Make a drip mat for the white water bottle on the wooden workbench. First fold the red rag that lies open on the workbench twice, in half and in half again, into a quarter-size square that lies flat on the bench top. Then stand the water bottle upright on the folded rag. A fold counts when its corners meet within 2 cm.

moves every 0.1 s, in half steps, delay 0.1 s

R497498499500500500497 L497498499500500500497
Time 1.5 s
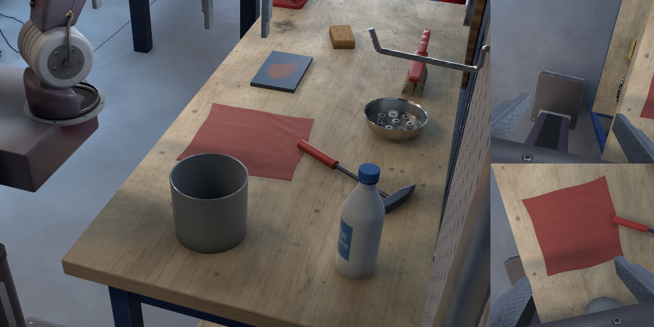C536 R494640555500600500594500465110e440561522 L406637585500600500594500465110e351560553

R502506499500508500500 L511506496499508498500
R511516500500522500480 L532518493500518494480
R520528502500536500500 L557532488500530489500
R526538501500546500482 L578542485500542487482
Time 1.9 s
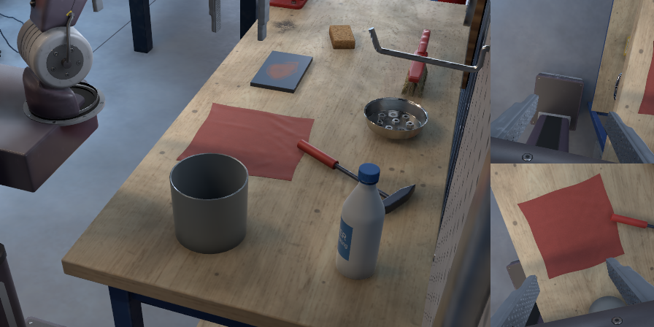C536 R496643555500600500589500455090e442562523 L410639584502600500590498457090e353561554

R530542502500552500500 L588548484502548487500
R532544501499554498483 L590548483503548484483
R530544502499554498500 L589548481503548484500
R529542503501554497485 L589548481505548483485
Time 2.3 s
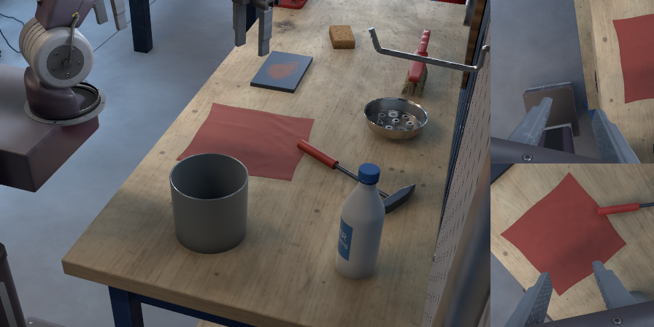C536 R503652556500600499567500426055e448566526 L429649580511599499571491430055e363566556

R530542502502554499500 L589546481507548483500
R530542500502556499491 L589546481507548483491
R530542500499556498500 L591546483509548482500
R530542502499554498500 L591548483510548481500
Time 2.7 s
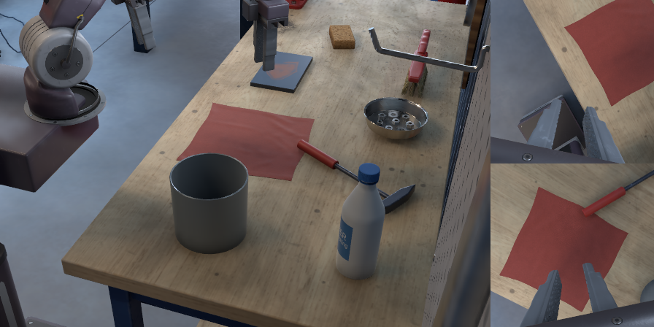C536 R509661556499600500533500406031e455571528 L448659577520598497542489410031e374575557

R530542502500554500500 L590548483510548481500
R530544502502554499500 L589546481510548481500
R528540501501550497500 L583542483513544483500
R525534500499546498500 L575538484511538483500
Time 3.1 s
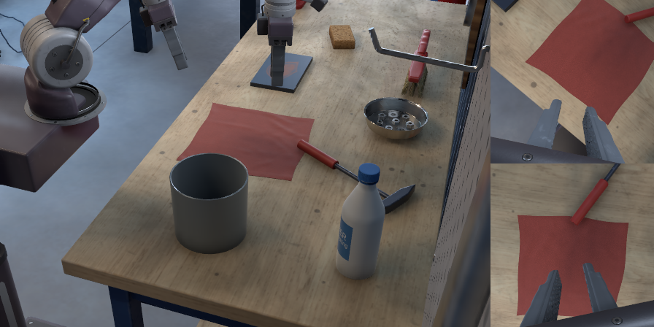C536 R516671557499600500494500400031e462578530 L466669573530595495508493401031e385588558

R519526500499536498500 L559530488510530486500
R513520500500526500500 L543522491509522488500
R506510500502516499500 L526512495506514494500
hold
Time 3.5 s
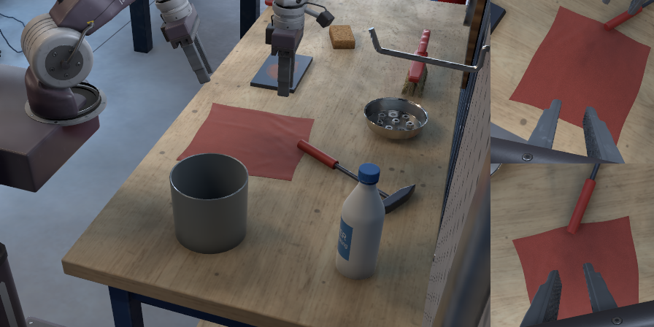C536 R521676557499600500472499404031e467584532 L477675571536593495489499401031e392602557

R497498499
L495498498499500498500
hold
hold
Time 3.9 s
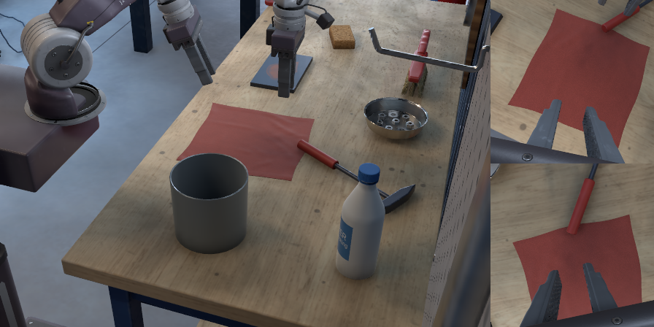C536 R521677557500600500469500405031e467584531 L479676571537593495486500401031e392604557

hold
hold
R495496498 L495496498
hold
R495496498 L495496498
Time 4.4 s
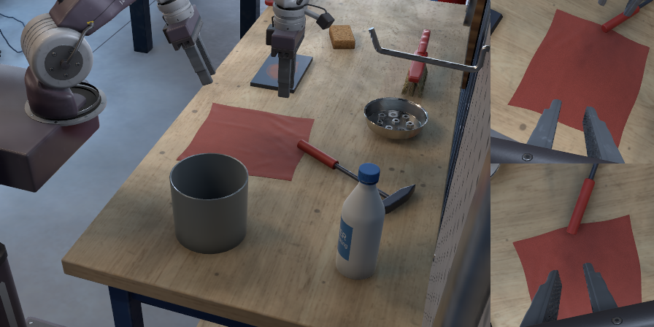C536 R521677557500600500470500405031e467584531 L479676571537593495486500401031e392603557

hold
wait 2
R497504499 L496502499
R496516499e503520501 L496516499e502520499
R496534499e503538501 L496534499e502538499
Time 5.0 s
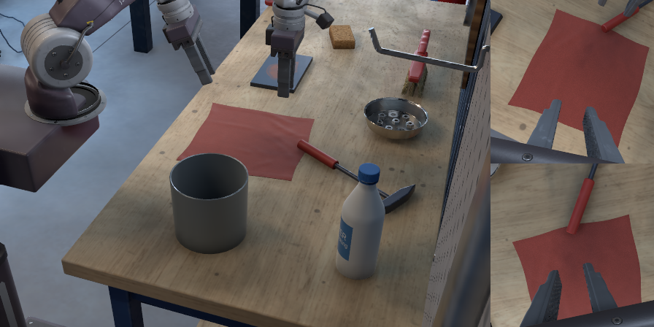C536 R521677557500600500470500405031e467584531 L479676571537593495486500401031e392603557

R497546499e503548501 L495548498e502550499
R497548499e503550501 L497548499e502548499
R497544499e503546501 L497544497e502548499
R497536499e500544500 L497536497e502544499
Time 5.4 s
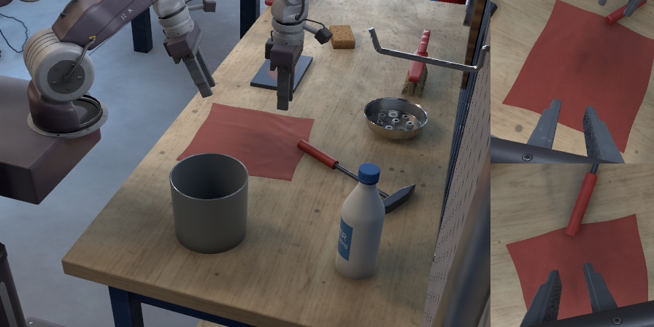C536 R521686557500600500470500405031e467593532 L479685571537593495486500401031e392611557

R497522499e497536499 L495524498e499538498
L496508499
hold
hold
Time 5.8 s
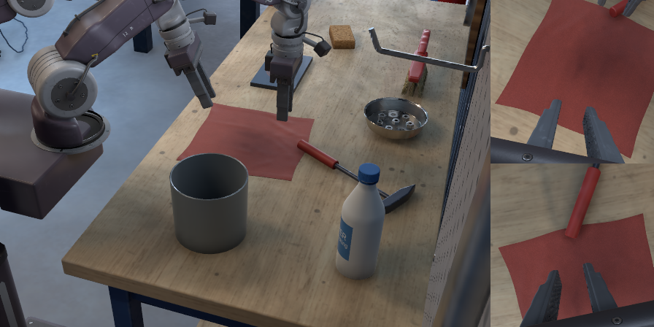C536 R521692557500600500470500405031e467599531 L479691571537593495486500401031e392618557

hold
hold
L497528499
L499556496
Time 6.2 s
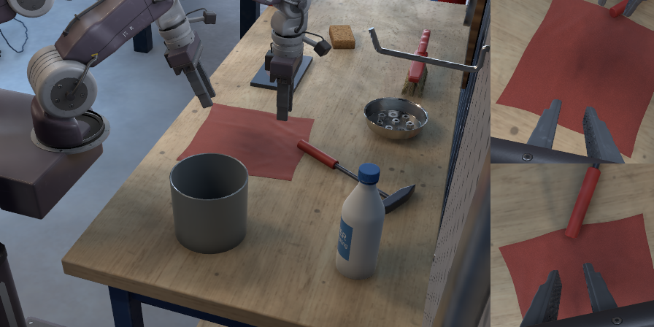C536 R521692557500600500470500405031e467599531 L479691571537593495486500401031e392618557

L499570496
L497568499
L496554499
L496536499
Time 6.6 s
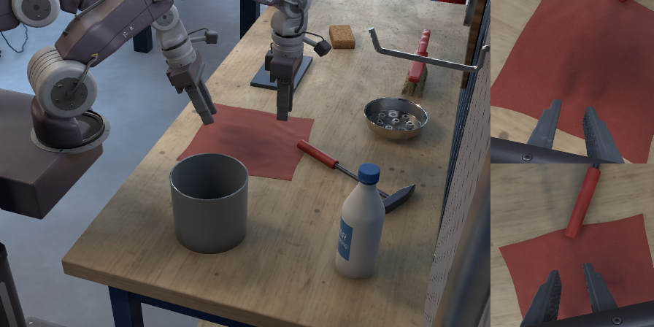C536 R521692557500600500470500405031e467599531 L479704571537593495486500401031e394624558

L497520499
L497514499
L497506499
L496504499500500500497
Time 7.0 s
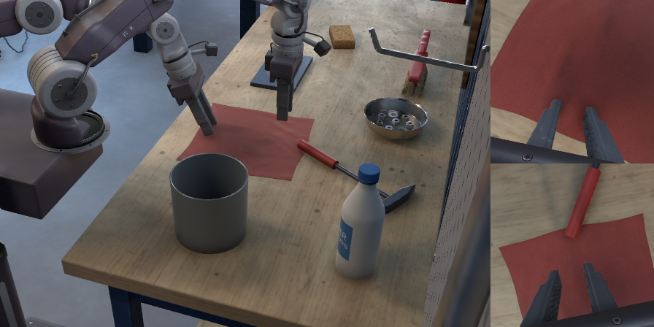C536 R521692557500600500470500405031e467599531 L479710571537593495486500401031e395627558

hold
hold
R497498499
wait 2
L487502500500500500503
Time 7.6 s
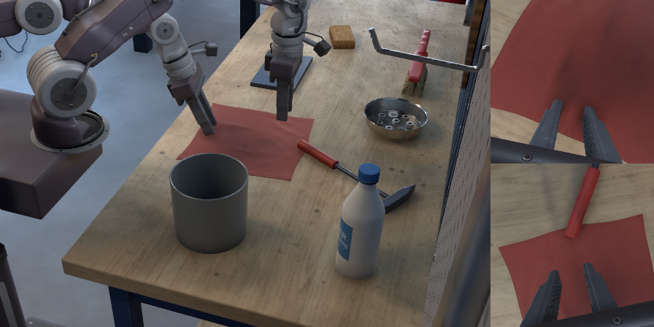C536 R520692557500600500470500405031e467599531 L479710571537593495486500401028e395628558

L478502504
L467502508
L457502511
L457502511501500502503
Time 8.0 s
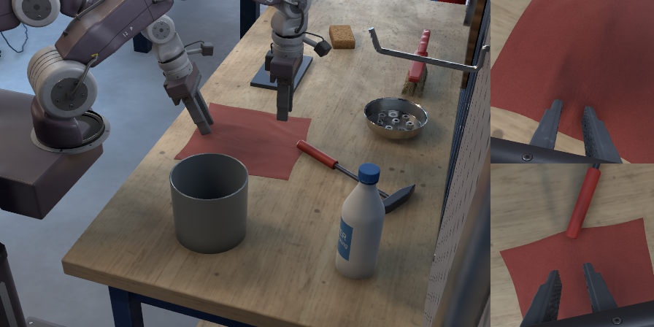C536 R521692557500600500470500405031e467599531 L476709572538592495486500401028e393622559

L465502508501500502497
L479502505
hold
hold
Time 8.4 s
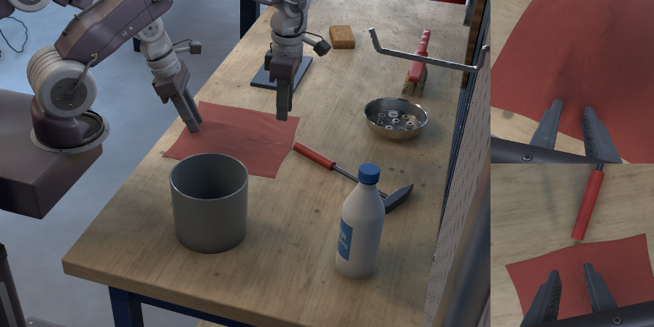C536 R520691557500600500470500405031e467599531 L470710574538593495486500401028e391616560

hold
hold
L495502498500500500503
hold
hold
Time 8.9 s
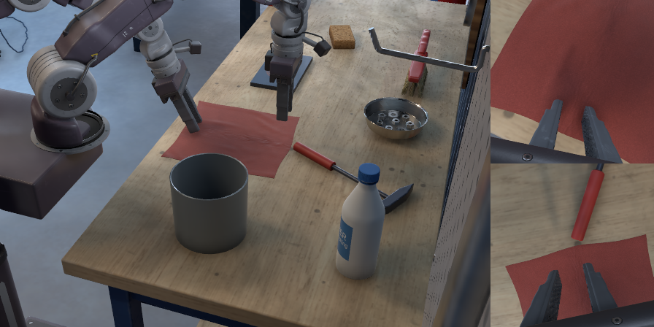C536 R521692557500600500470500405031e467599531 L470710574538593495486500401031e391616560

R501528497 L496502499500500500497
R504558494499502498500
R504572494
R501568496
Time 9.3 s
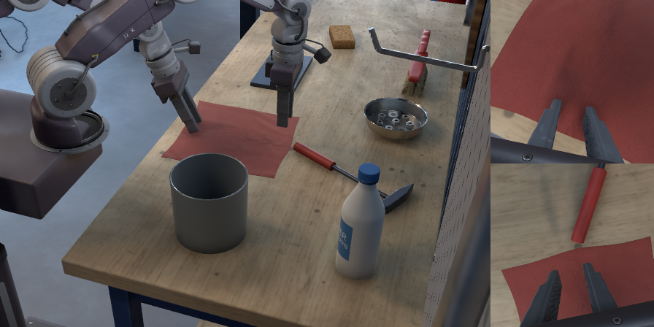C536 R521697556500600500469500405031e469602532 L470709574538592495486501401028e391616560

R499552498
R497534499
R497520499
R497514499500500500489 L497502497501500502492
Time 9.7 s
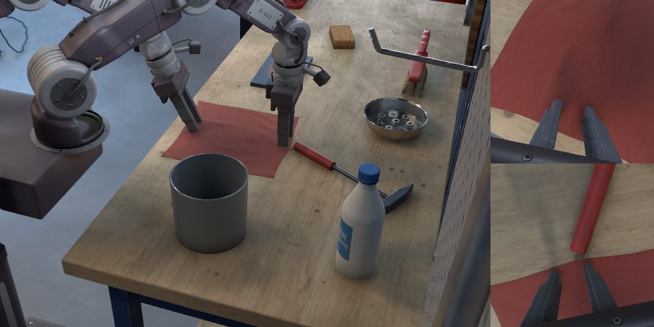C536 R522709556500600500469500405031e472607533 L470709574538592495486500401028e391616560

R497506499
R497504499501500502490 L497504499499500503490
R497504499501500502490 L497504499499500503490
R497504499500500500490 L497504499500500500491
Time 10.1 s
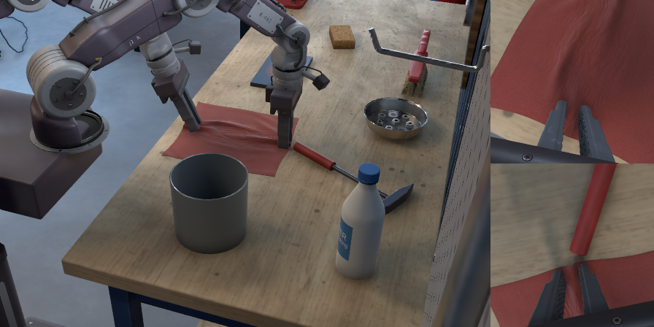C536 R522711556500600500469500405020e472609533 L470710573537593495486500401018e391617560

R497504499500500500490 L497504499500500500493
R498504501499500503495
R498504501499500503495 L496504499501500502495
R497504499500500500495
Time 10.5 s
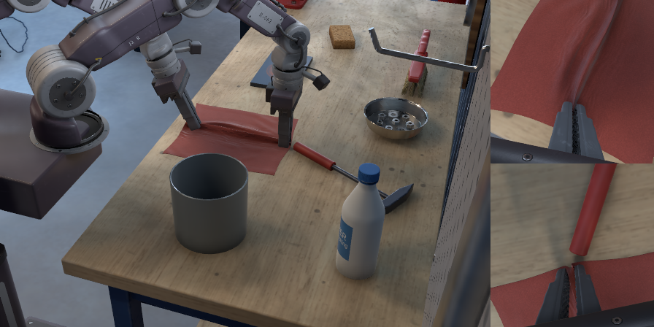C536 R521711556500600500469500405011e473609533 L470710574537593495487500401004e391617560

R497504499
R497502499 L496502499
R497492499 L496492499
R497478499 L496478499500502500500
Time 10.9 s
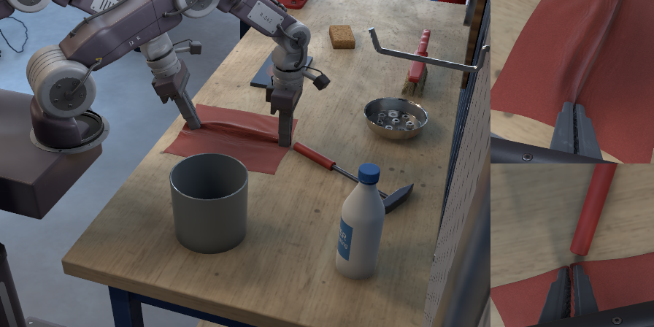C536 R522711556500600500469500405007e472609533 L470710574537593496487501401002e391617560

R497456499499500498500 L497456499499502498500
R497434499 L495436498
R495420498 L495420498
R497414497 L496414499
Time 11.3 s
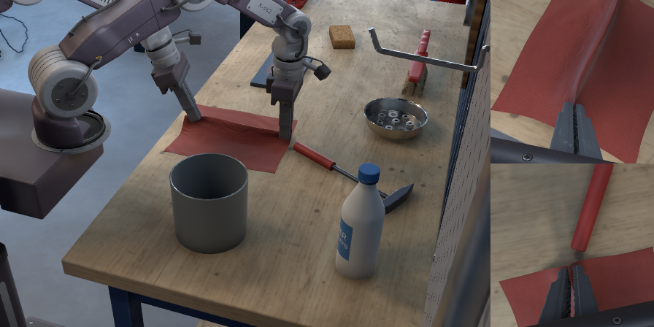C536 R522703556500600500469500405007e470604532 L470702574537593495486500401002e389612559

R498412488500508500500 L503412503506508498500
R498416477500518500500 L511414507513518495500
R498430465500530500500 L519426510522528490500
R497446455500538500500 L526442514529536486500
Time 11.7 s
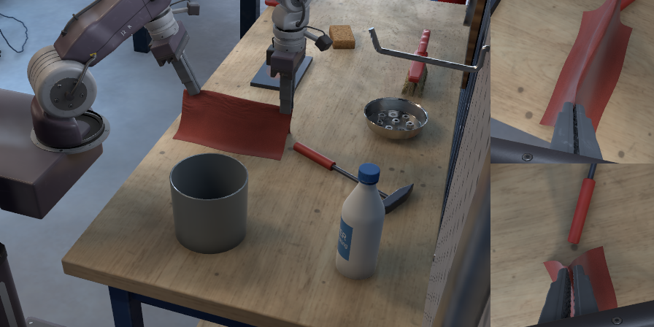C536 R522686554501600500463500407007e466596529 L471684574539592497480505402002e386605558

R491470446498544501500 L538462518533544480500
R488488441498550501500 L543482519536550475500
R484498442500554500500 L549492519536554468500
R478498444500556500500 L554492515532556465500
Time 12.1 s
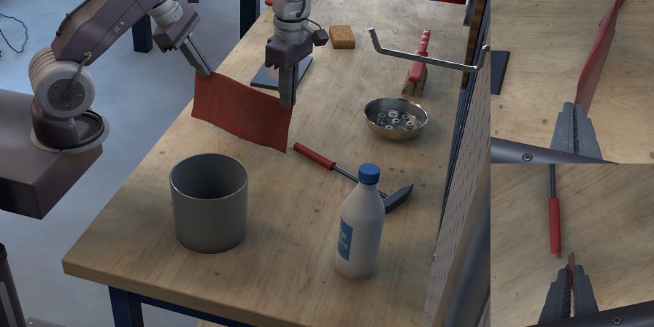C536 R521678544501600499437500423007e463591524 L479676578550586503454530416002e385603557

R476498449500556500500 L555492512529556462500
R473498454500552500500 L555494510524552460500
R474498462500548500500 L554494509520548461500
R475498471498542501500 L549492506515542463500
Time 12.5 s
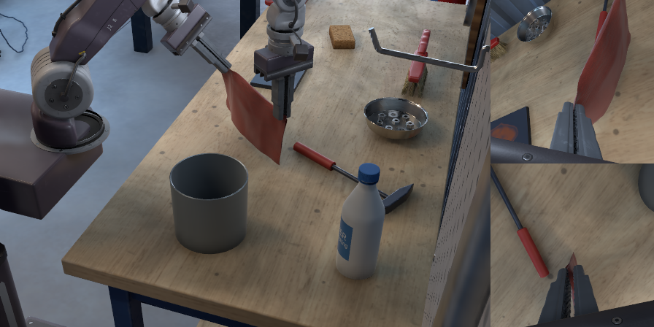C536 R516678533501600500412501453007e458586518 L490675580570571495438558447002e385607562

R477498478498534501500 L539492503510532469500
R482498485500524500500 L528494501507524476500
R488498491500512500500 L513496500504514486500
L502498499
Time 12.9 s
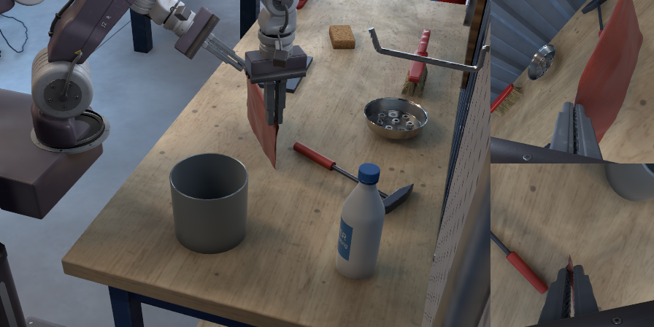C536 R512678528501600500403501477007e455583516 L499674581580557482441574468002e388617568

hold
hold
hold
hold
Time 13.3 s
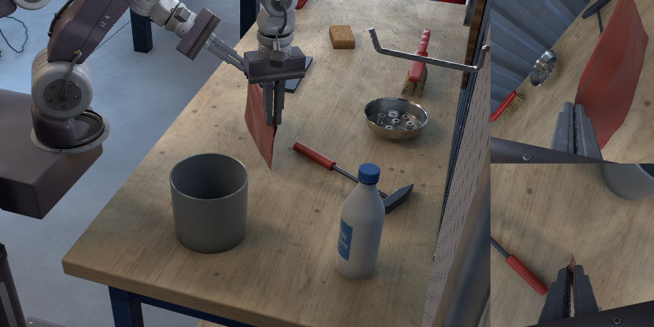C536 R512678528500600500402500478007e455583516 L500674581581555480442576470002e388619568

hold
hold
hold
hold
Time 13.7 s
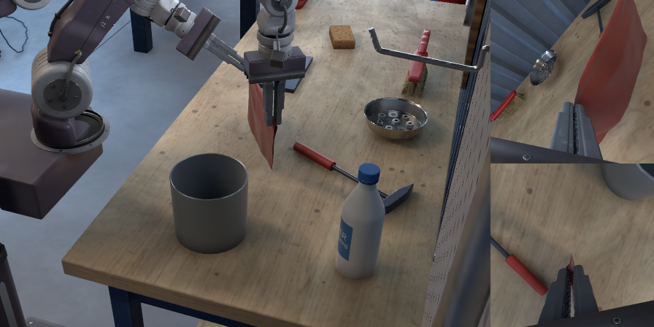C536 R512678528500600500402500478007e455583516 L500674581581555480442576470002e388619568

hold
hold
hold
hold
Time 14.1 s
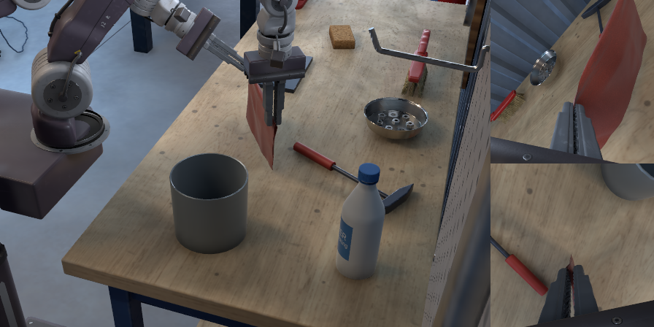C536 R512678528500600500402500478007e455583516 L500674581581555480442576470002e388619568

hold
hold
hold
hold
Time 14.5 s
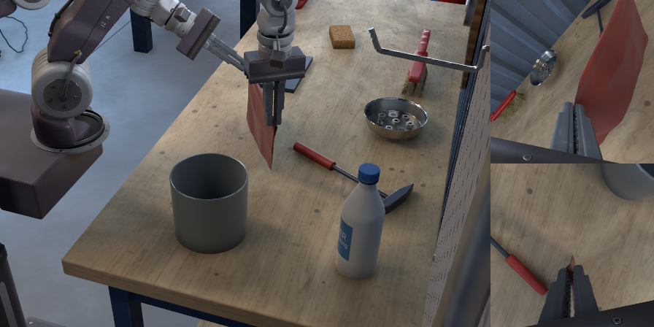C536 R512678528500600500402500478007e455583516 L500674581581555480442576470002e388619568

hold
hold
R483504493499500503500 L482504496498500507500
R465512491498500505500 L466514493495500517500
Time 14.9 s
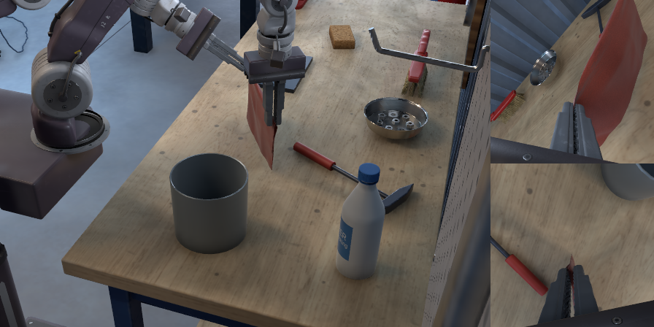C536 R512679528500600500402500478007e455583516 L499674581581555480442575470002e388619568

R449524488498500507500 L449528488494500525500
R440538485499500509500 L440544485494500530500
R435552485498500511500 L435556485494500532500
R435558483498500511500 L433566483493500534500
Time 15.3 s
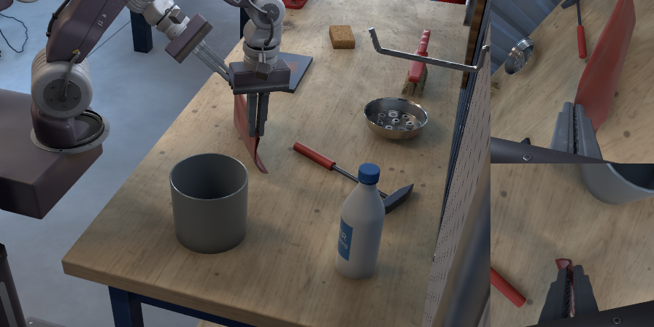C536 R501685526495600498403494478007e453581515 L490681579571567478430563466002e387615568

R435560483497500510500 L433568485493500534500
R435560485497500510500 L433568485493500534500
R438558486497500510500 L438564486494500532500
R442552486499500509500 L442560486495500529500
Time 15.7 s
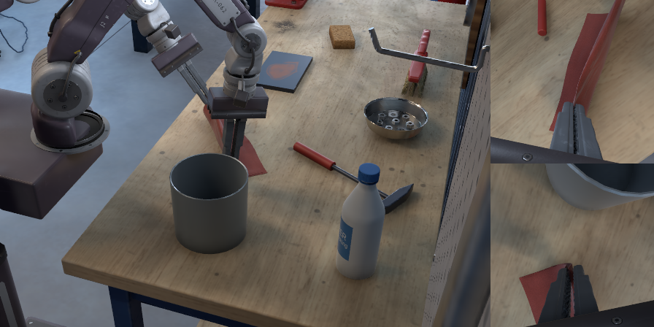C536 R488698523487599496403487478007e455583516 L477696576553581474417543463002e387615568

R447542487499500509500 L449550488494500525500
R454532489498500507500 L454538489495502523500
R463522490498500505500 L459526491496502518500
R469512492499500504523 L468516494497500516528
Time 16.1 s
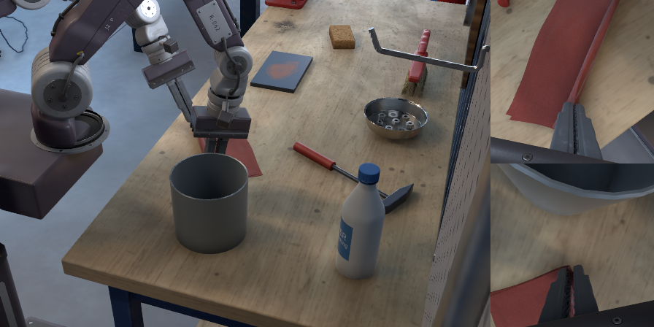C536 R479706521482598495404481479007e458585516 L468705574540587471412528462002e388619569

R479504495 L480508497
L490500497499500504500
hold
L497498499
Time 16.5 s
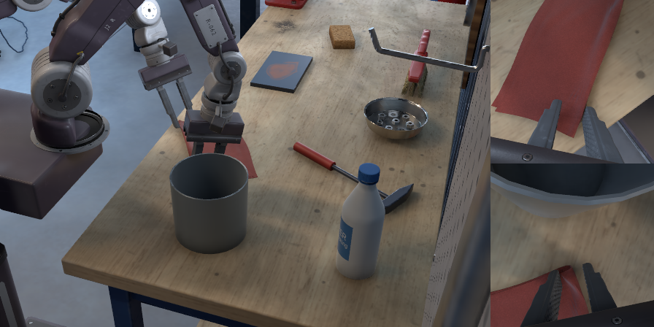C536 R475708520480598495404479479030e459586516 L464707573533589470410521462030e388620569

hold
R496498499 L496498499
R482498496 L481498494
R466498493 L465498491
R461492491 L461492491
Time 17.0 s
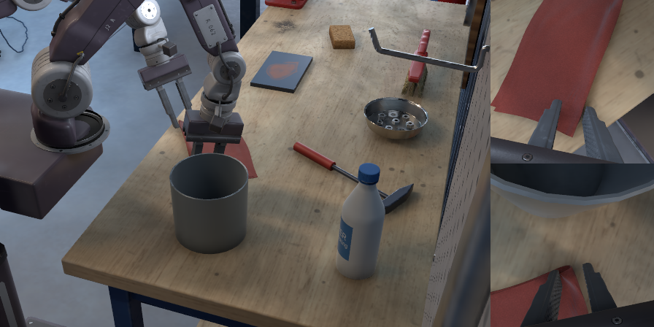C536 R474708520480598495405479479030e458585516 L463707573533590470410520462030e388619569

R468482492 L468482492
R482458498500496500500 L483464493500498500500
R498436507503490501503 L495446493499494503500
R512422521504476501500 L504428488498486505500
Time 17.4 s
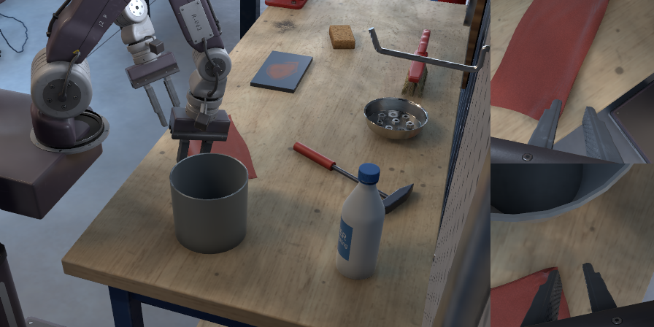C536 R468706518480598495404480478030e453581515 L457705572533589470410521462030e385610568

R520418533509460501506 L510420481498476507507
R525428542511448500500 L515426476497464510500
R527444548511444502506 L518440472497456510508
R531460551511440502500 L522456471495454510500
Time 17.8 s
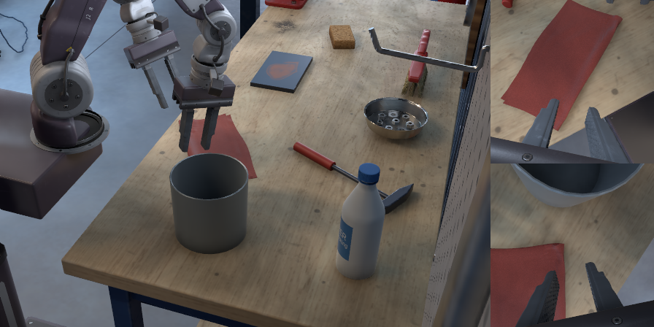C536 R472689524482598495413482454038e442576515 L459689568534591474417516447037e382602563

R532470550513440502505 L524468470494452508505
R532478550513440500500 L524478470494450508500
R531484551513438500503 L521482469494450506504
R529490551511438500500 L520486467495450504500
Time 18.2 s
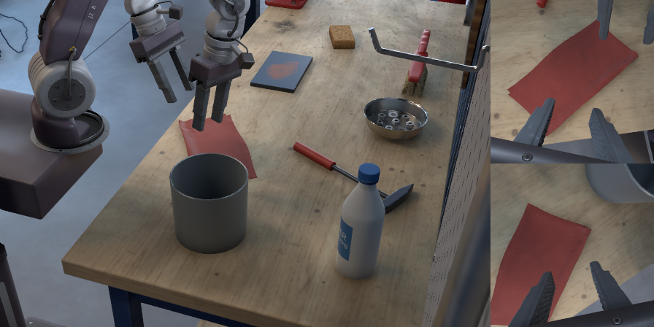C536 R479682535483598496441486421049e443577518 L464682562535592483439509421048e382599556

R531494551511440500500 L521492469495450504500
R531498551512440498500 L523498469494448502500
R531502551512440498500 L521504469494450502500
R527506546510446499500 L520506472494454500500
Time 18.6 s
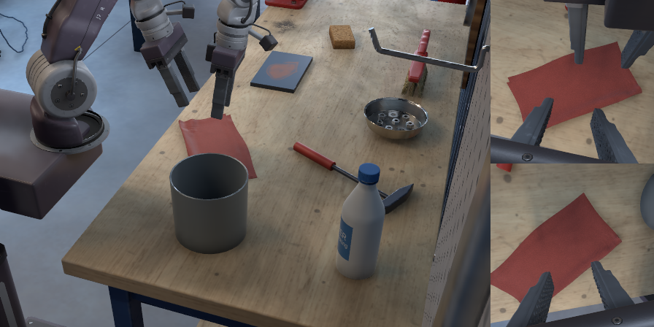C536 R486681545485599496481493402052e448580524 L469680556536593493471504404052e384599550

R524510538508452499500 L517510475496460499500
R516512528506464500500 L510514481496470499500
R511514519504476499500 L506514487497480499500
R503508509504488499500
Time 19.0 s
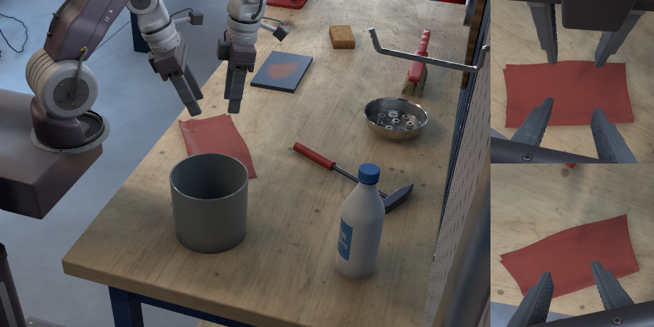C536 R491683554486599496516498401052e452584528 L473682551537593500499501400052e386602545

R499502503
L497498499499500498500
hold
hold
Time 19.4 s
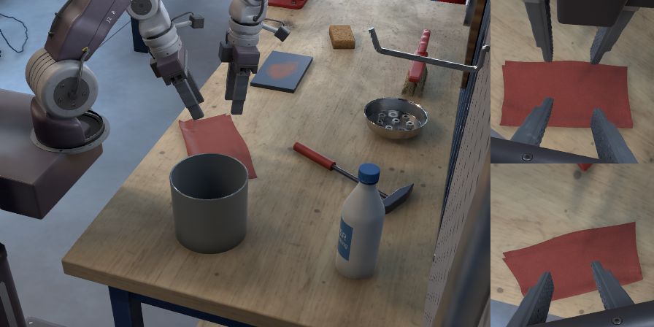C536 R492684555486599497521500402052e453585529 L473684550537593501503500400052e387602544

R502526499 L496526501
R504554501500502500500 L497554503
R504570501 L497570503
R503570501 L497570503
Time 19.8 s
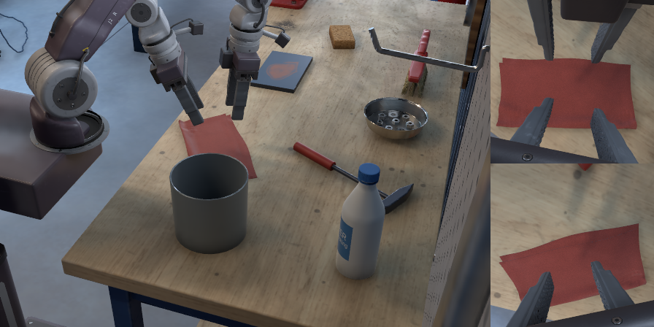C536 R493690555486599497520500402052e456588530 L473689550538593501503500400052e388604544

R501568502 L496568501500502500500
R498564501 L496564499
R497550499 L496550499
R497534499 L497534499
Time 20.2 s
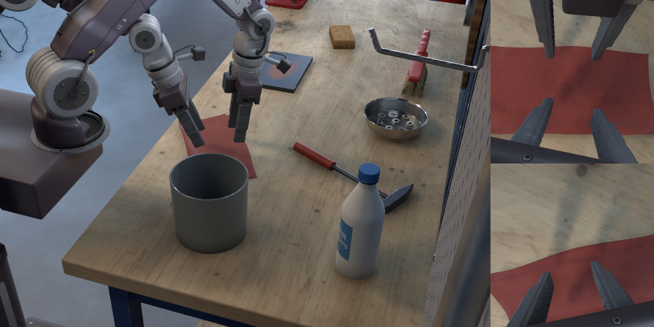C536 R493705555486599497520500402052e461594534 L473704551537593501502500400052e391611545

R497520499 L497522499
R497512499499500498492 L497512499500500500492
R497504499500500500500 L496506499
R497502499501500502490 L496502499501500502490
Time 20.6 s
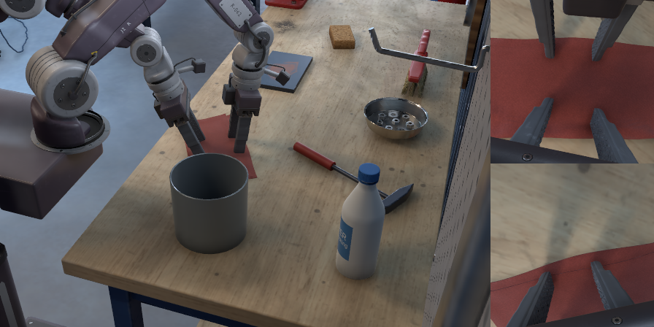C536 R493710555486599497520500402052e463597535 L473709551537593501502500400047e393614545

R499502498500500500490 L497502499501500502490
R500500500499500498490 L497502499500500500490
R498500501498500501492
R498500501499502503490 L496502501501500502490
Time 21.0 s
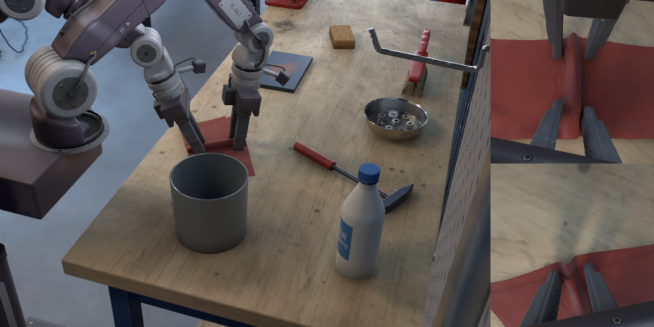C536 R493710555487599497520500402032e464597535 L473709551537593501502500400028e393614545

R497502499500502500492 L498502501501500502500
R499502498499500498490 L497502499500500500491
R499502498499500498491
R500500500500500500494
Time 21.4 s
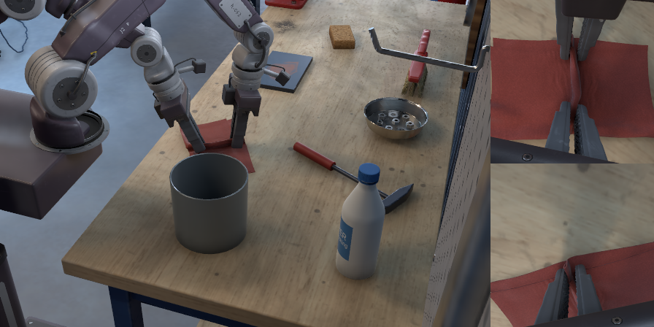C536 R493710555486599497520500402012e464597535 L473709551537593501502500400009e393614545

hold
hold
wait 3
L496500499
R498492501 L496492499
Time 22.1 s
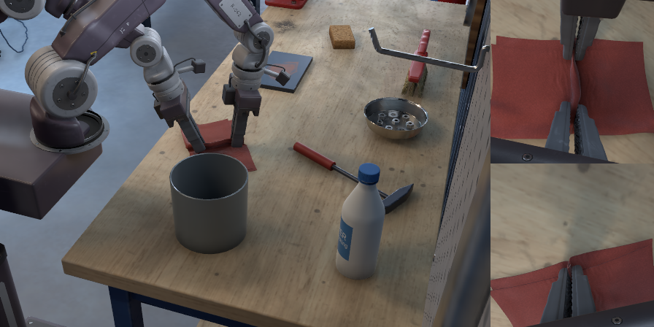C536 R493710555486599497520500402004e464598535 L473709551538593501502500400009e393614545

R498480501 L497482499
R497464499 L497464499
R497452499 L496452499
R497446499 L496446499
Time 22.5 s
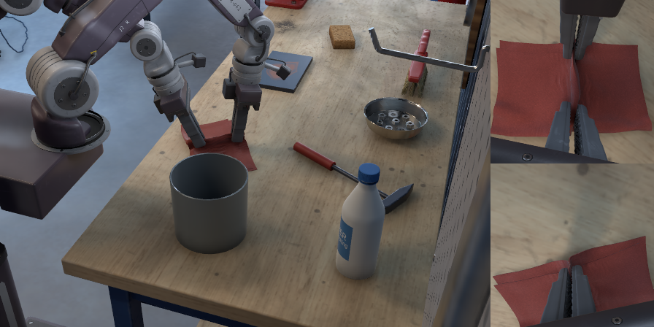C536 R493706555486599497520500402004e462595534 L473705551537593501502500400008e392612545

R497450499 L496452499
R497468499 L497468499
hold
hold
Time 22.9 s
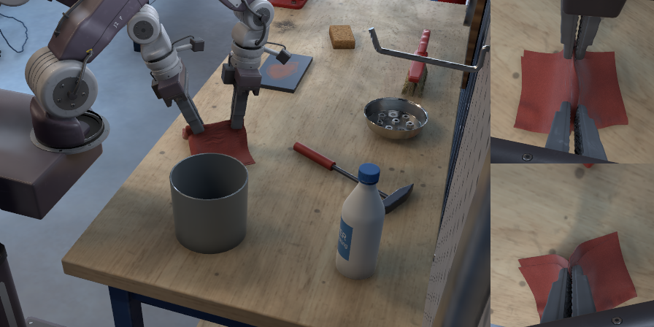C536 R493697555486599497520500402004e459591532 L473697551537593501502500400008e390607545

hold
hold
hold
R492482526 L492482524
R487464553 L487464553
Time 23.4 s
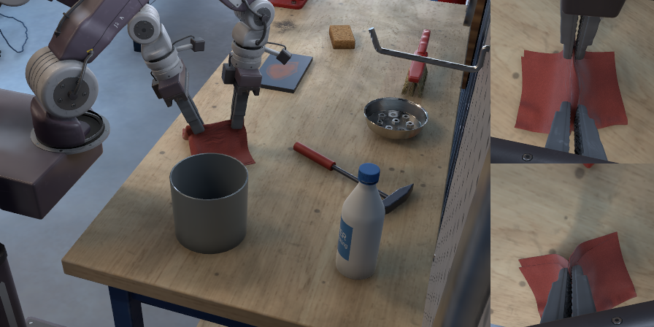C536 R493698555486599497520500402004e459591532 L473697551537593501502500400008e390607545

R481442583 L481442583
R477432597 L477432597
R479436590 L479436590
R483454565 L483452565
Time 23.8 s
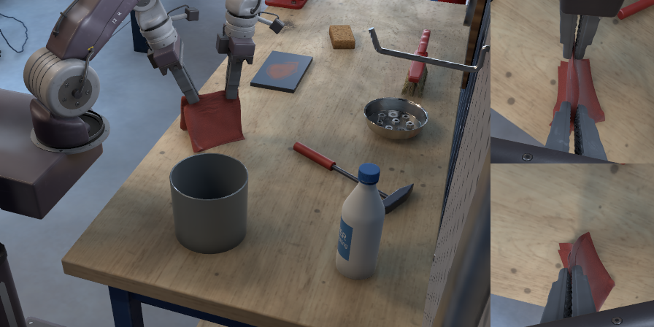C536 R490686573487599496520499402004e454591538 L470685569537593501502500400008e386602552

R493484522 L492484520497500499500
R501512478 L503510478496500499500
R508530451 L508530451494498500500
R510536439 L510536439493498498500
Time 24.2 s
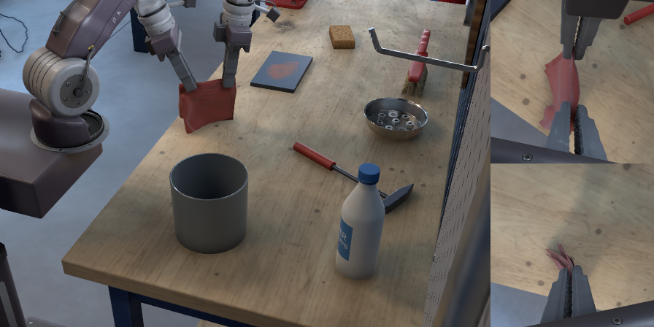C536 R489684576486599497520499402004e453592540 L469683571538593499502498400008e384601556

R511544435 L509544435490500497500
R510548433499500498500 L509548435489500498500
R510550433 L511550435489500498500
R511550435 L510550433490500497500
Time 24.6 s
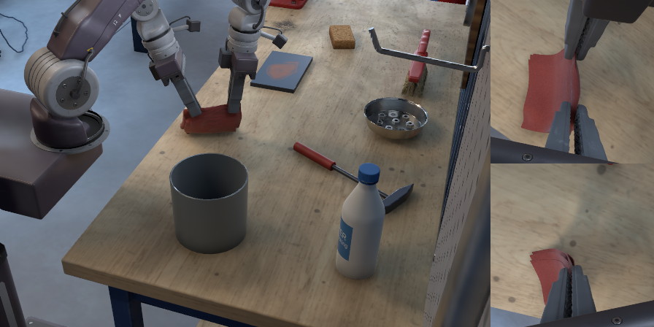C536 R492694562486599497520500402004e456591535 L472693558539592492503491400008e387605552

R510548437 L510548437490500497500
R509544442 L507542442490500497500
R509536448 L508534451490500497500
R507528455 L506526456492500496500
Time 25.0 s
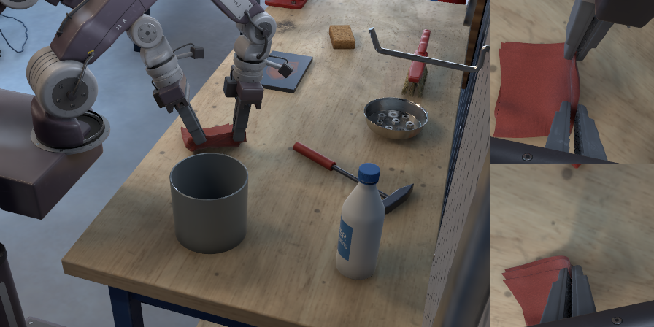C536 R494704550486599497520500402004e461593531 L474703545540591487503484401008e391610548

R506518462 L506516462495502498500
R504510469499500498526 L504510469495502498522
R500504481 L500504483
L497500492
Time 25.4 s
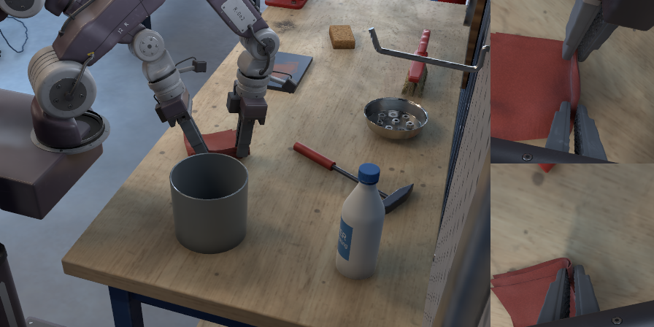C536 R496708542487599497520500402025e464594528 L476706538541589483502480402008e392613545

hold
R499496496 L498498494
R505496471 L503498471
R510496445 L509498446
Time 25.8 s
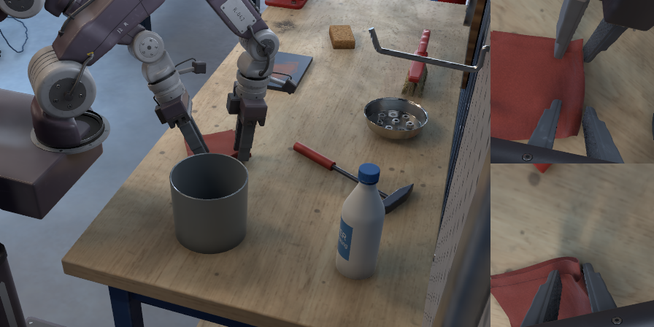C536 R496708541487599497520499402030e464594527 L476706537541589482502480402030e393613545

R510492444 L508492444
R505484460 L505484460
R500464483 L500466481
R500444500499500498513 L492446496500500500517
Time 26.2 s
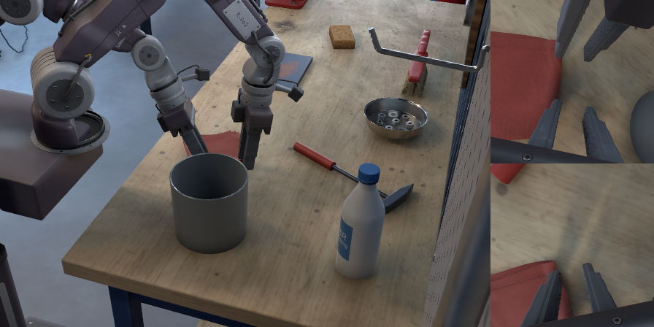C536 R498706531487599497520500402030e465592522 L478705527541590483502480402030e393614540

R503420514 L482426502
R508406523501500496529 L469416502500500500539
R511412530501500496500 L458424502
R513426536500500494500 L450442503
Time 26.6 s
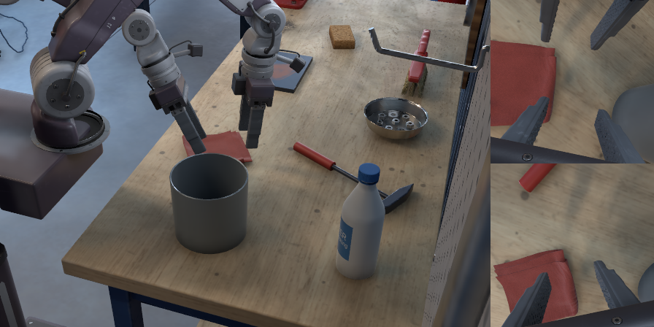C536 R500689535489599498520500402059e458586520 L474689528542589483502480402070e388604539

R514448533502500493500 L455462503
R512466528 L463478504
R506484517501500497500 L479492501
L492498501
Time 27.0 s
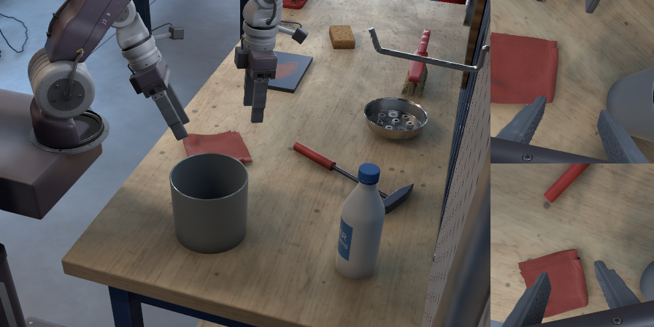C536 R502680541493600498520500402059e454583521 L466682528542589483502480402069e380594540

hold
hold
hold
hold
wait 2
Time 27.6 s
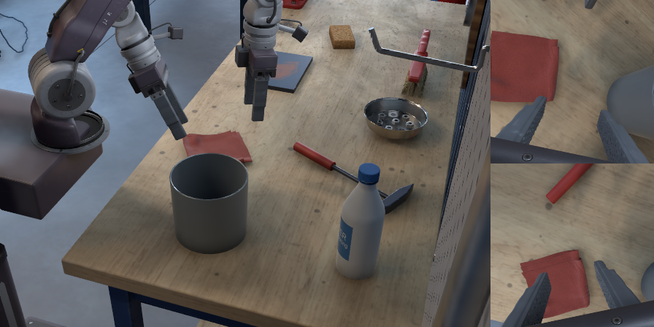C536 R503680541494600498520499402059e454583522 L466682528541589483502480402069e380593540

hold
R489498510500500500495 L480496522
R478498521501500497477 L458492544
R467508533501498496500 L439488566
R461522539501498496487 L426488579
R460534542501500496500 L422488587
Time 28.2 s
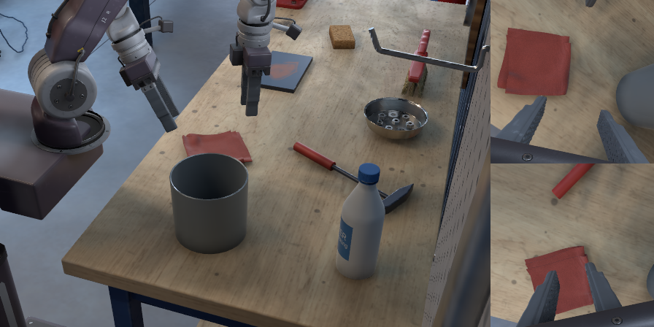C536 R499680545495600499520500402036e451582523 L459681536542589483502480402069e375588543

R463538540502500495496 L422488587
R466542537 L422488587
R468542535501500497500 L422488585
R472542529501500496500 L422488585
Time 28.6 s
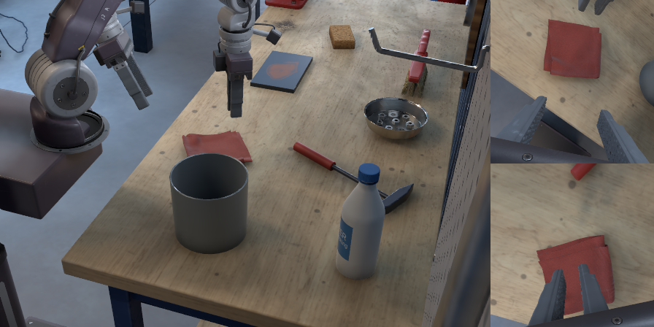C536 R492688553498600499520499402020e449582528 L443679554542589482502480402069e365581551

R476538523 L422488585
R483532512 L427488577
R491526505502500499500 L437490567
R496538499 L452492551501500502500
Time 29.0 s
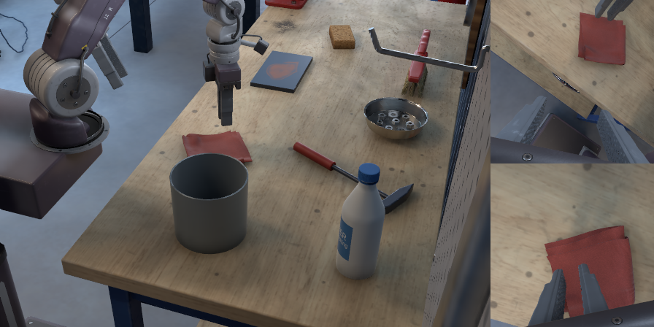C536 R487697559500600499520499402020e450585532 L428676571542589482502480402069e355578557

R497552499 L466494535
R500550500 L481498517
R500538500
R497524499
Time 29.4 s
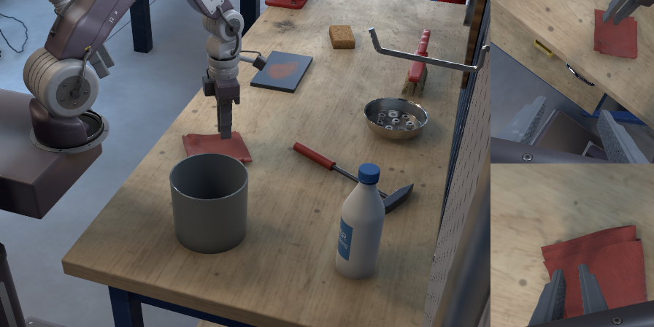C536 R487707559500600499520499402020e454589535 L421675579542589482502480402069e352577559

R497512499502500499490 L497498499
R497504499500500500500
R497502497500500500494
R497502497500500500495
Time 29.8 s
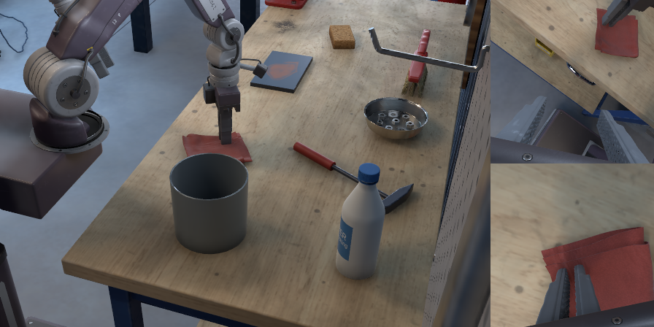C536 R487710559500600500520500402010e456591536 L421675579541589483502480402069e352577559

hold
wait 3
R497500499
R497494499
R499486498
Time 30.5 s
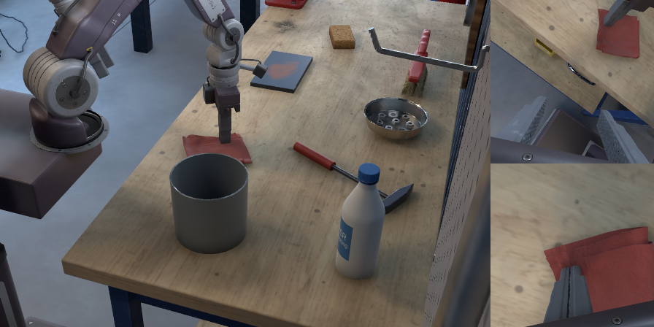C536 R487710559500600500520500402000e456591536 L421675579541589483502480402069e352577559

R499478498
R502474499
R507484502
R511500500
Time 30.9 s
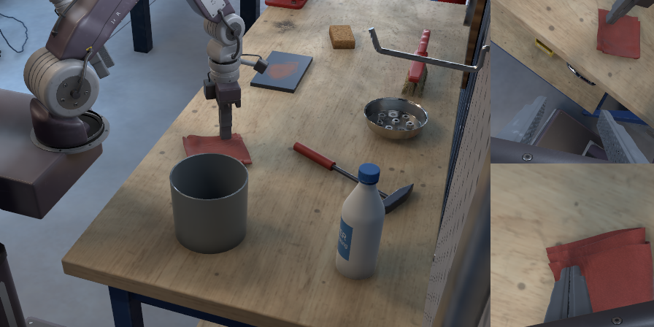C536 R488707559500600500520500402000e454589535 L421675579541589483502480402069e352577559

R508514499
R503518501
R500516500
R497510499499500498510
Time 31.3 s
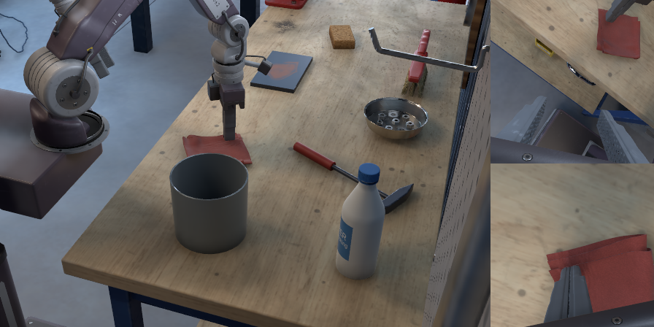C536 R490709559500600500520500402000e456591536 L421675579541589483502480402069e352577559

R497504499500500500500
R497502499501498502519
R497502499500500500500
R498500501499500498500
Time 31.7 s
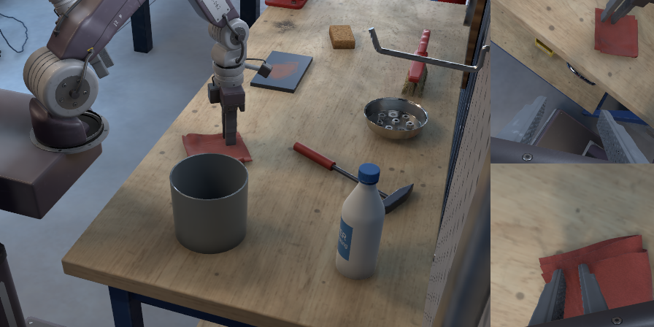C536 R490710559499600500521500402020e457592536 L421675579541589483502480402069e352577559

hold
R498496501
R497482499
R497466499
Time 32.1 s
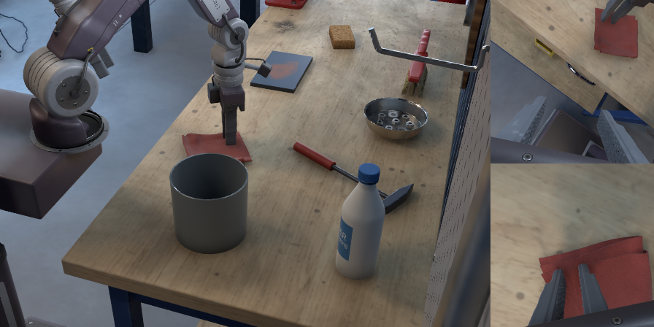C536 R490710559500600499521499402020e457592536 L421675579541589483502480402069e352577559

R497444499
R496426499
R496424499
R497436499
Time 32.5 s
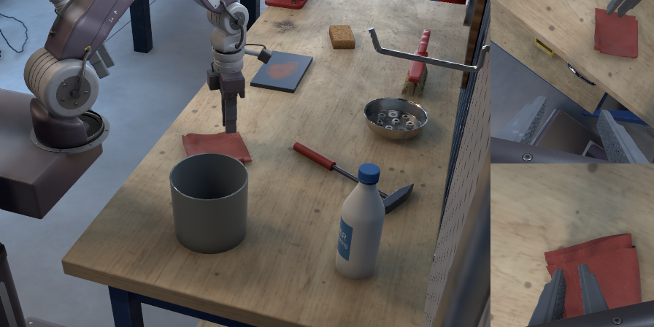C536 R490700559500600500521499402020e452586533 L421675580541589482502480402069e352577559

R497462499
hold
hold
hold
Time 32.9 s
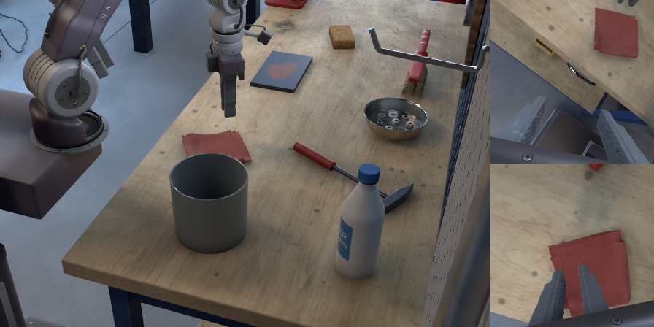C536 R489691559500600499521499402020e449583531 L421675579541589483502480402069e352577559

hold
R493528498500500500506
R487560498
R487576498
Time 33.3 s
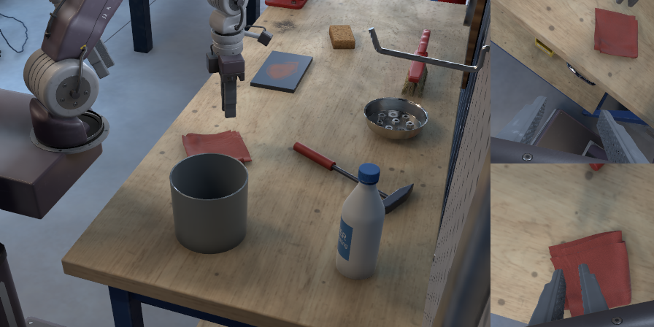C536 R489693559500600499521499402026e449584531 L421675579541589483502480402069e352577559

R491570499
R495552498
R497532497
R497516499
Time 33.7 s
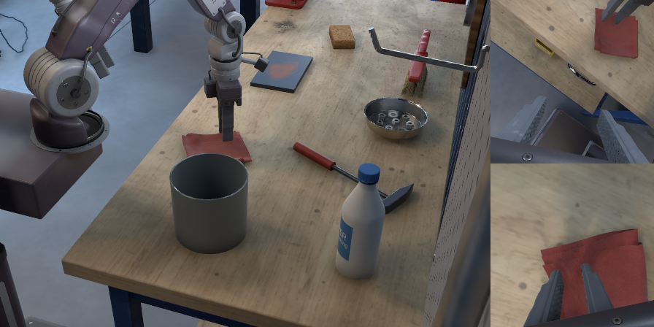C536 R488708559500600499521499402026e455590536 L421675580541589483502480402069e352577559

R497510499502500499491
hold
R497502499500500500490
R497504499498500501491
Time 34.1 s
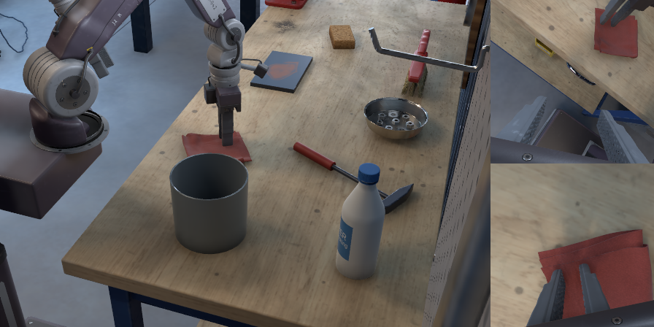C536 R488710559500600500521500402018e456591536 L421675579541589483502480402069e352577559

R497502499500500500492
R499502498500500500495
hold
R497502499499500503500
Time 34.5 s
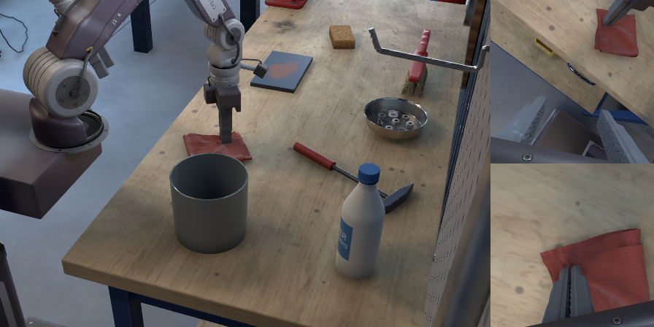C536 R488710559500600500521500402002e456591536 L421675579541589483502480402069e352577559

hold
hold
hold
R499498498499500498500
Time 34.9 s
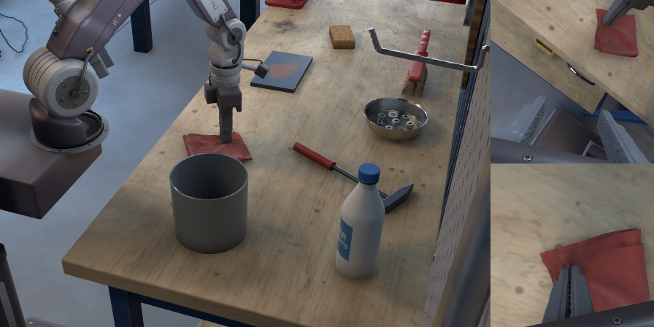C536 R488710559499600500521500402002e456591536 L421675579541589483502480402069e352577559

R499492498
R497484499499500498500
R497478499
R497482499
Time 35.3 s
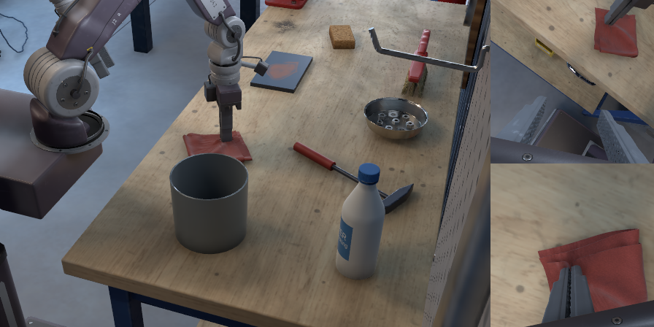C536 R488708559500600499521499402002e456590536 L421675579541589483502480402069e352577559

hold
hold
R498498501
hold
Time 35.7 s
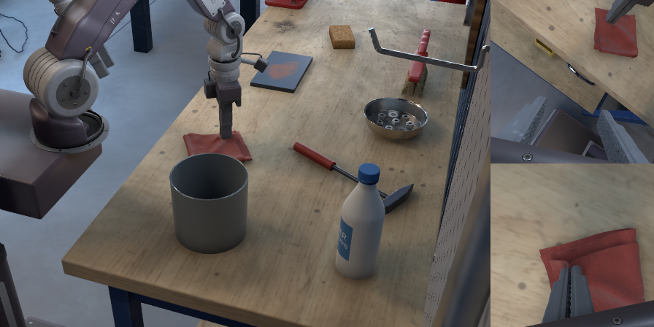C536 R488707559500600499521499402002e455589535 L421675579541589483502480402069e352577559

R502498499
R509502501
R513508502
R509512501
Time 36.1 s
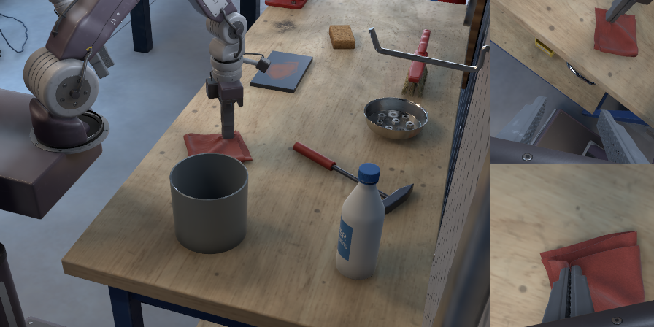C536 R489707559500600499521499402002e455590536 L421675579541589483502480402069e352577559

R504514501
R500512500501500497500
R497508499500500500510
R496504499501500502508
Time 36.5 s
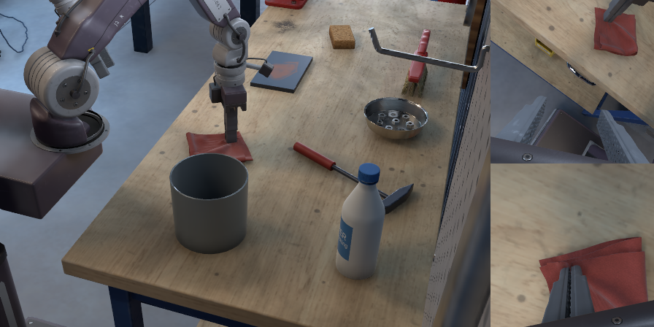C536 R491710559500600499521499402002e457592537 L421675580541589483502480402069e352577559

R497504499501500502517
R497502499500500500500
R497502499499500498519
R497504499500500500500
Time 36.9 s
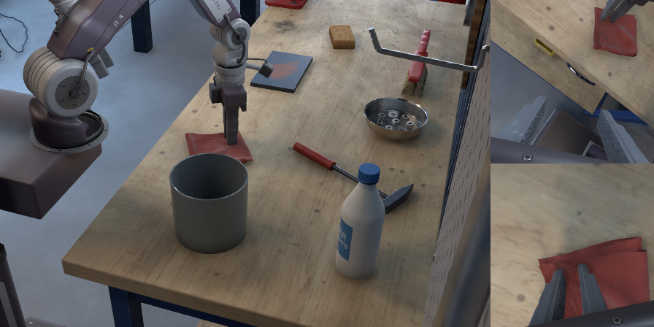C536 R490710559500600500521500402029e458592536 L421675579541589483502480402069e352577559

hold
hold
R498500501
R498496501
R498486501499500498500
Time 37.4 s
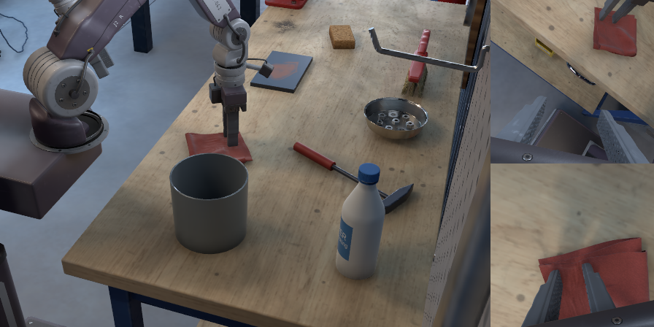C536 R491710559500600500521500402029e458592536 L421675579541589483502480402069e352577559

R496470499
R497448499500500500516
R502428499
R509420495500500500539
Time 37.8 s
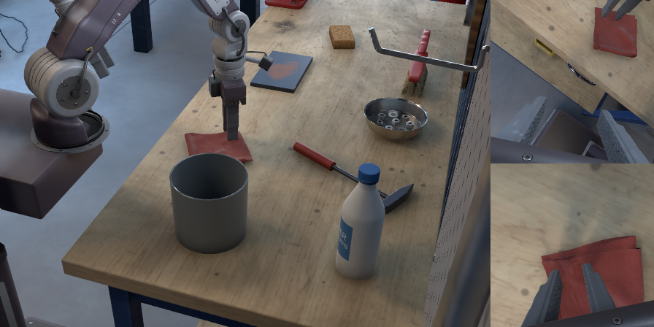C536 R491704559500600500521500402031e455589535 L421675580541589482502480402069e352577559

R516422486
R515440482
R509470488
R501492496
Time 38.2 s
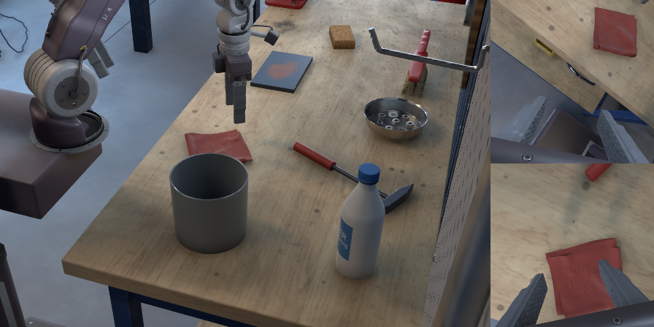C536 R494689557501600500521500402070e450583529 L421675579541589483502480402069e352577559

hold
hold
R508488480492510496500
R520478459487520492508
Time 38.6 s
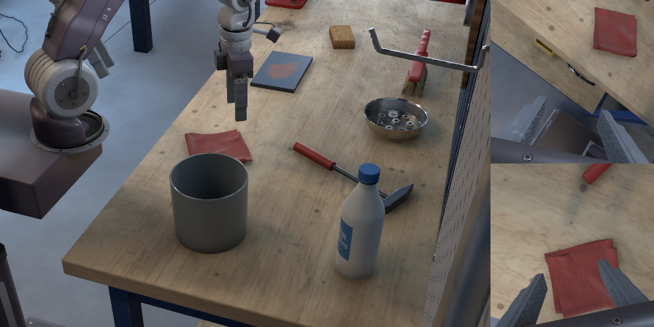C536 R494689557500600500521500402070e450583529 L421675580541589483502480402069e352577559

R533474437481530488500
R539476423475538483515
R542478415474540480500
R544478414473540478508
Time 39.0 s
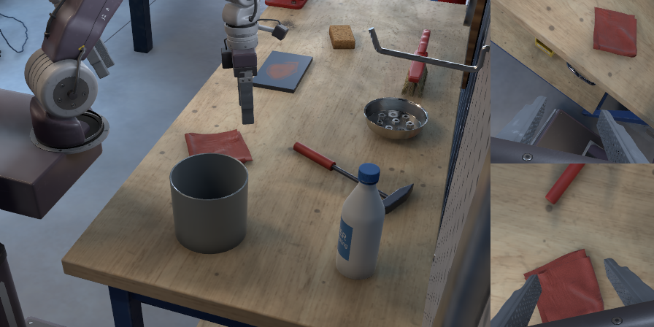C536 R500684545506599486501486401085e450582527 L421675579541589483502480402069e352577559

R543480413474540475500
R544482414475540473507
R543482413477538472500
R543482413477536470506
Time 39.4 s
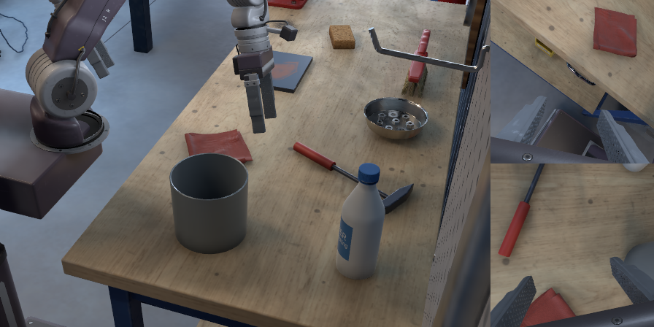C536 R510681528515593466470472409100e451583526 L421675579541589483502480402069e352577559

R543484413478536467500
R543484413479534465504
R545484412479532465500
R545486410480530462500
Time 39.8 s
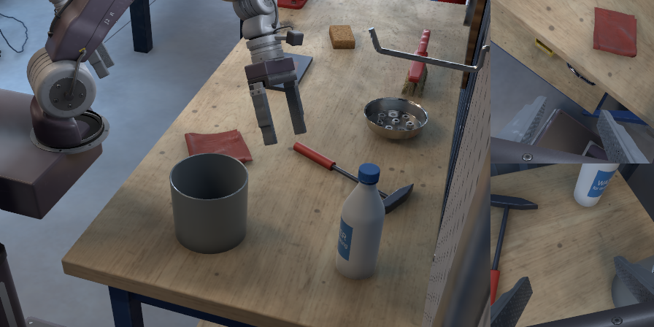C536 R519677510523582448441470425110e455585524 L421675579541589483502480402069e352577559

R545486410482530462500
R545488410482528460500
R547490409482526460500
R547492409484522461500
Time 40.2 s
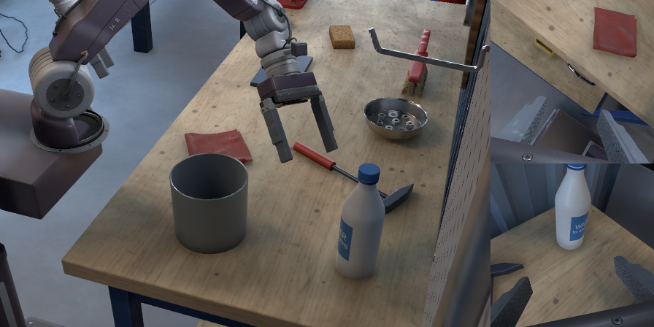C536 R529675491530568433420479444110e461589522 L421675579541589483502480402069e352577559

R542496415487518464500
R537502423489514470500
R528506441493508479500
R519508457495504487500
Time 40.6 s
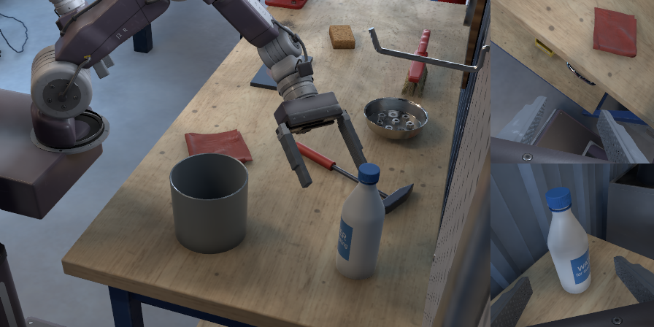C536 R538675474534553423410496457110e468595517 L421675579541589483502480402069e352577559

R507506478
R500502494
hold
hold
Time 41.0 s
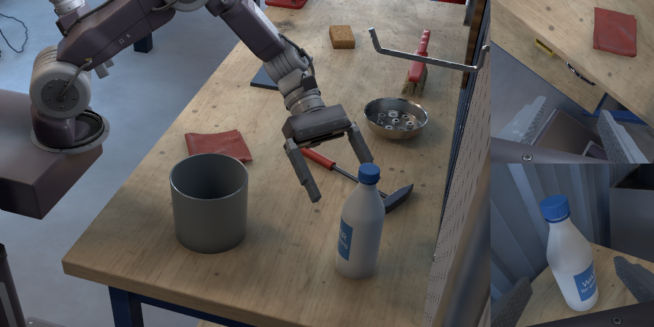C536 R541676468536550421409500459110e471598515 L421675579541589483502480402069e352577559

R497498499
R502506489
R513518472
R522530454
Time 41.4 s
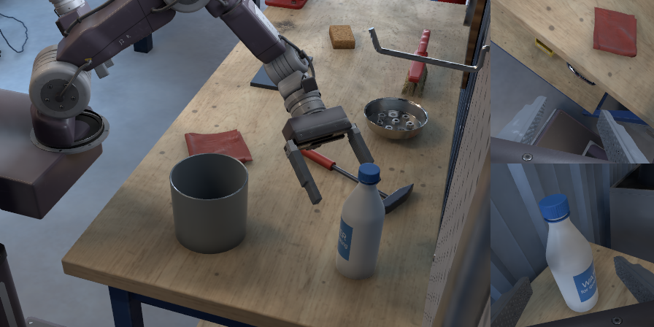C536 R541677467536550421409500459110e471598515 L421675579541589483502480402069e352577559

R526536442
R526536442499500498490
R521530450
R515520463500498500486
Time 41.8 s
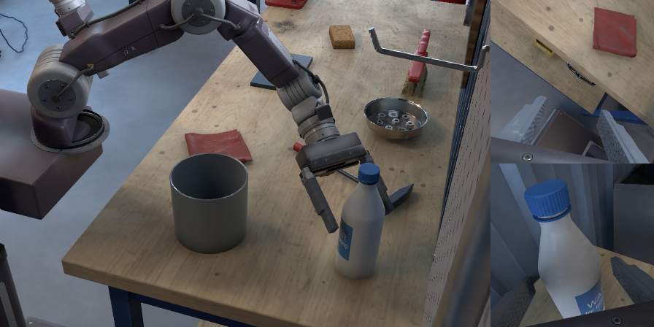C536 R547685456535549421409500460100e476605509 L421675579541589483502480402069e352577559

R510512473
R505506485
hold
hold
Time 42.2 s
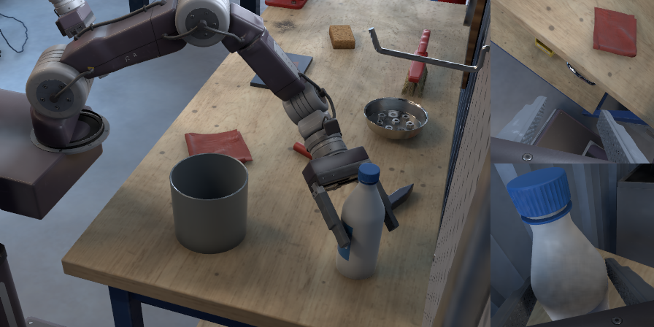C536 R549687451536550421409500459088e479609506 L421675579541589483502480402069e352577559

hold
R498498501499500498478
hold
R498498501500500500500
hold
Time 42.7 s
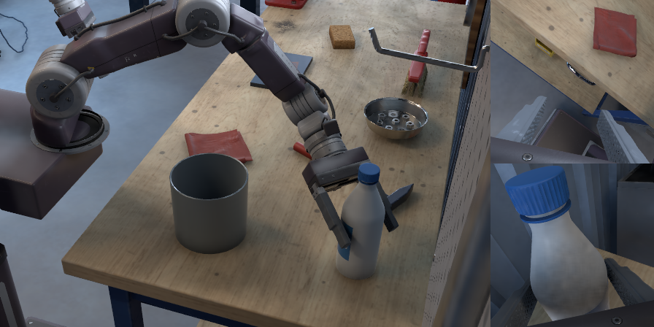C536 R549688451536549421409500459071e479609506 L421675579541589483502480402069e352577559

hold
hold
hold
hold
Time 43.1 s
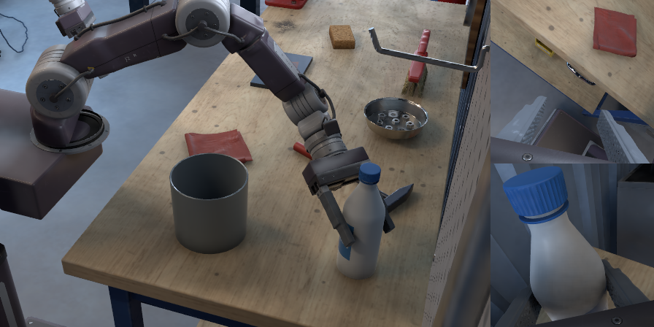C536 R549688451536549421409500459070e479609506 L421675579541589483502480402069e352577559

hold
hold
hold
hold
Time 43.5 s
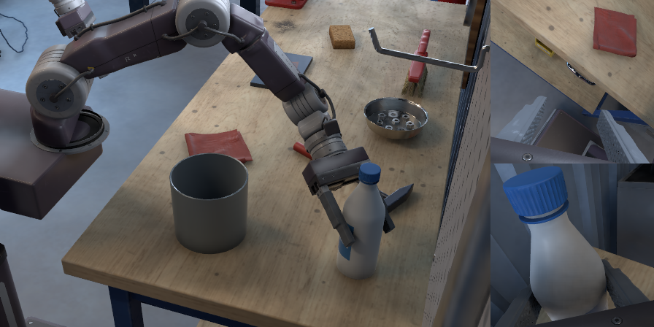C536 R549688451536549421409500459070e479609506 L421675579541589483502480402069e352577559

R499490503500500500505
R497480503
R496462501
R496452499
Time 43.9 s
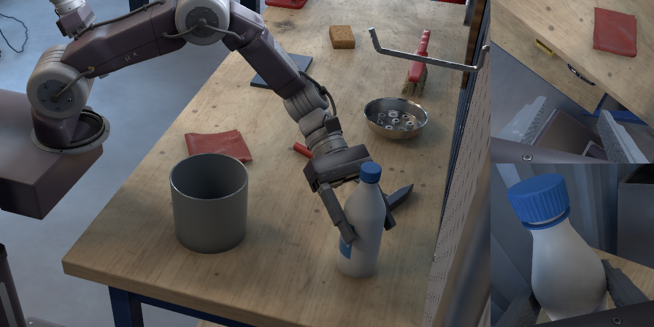C536 R549685451536549421409500459071e478608506 L421675579541589483502480402069e352577559

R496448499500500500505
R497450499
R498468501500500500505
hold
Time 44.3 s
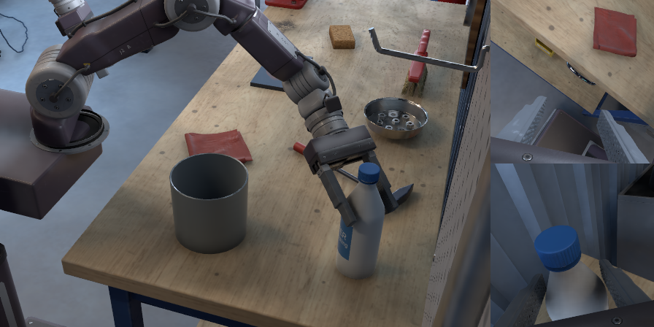C536 R549675451536550421409500458072e475602506 L421675579541589483502480402069e352577559

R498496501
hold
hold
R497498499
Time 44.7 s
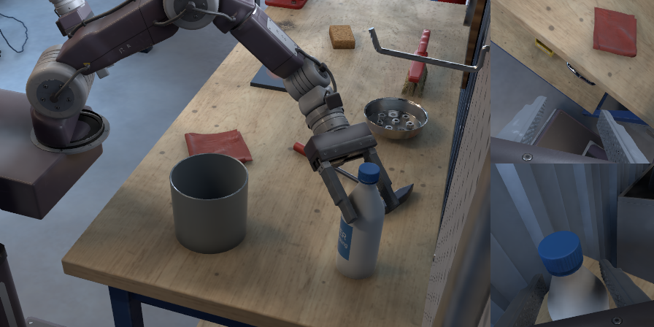C536 R549675451536549421409500459068e474601506 L421675579541589483502480402069e352577559

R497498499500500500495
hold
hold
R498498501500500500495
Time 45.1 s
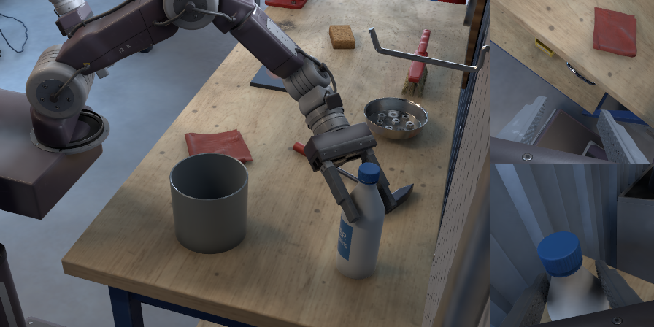C536 R549675451536550421409500459062e474601506 L421675579541589483502480402069e352577559

hold
R498498501500500500534
hold
hold
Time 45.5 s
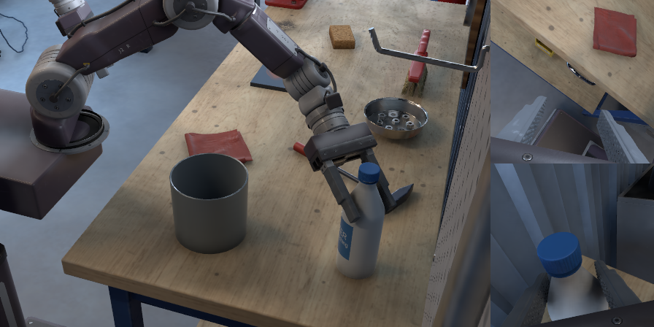C536 R549675451536550421409500459068e474602506 L421675579541589483502480402069e352577559

hold
hold
R497512499
R498536501
R499554503
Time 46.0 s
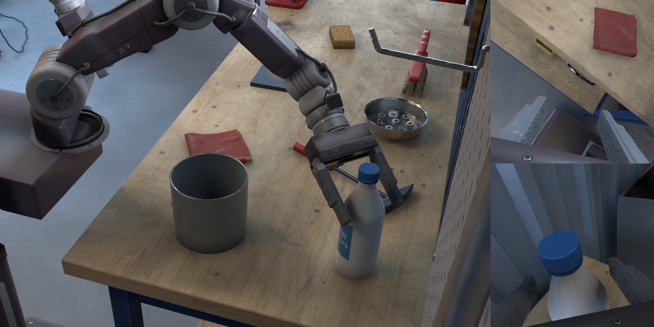C536 R549676451536550421409500459095e475602506 L421675579541589483502480402069e352577559

R501560502502500499491
R501548502
R498528501
R496510501
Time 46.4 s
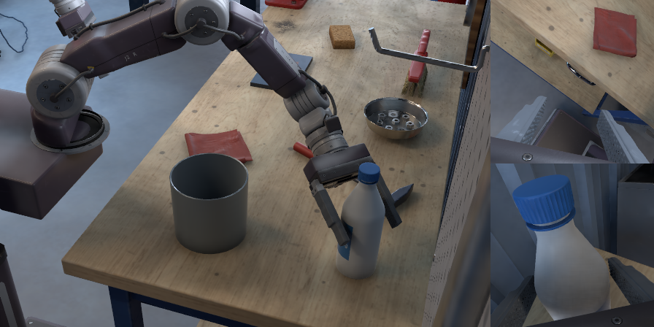C536 R550687451536550421409500459090e479609506 L421675579541589483502480402069e352577559

hold
hold
R497496499500500500480
hold
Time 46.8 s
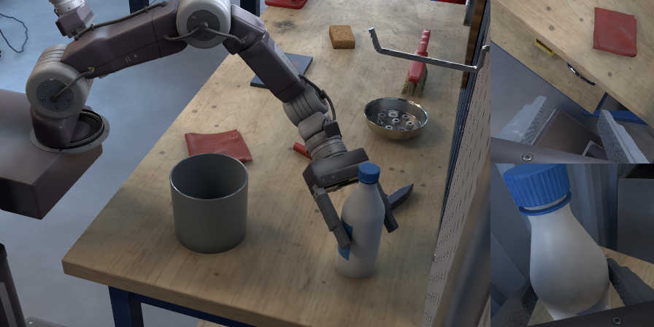C536 R549689452536550421409500459086e479610506 L421675579541589483502480402069e352577559

hold
hold
R498492501500500500495
R498484501
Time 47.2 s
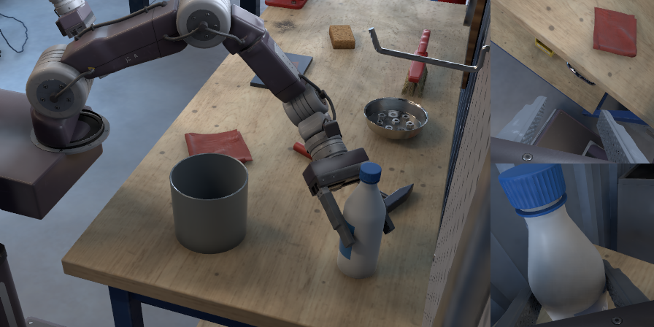C536 R549689451536550421409500459070e479610506 L421675579541589483502480402069e352577559

R498470501
R496458499
R496446499
R496446501
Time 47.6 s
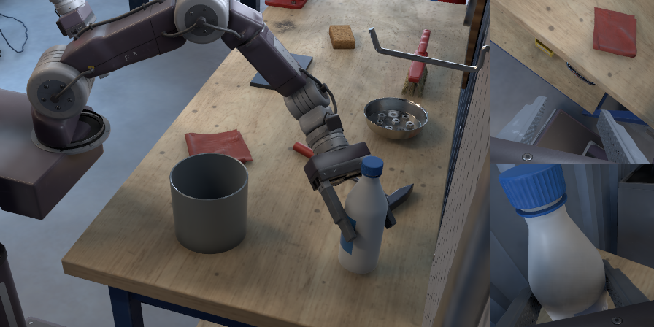C536 R550684451536550421409500459070e477607506 L421675579541589483502480402069e352577559

R496462501
hold
hold
hold
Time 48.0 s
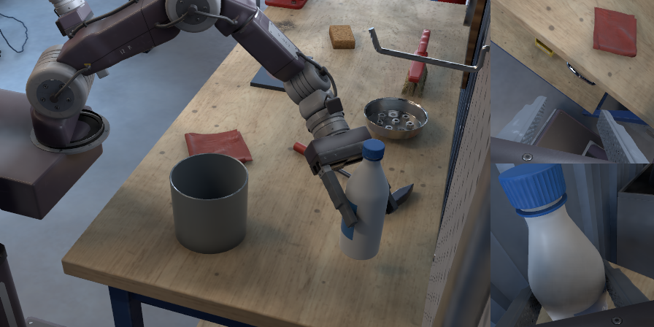C536 R549677452536550421409500459070e475603506 L421675579541589483502480402069e352577559

hold
R487494517
R474492535
R464488553500498500500
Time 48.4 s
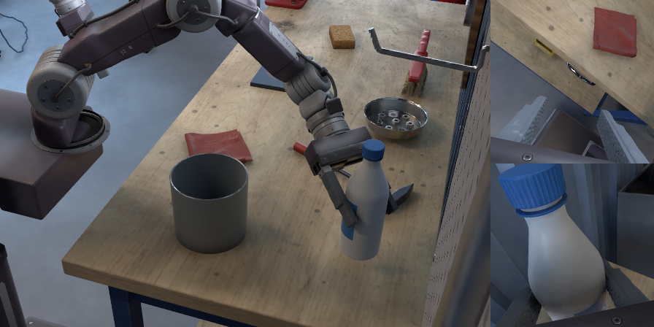C536 R549678452536550421409500459070e475602506 L421675579541589483502480402069e352577559

R456488567500496500500
R447488578500496500500
R441490585500496500500
R440490587
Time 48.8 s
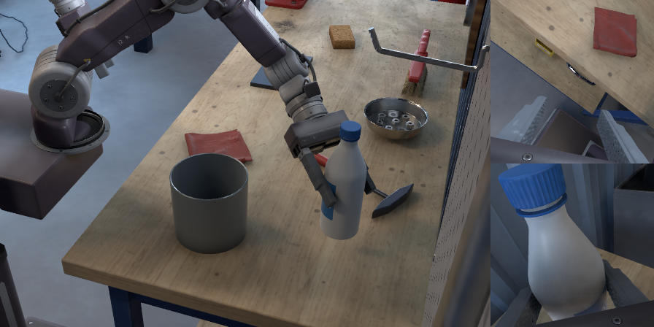C536 R541676466538550422410500456070e470596513 L421675579541589483502480402069e352577559

R440490589500498500500
R440490589500496500500
R440492589500496500500
R440492589500496500500
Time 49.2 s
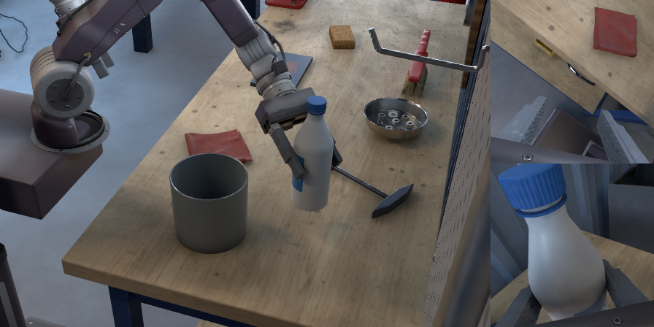C536 R529675484540550423411500453070e463591523 L421675579541589483502480402069e352577559

R440492589
R440492587500496500500
R440494587500496500500
R440496587500496500500
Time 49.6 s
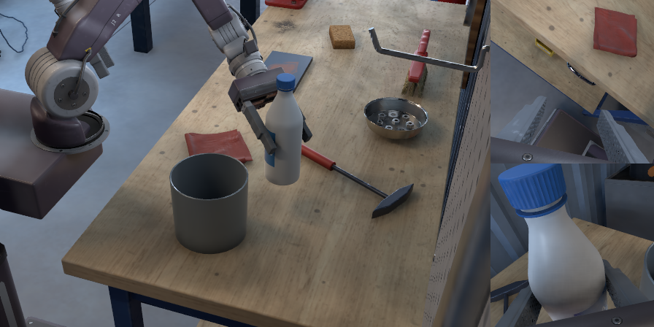C536 R517673503543550425413500451070e455589533 L421675579541589483502480402069e352577559

R440496589
R440498589500496500500
R440500589
R440502587501496502500
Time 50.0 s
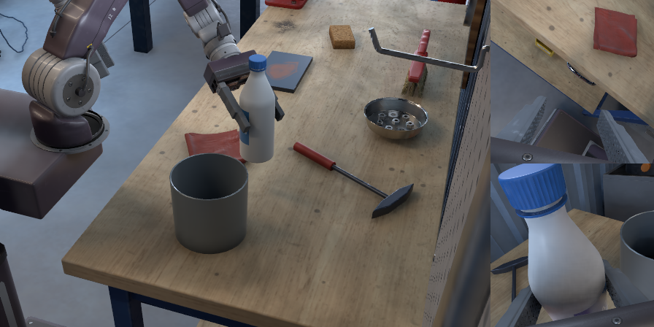C536 R507673519545550426414500449070e448589543 L421675580541589483502480402069e352577559

R441504585501496502500
R445508579500496500500
R451514570
R460522556500498500500
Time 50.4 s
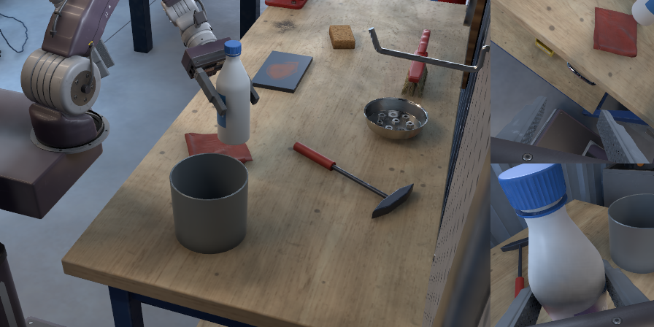C536 R494674539547550427416500446070e441593552 L421675580541589483502480402069e352577559

R470528542
R482534521
R492538507
R496534499
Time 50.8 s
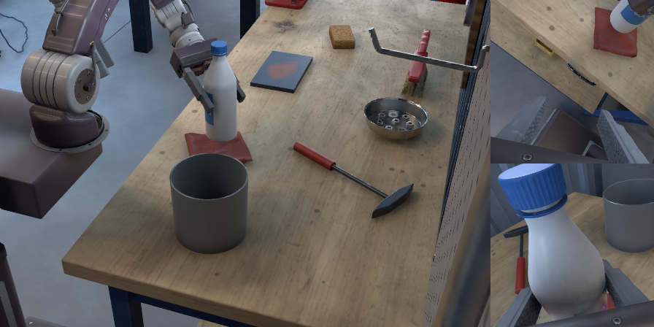C536 R489681548548549427416500445070e438599559 L421675580541589483502480402069e352577559

R497526499
R497518499
R496510499
R496504499
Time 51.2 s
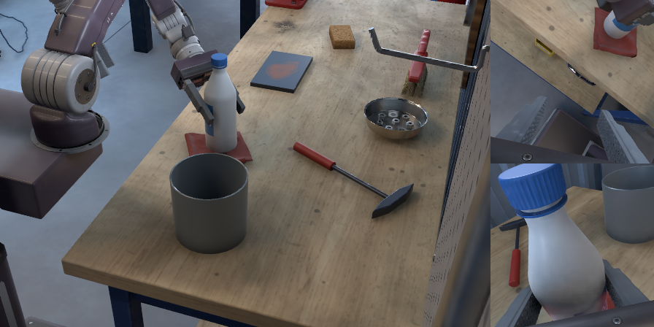C536 R489687548548550428417500445070e439603562 L421675580541589483502480402069e352577559

hold
hold
R497500499500498500540
hold
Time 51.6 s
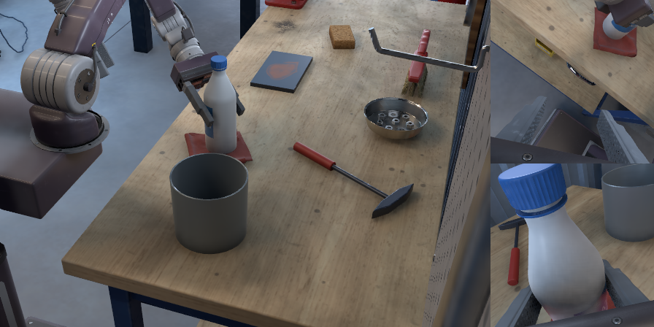C536 R488688548548550428417500445070e439604562 L421675579541589483502480402069e352577559

hold
hold
hold
hold
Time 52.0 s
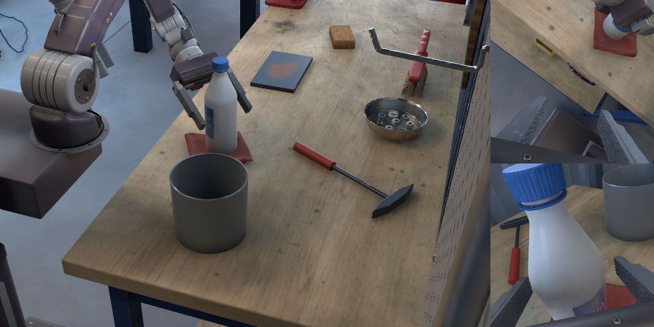C536 R488688548549550428417500444110e439604562 L421675580541589483502480402069e352577559

R496496501
R488488513
R478478527
R468464541
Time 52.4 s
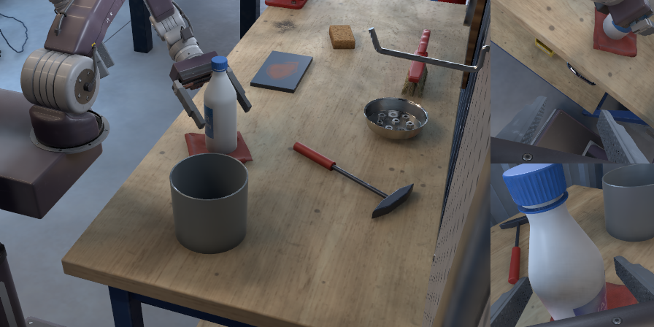C536 R488688549548550428417500444110e439603562 L421675580541589483502480402069e352577559

R462452554
R459440559
R459434557
R462430549500502500500
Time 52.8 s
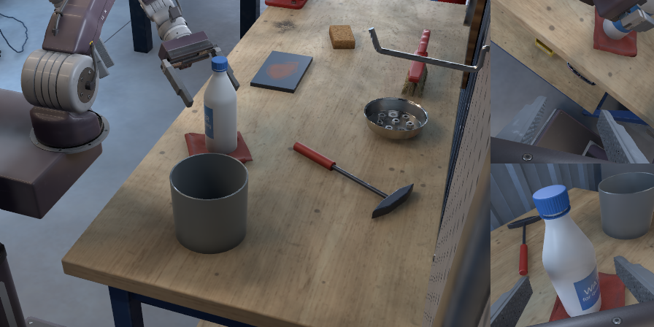C536 R481678560549550428417500444110e433602564 L421675580541589483502480402069e352577559

R468432543
R477444531
R483458519
R490476508
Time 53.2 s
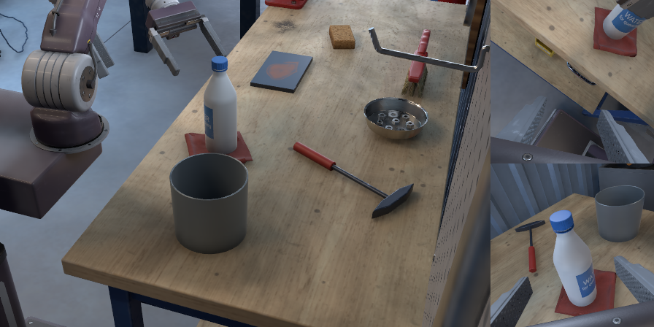C536 R474665569548550428417500445110e428601564 L421675580541589483502480402069e352577559

hold
hold
hold
hold
hold
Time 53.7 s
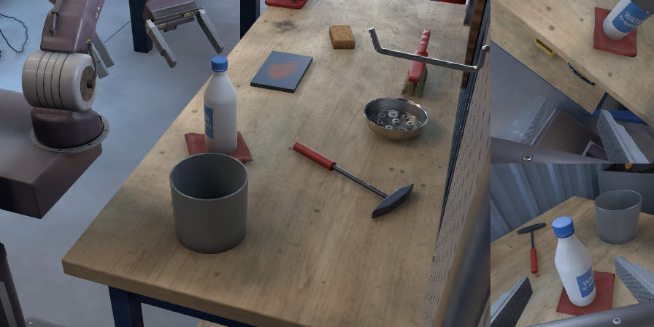C536 R473663571548550428417500445110e427601564 L421675580541589483502480402069e352577559

R501500496
hold
hold
hold
hold
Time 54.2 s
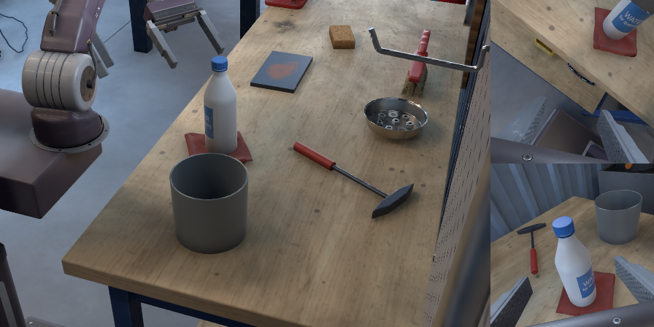C536 R473663570548550428417500445110e428600564 L421675580541589483502480402069e352577559

hold
hold
hold
hold
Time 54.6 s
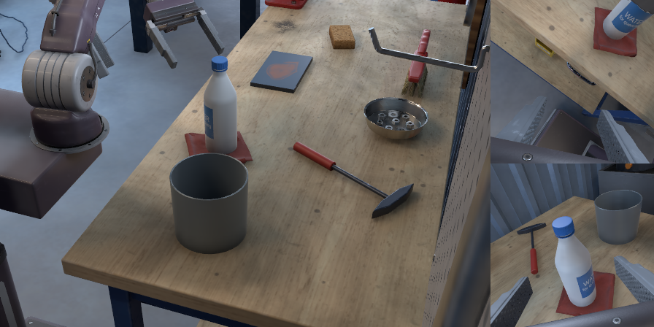C536 R473663570548550428417500445110e428600564 L421675580541589483502480402069e352577559

hold
hold
hold
hold
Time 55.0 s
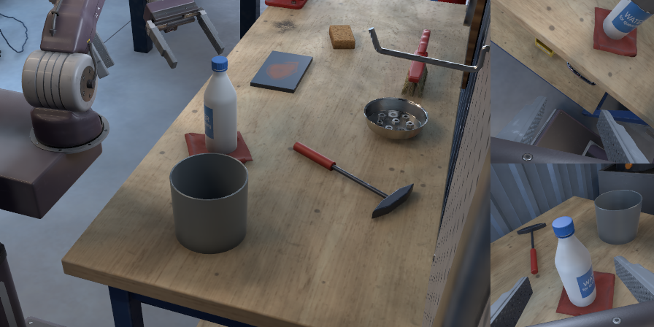C536 R473663570548550428417500445110e428600564 L421675580541589483502480402069e352577559

done
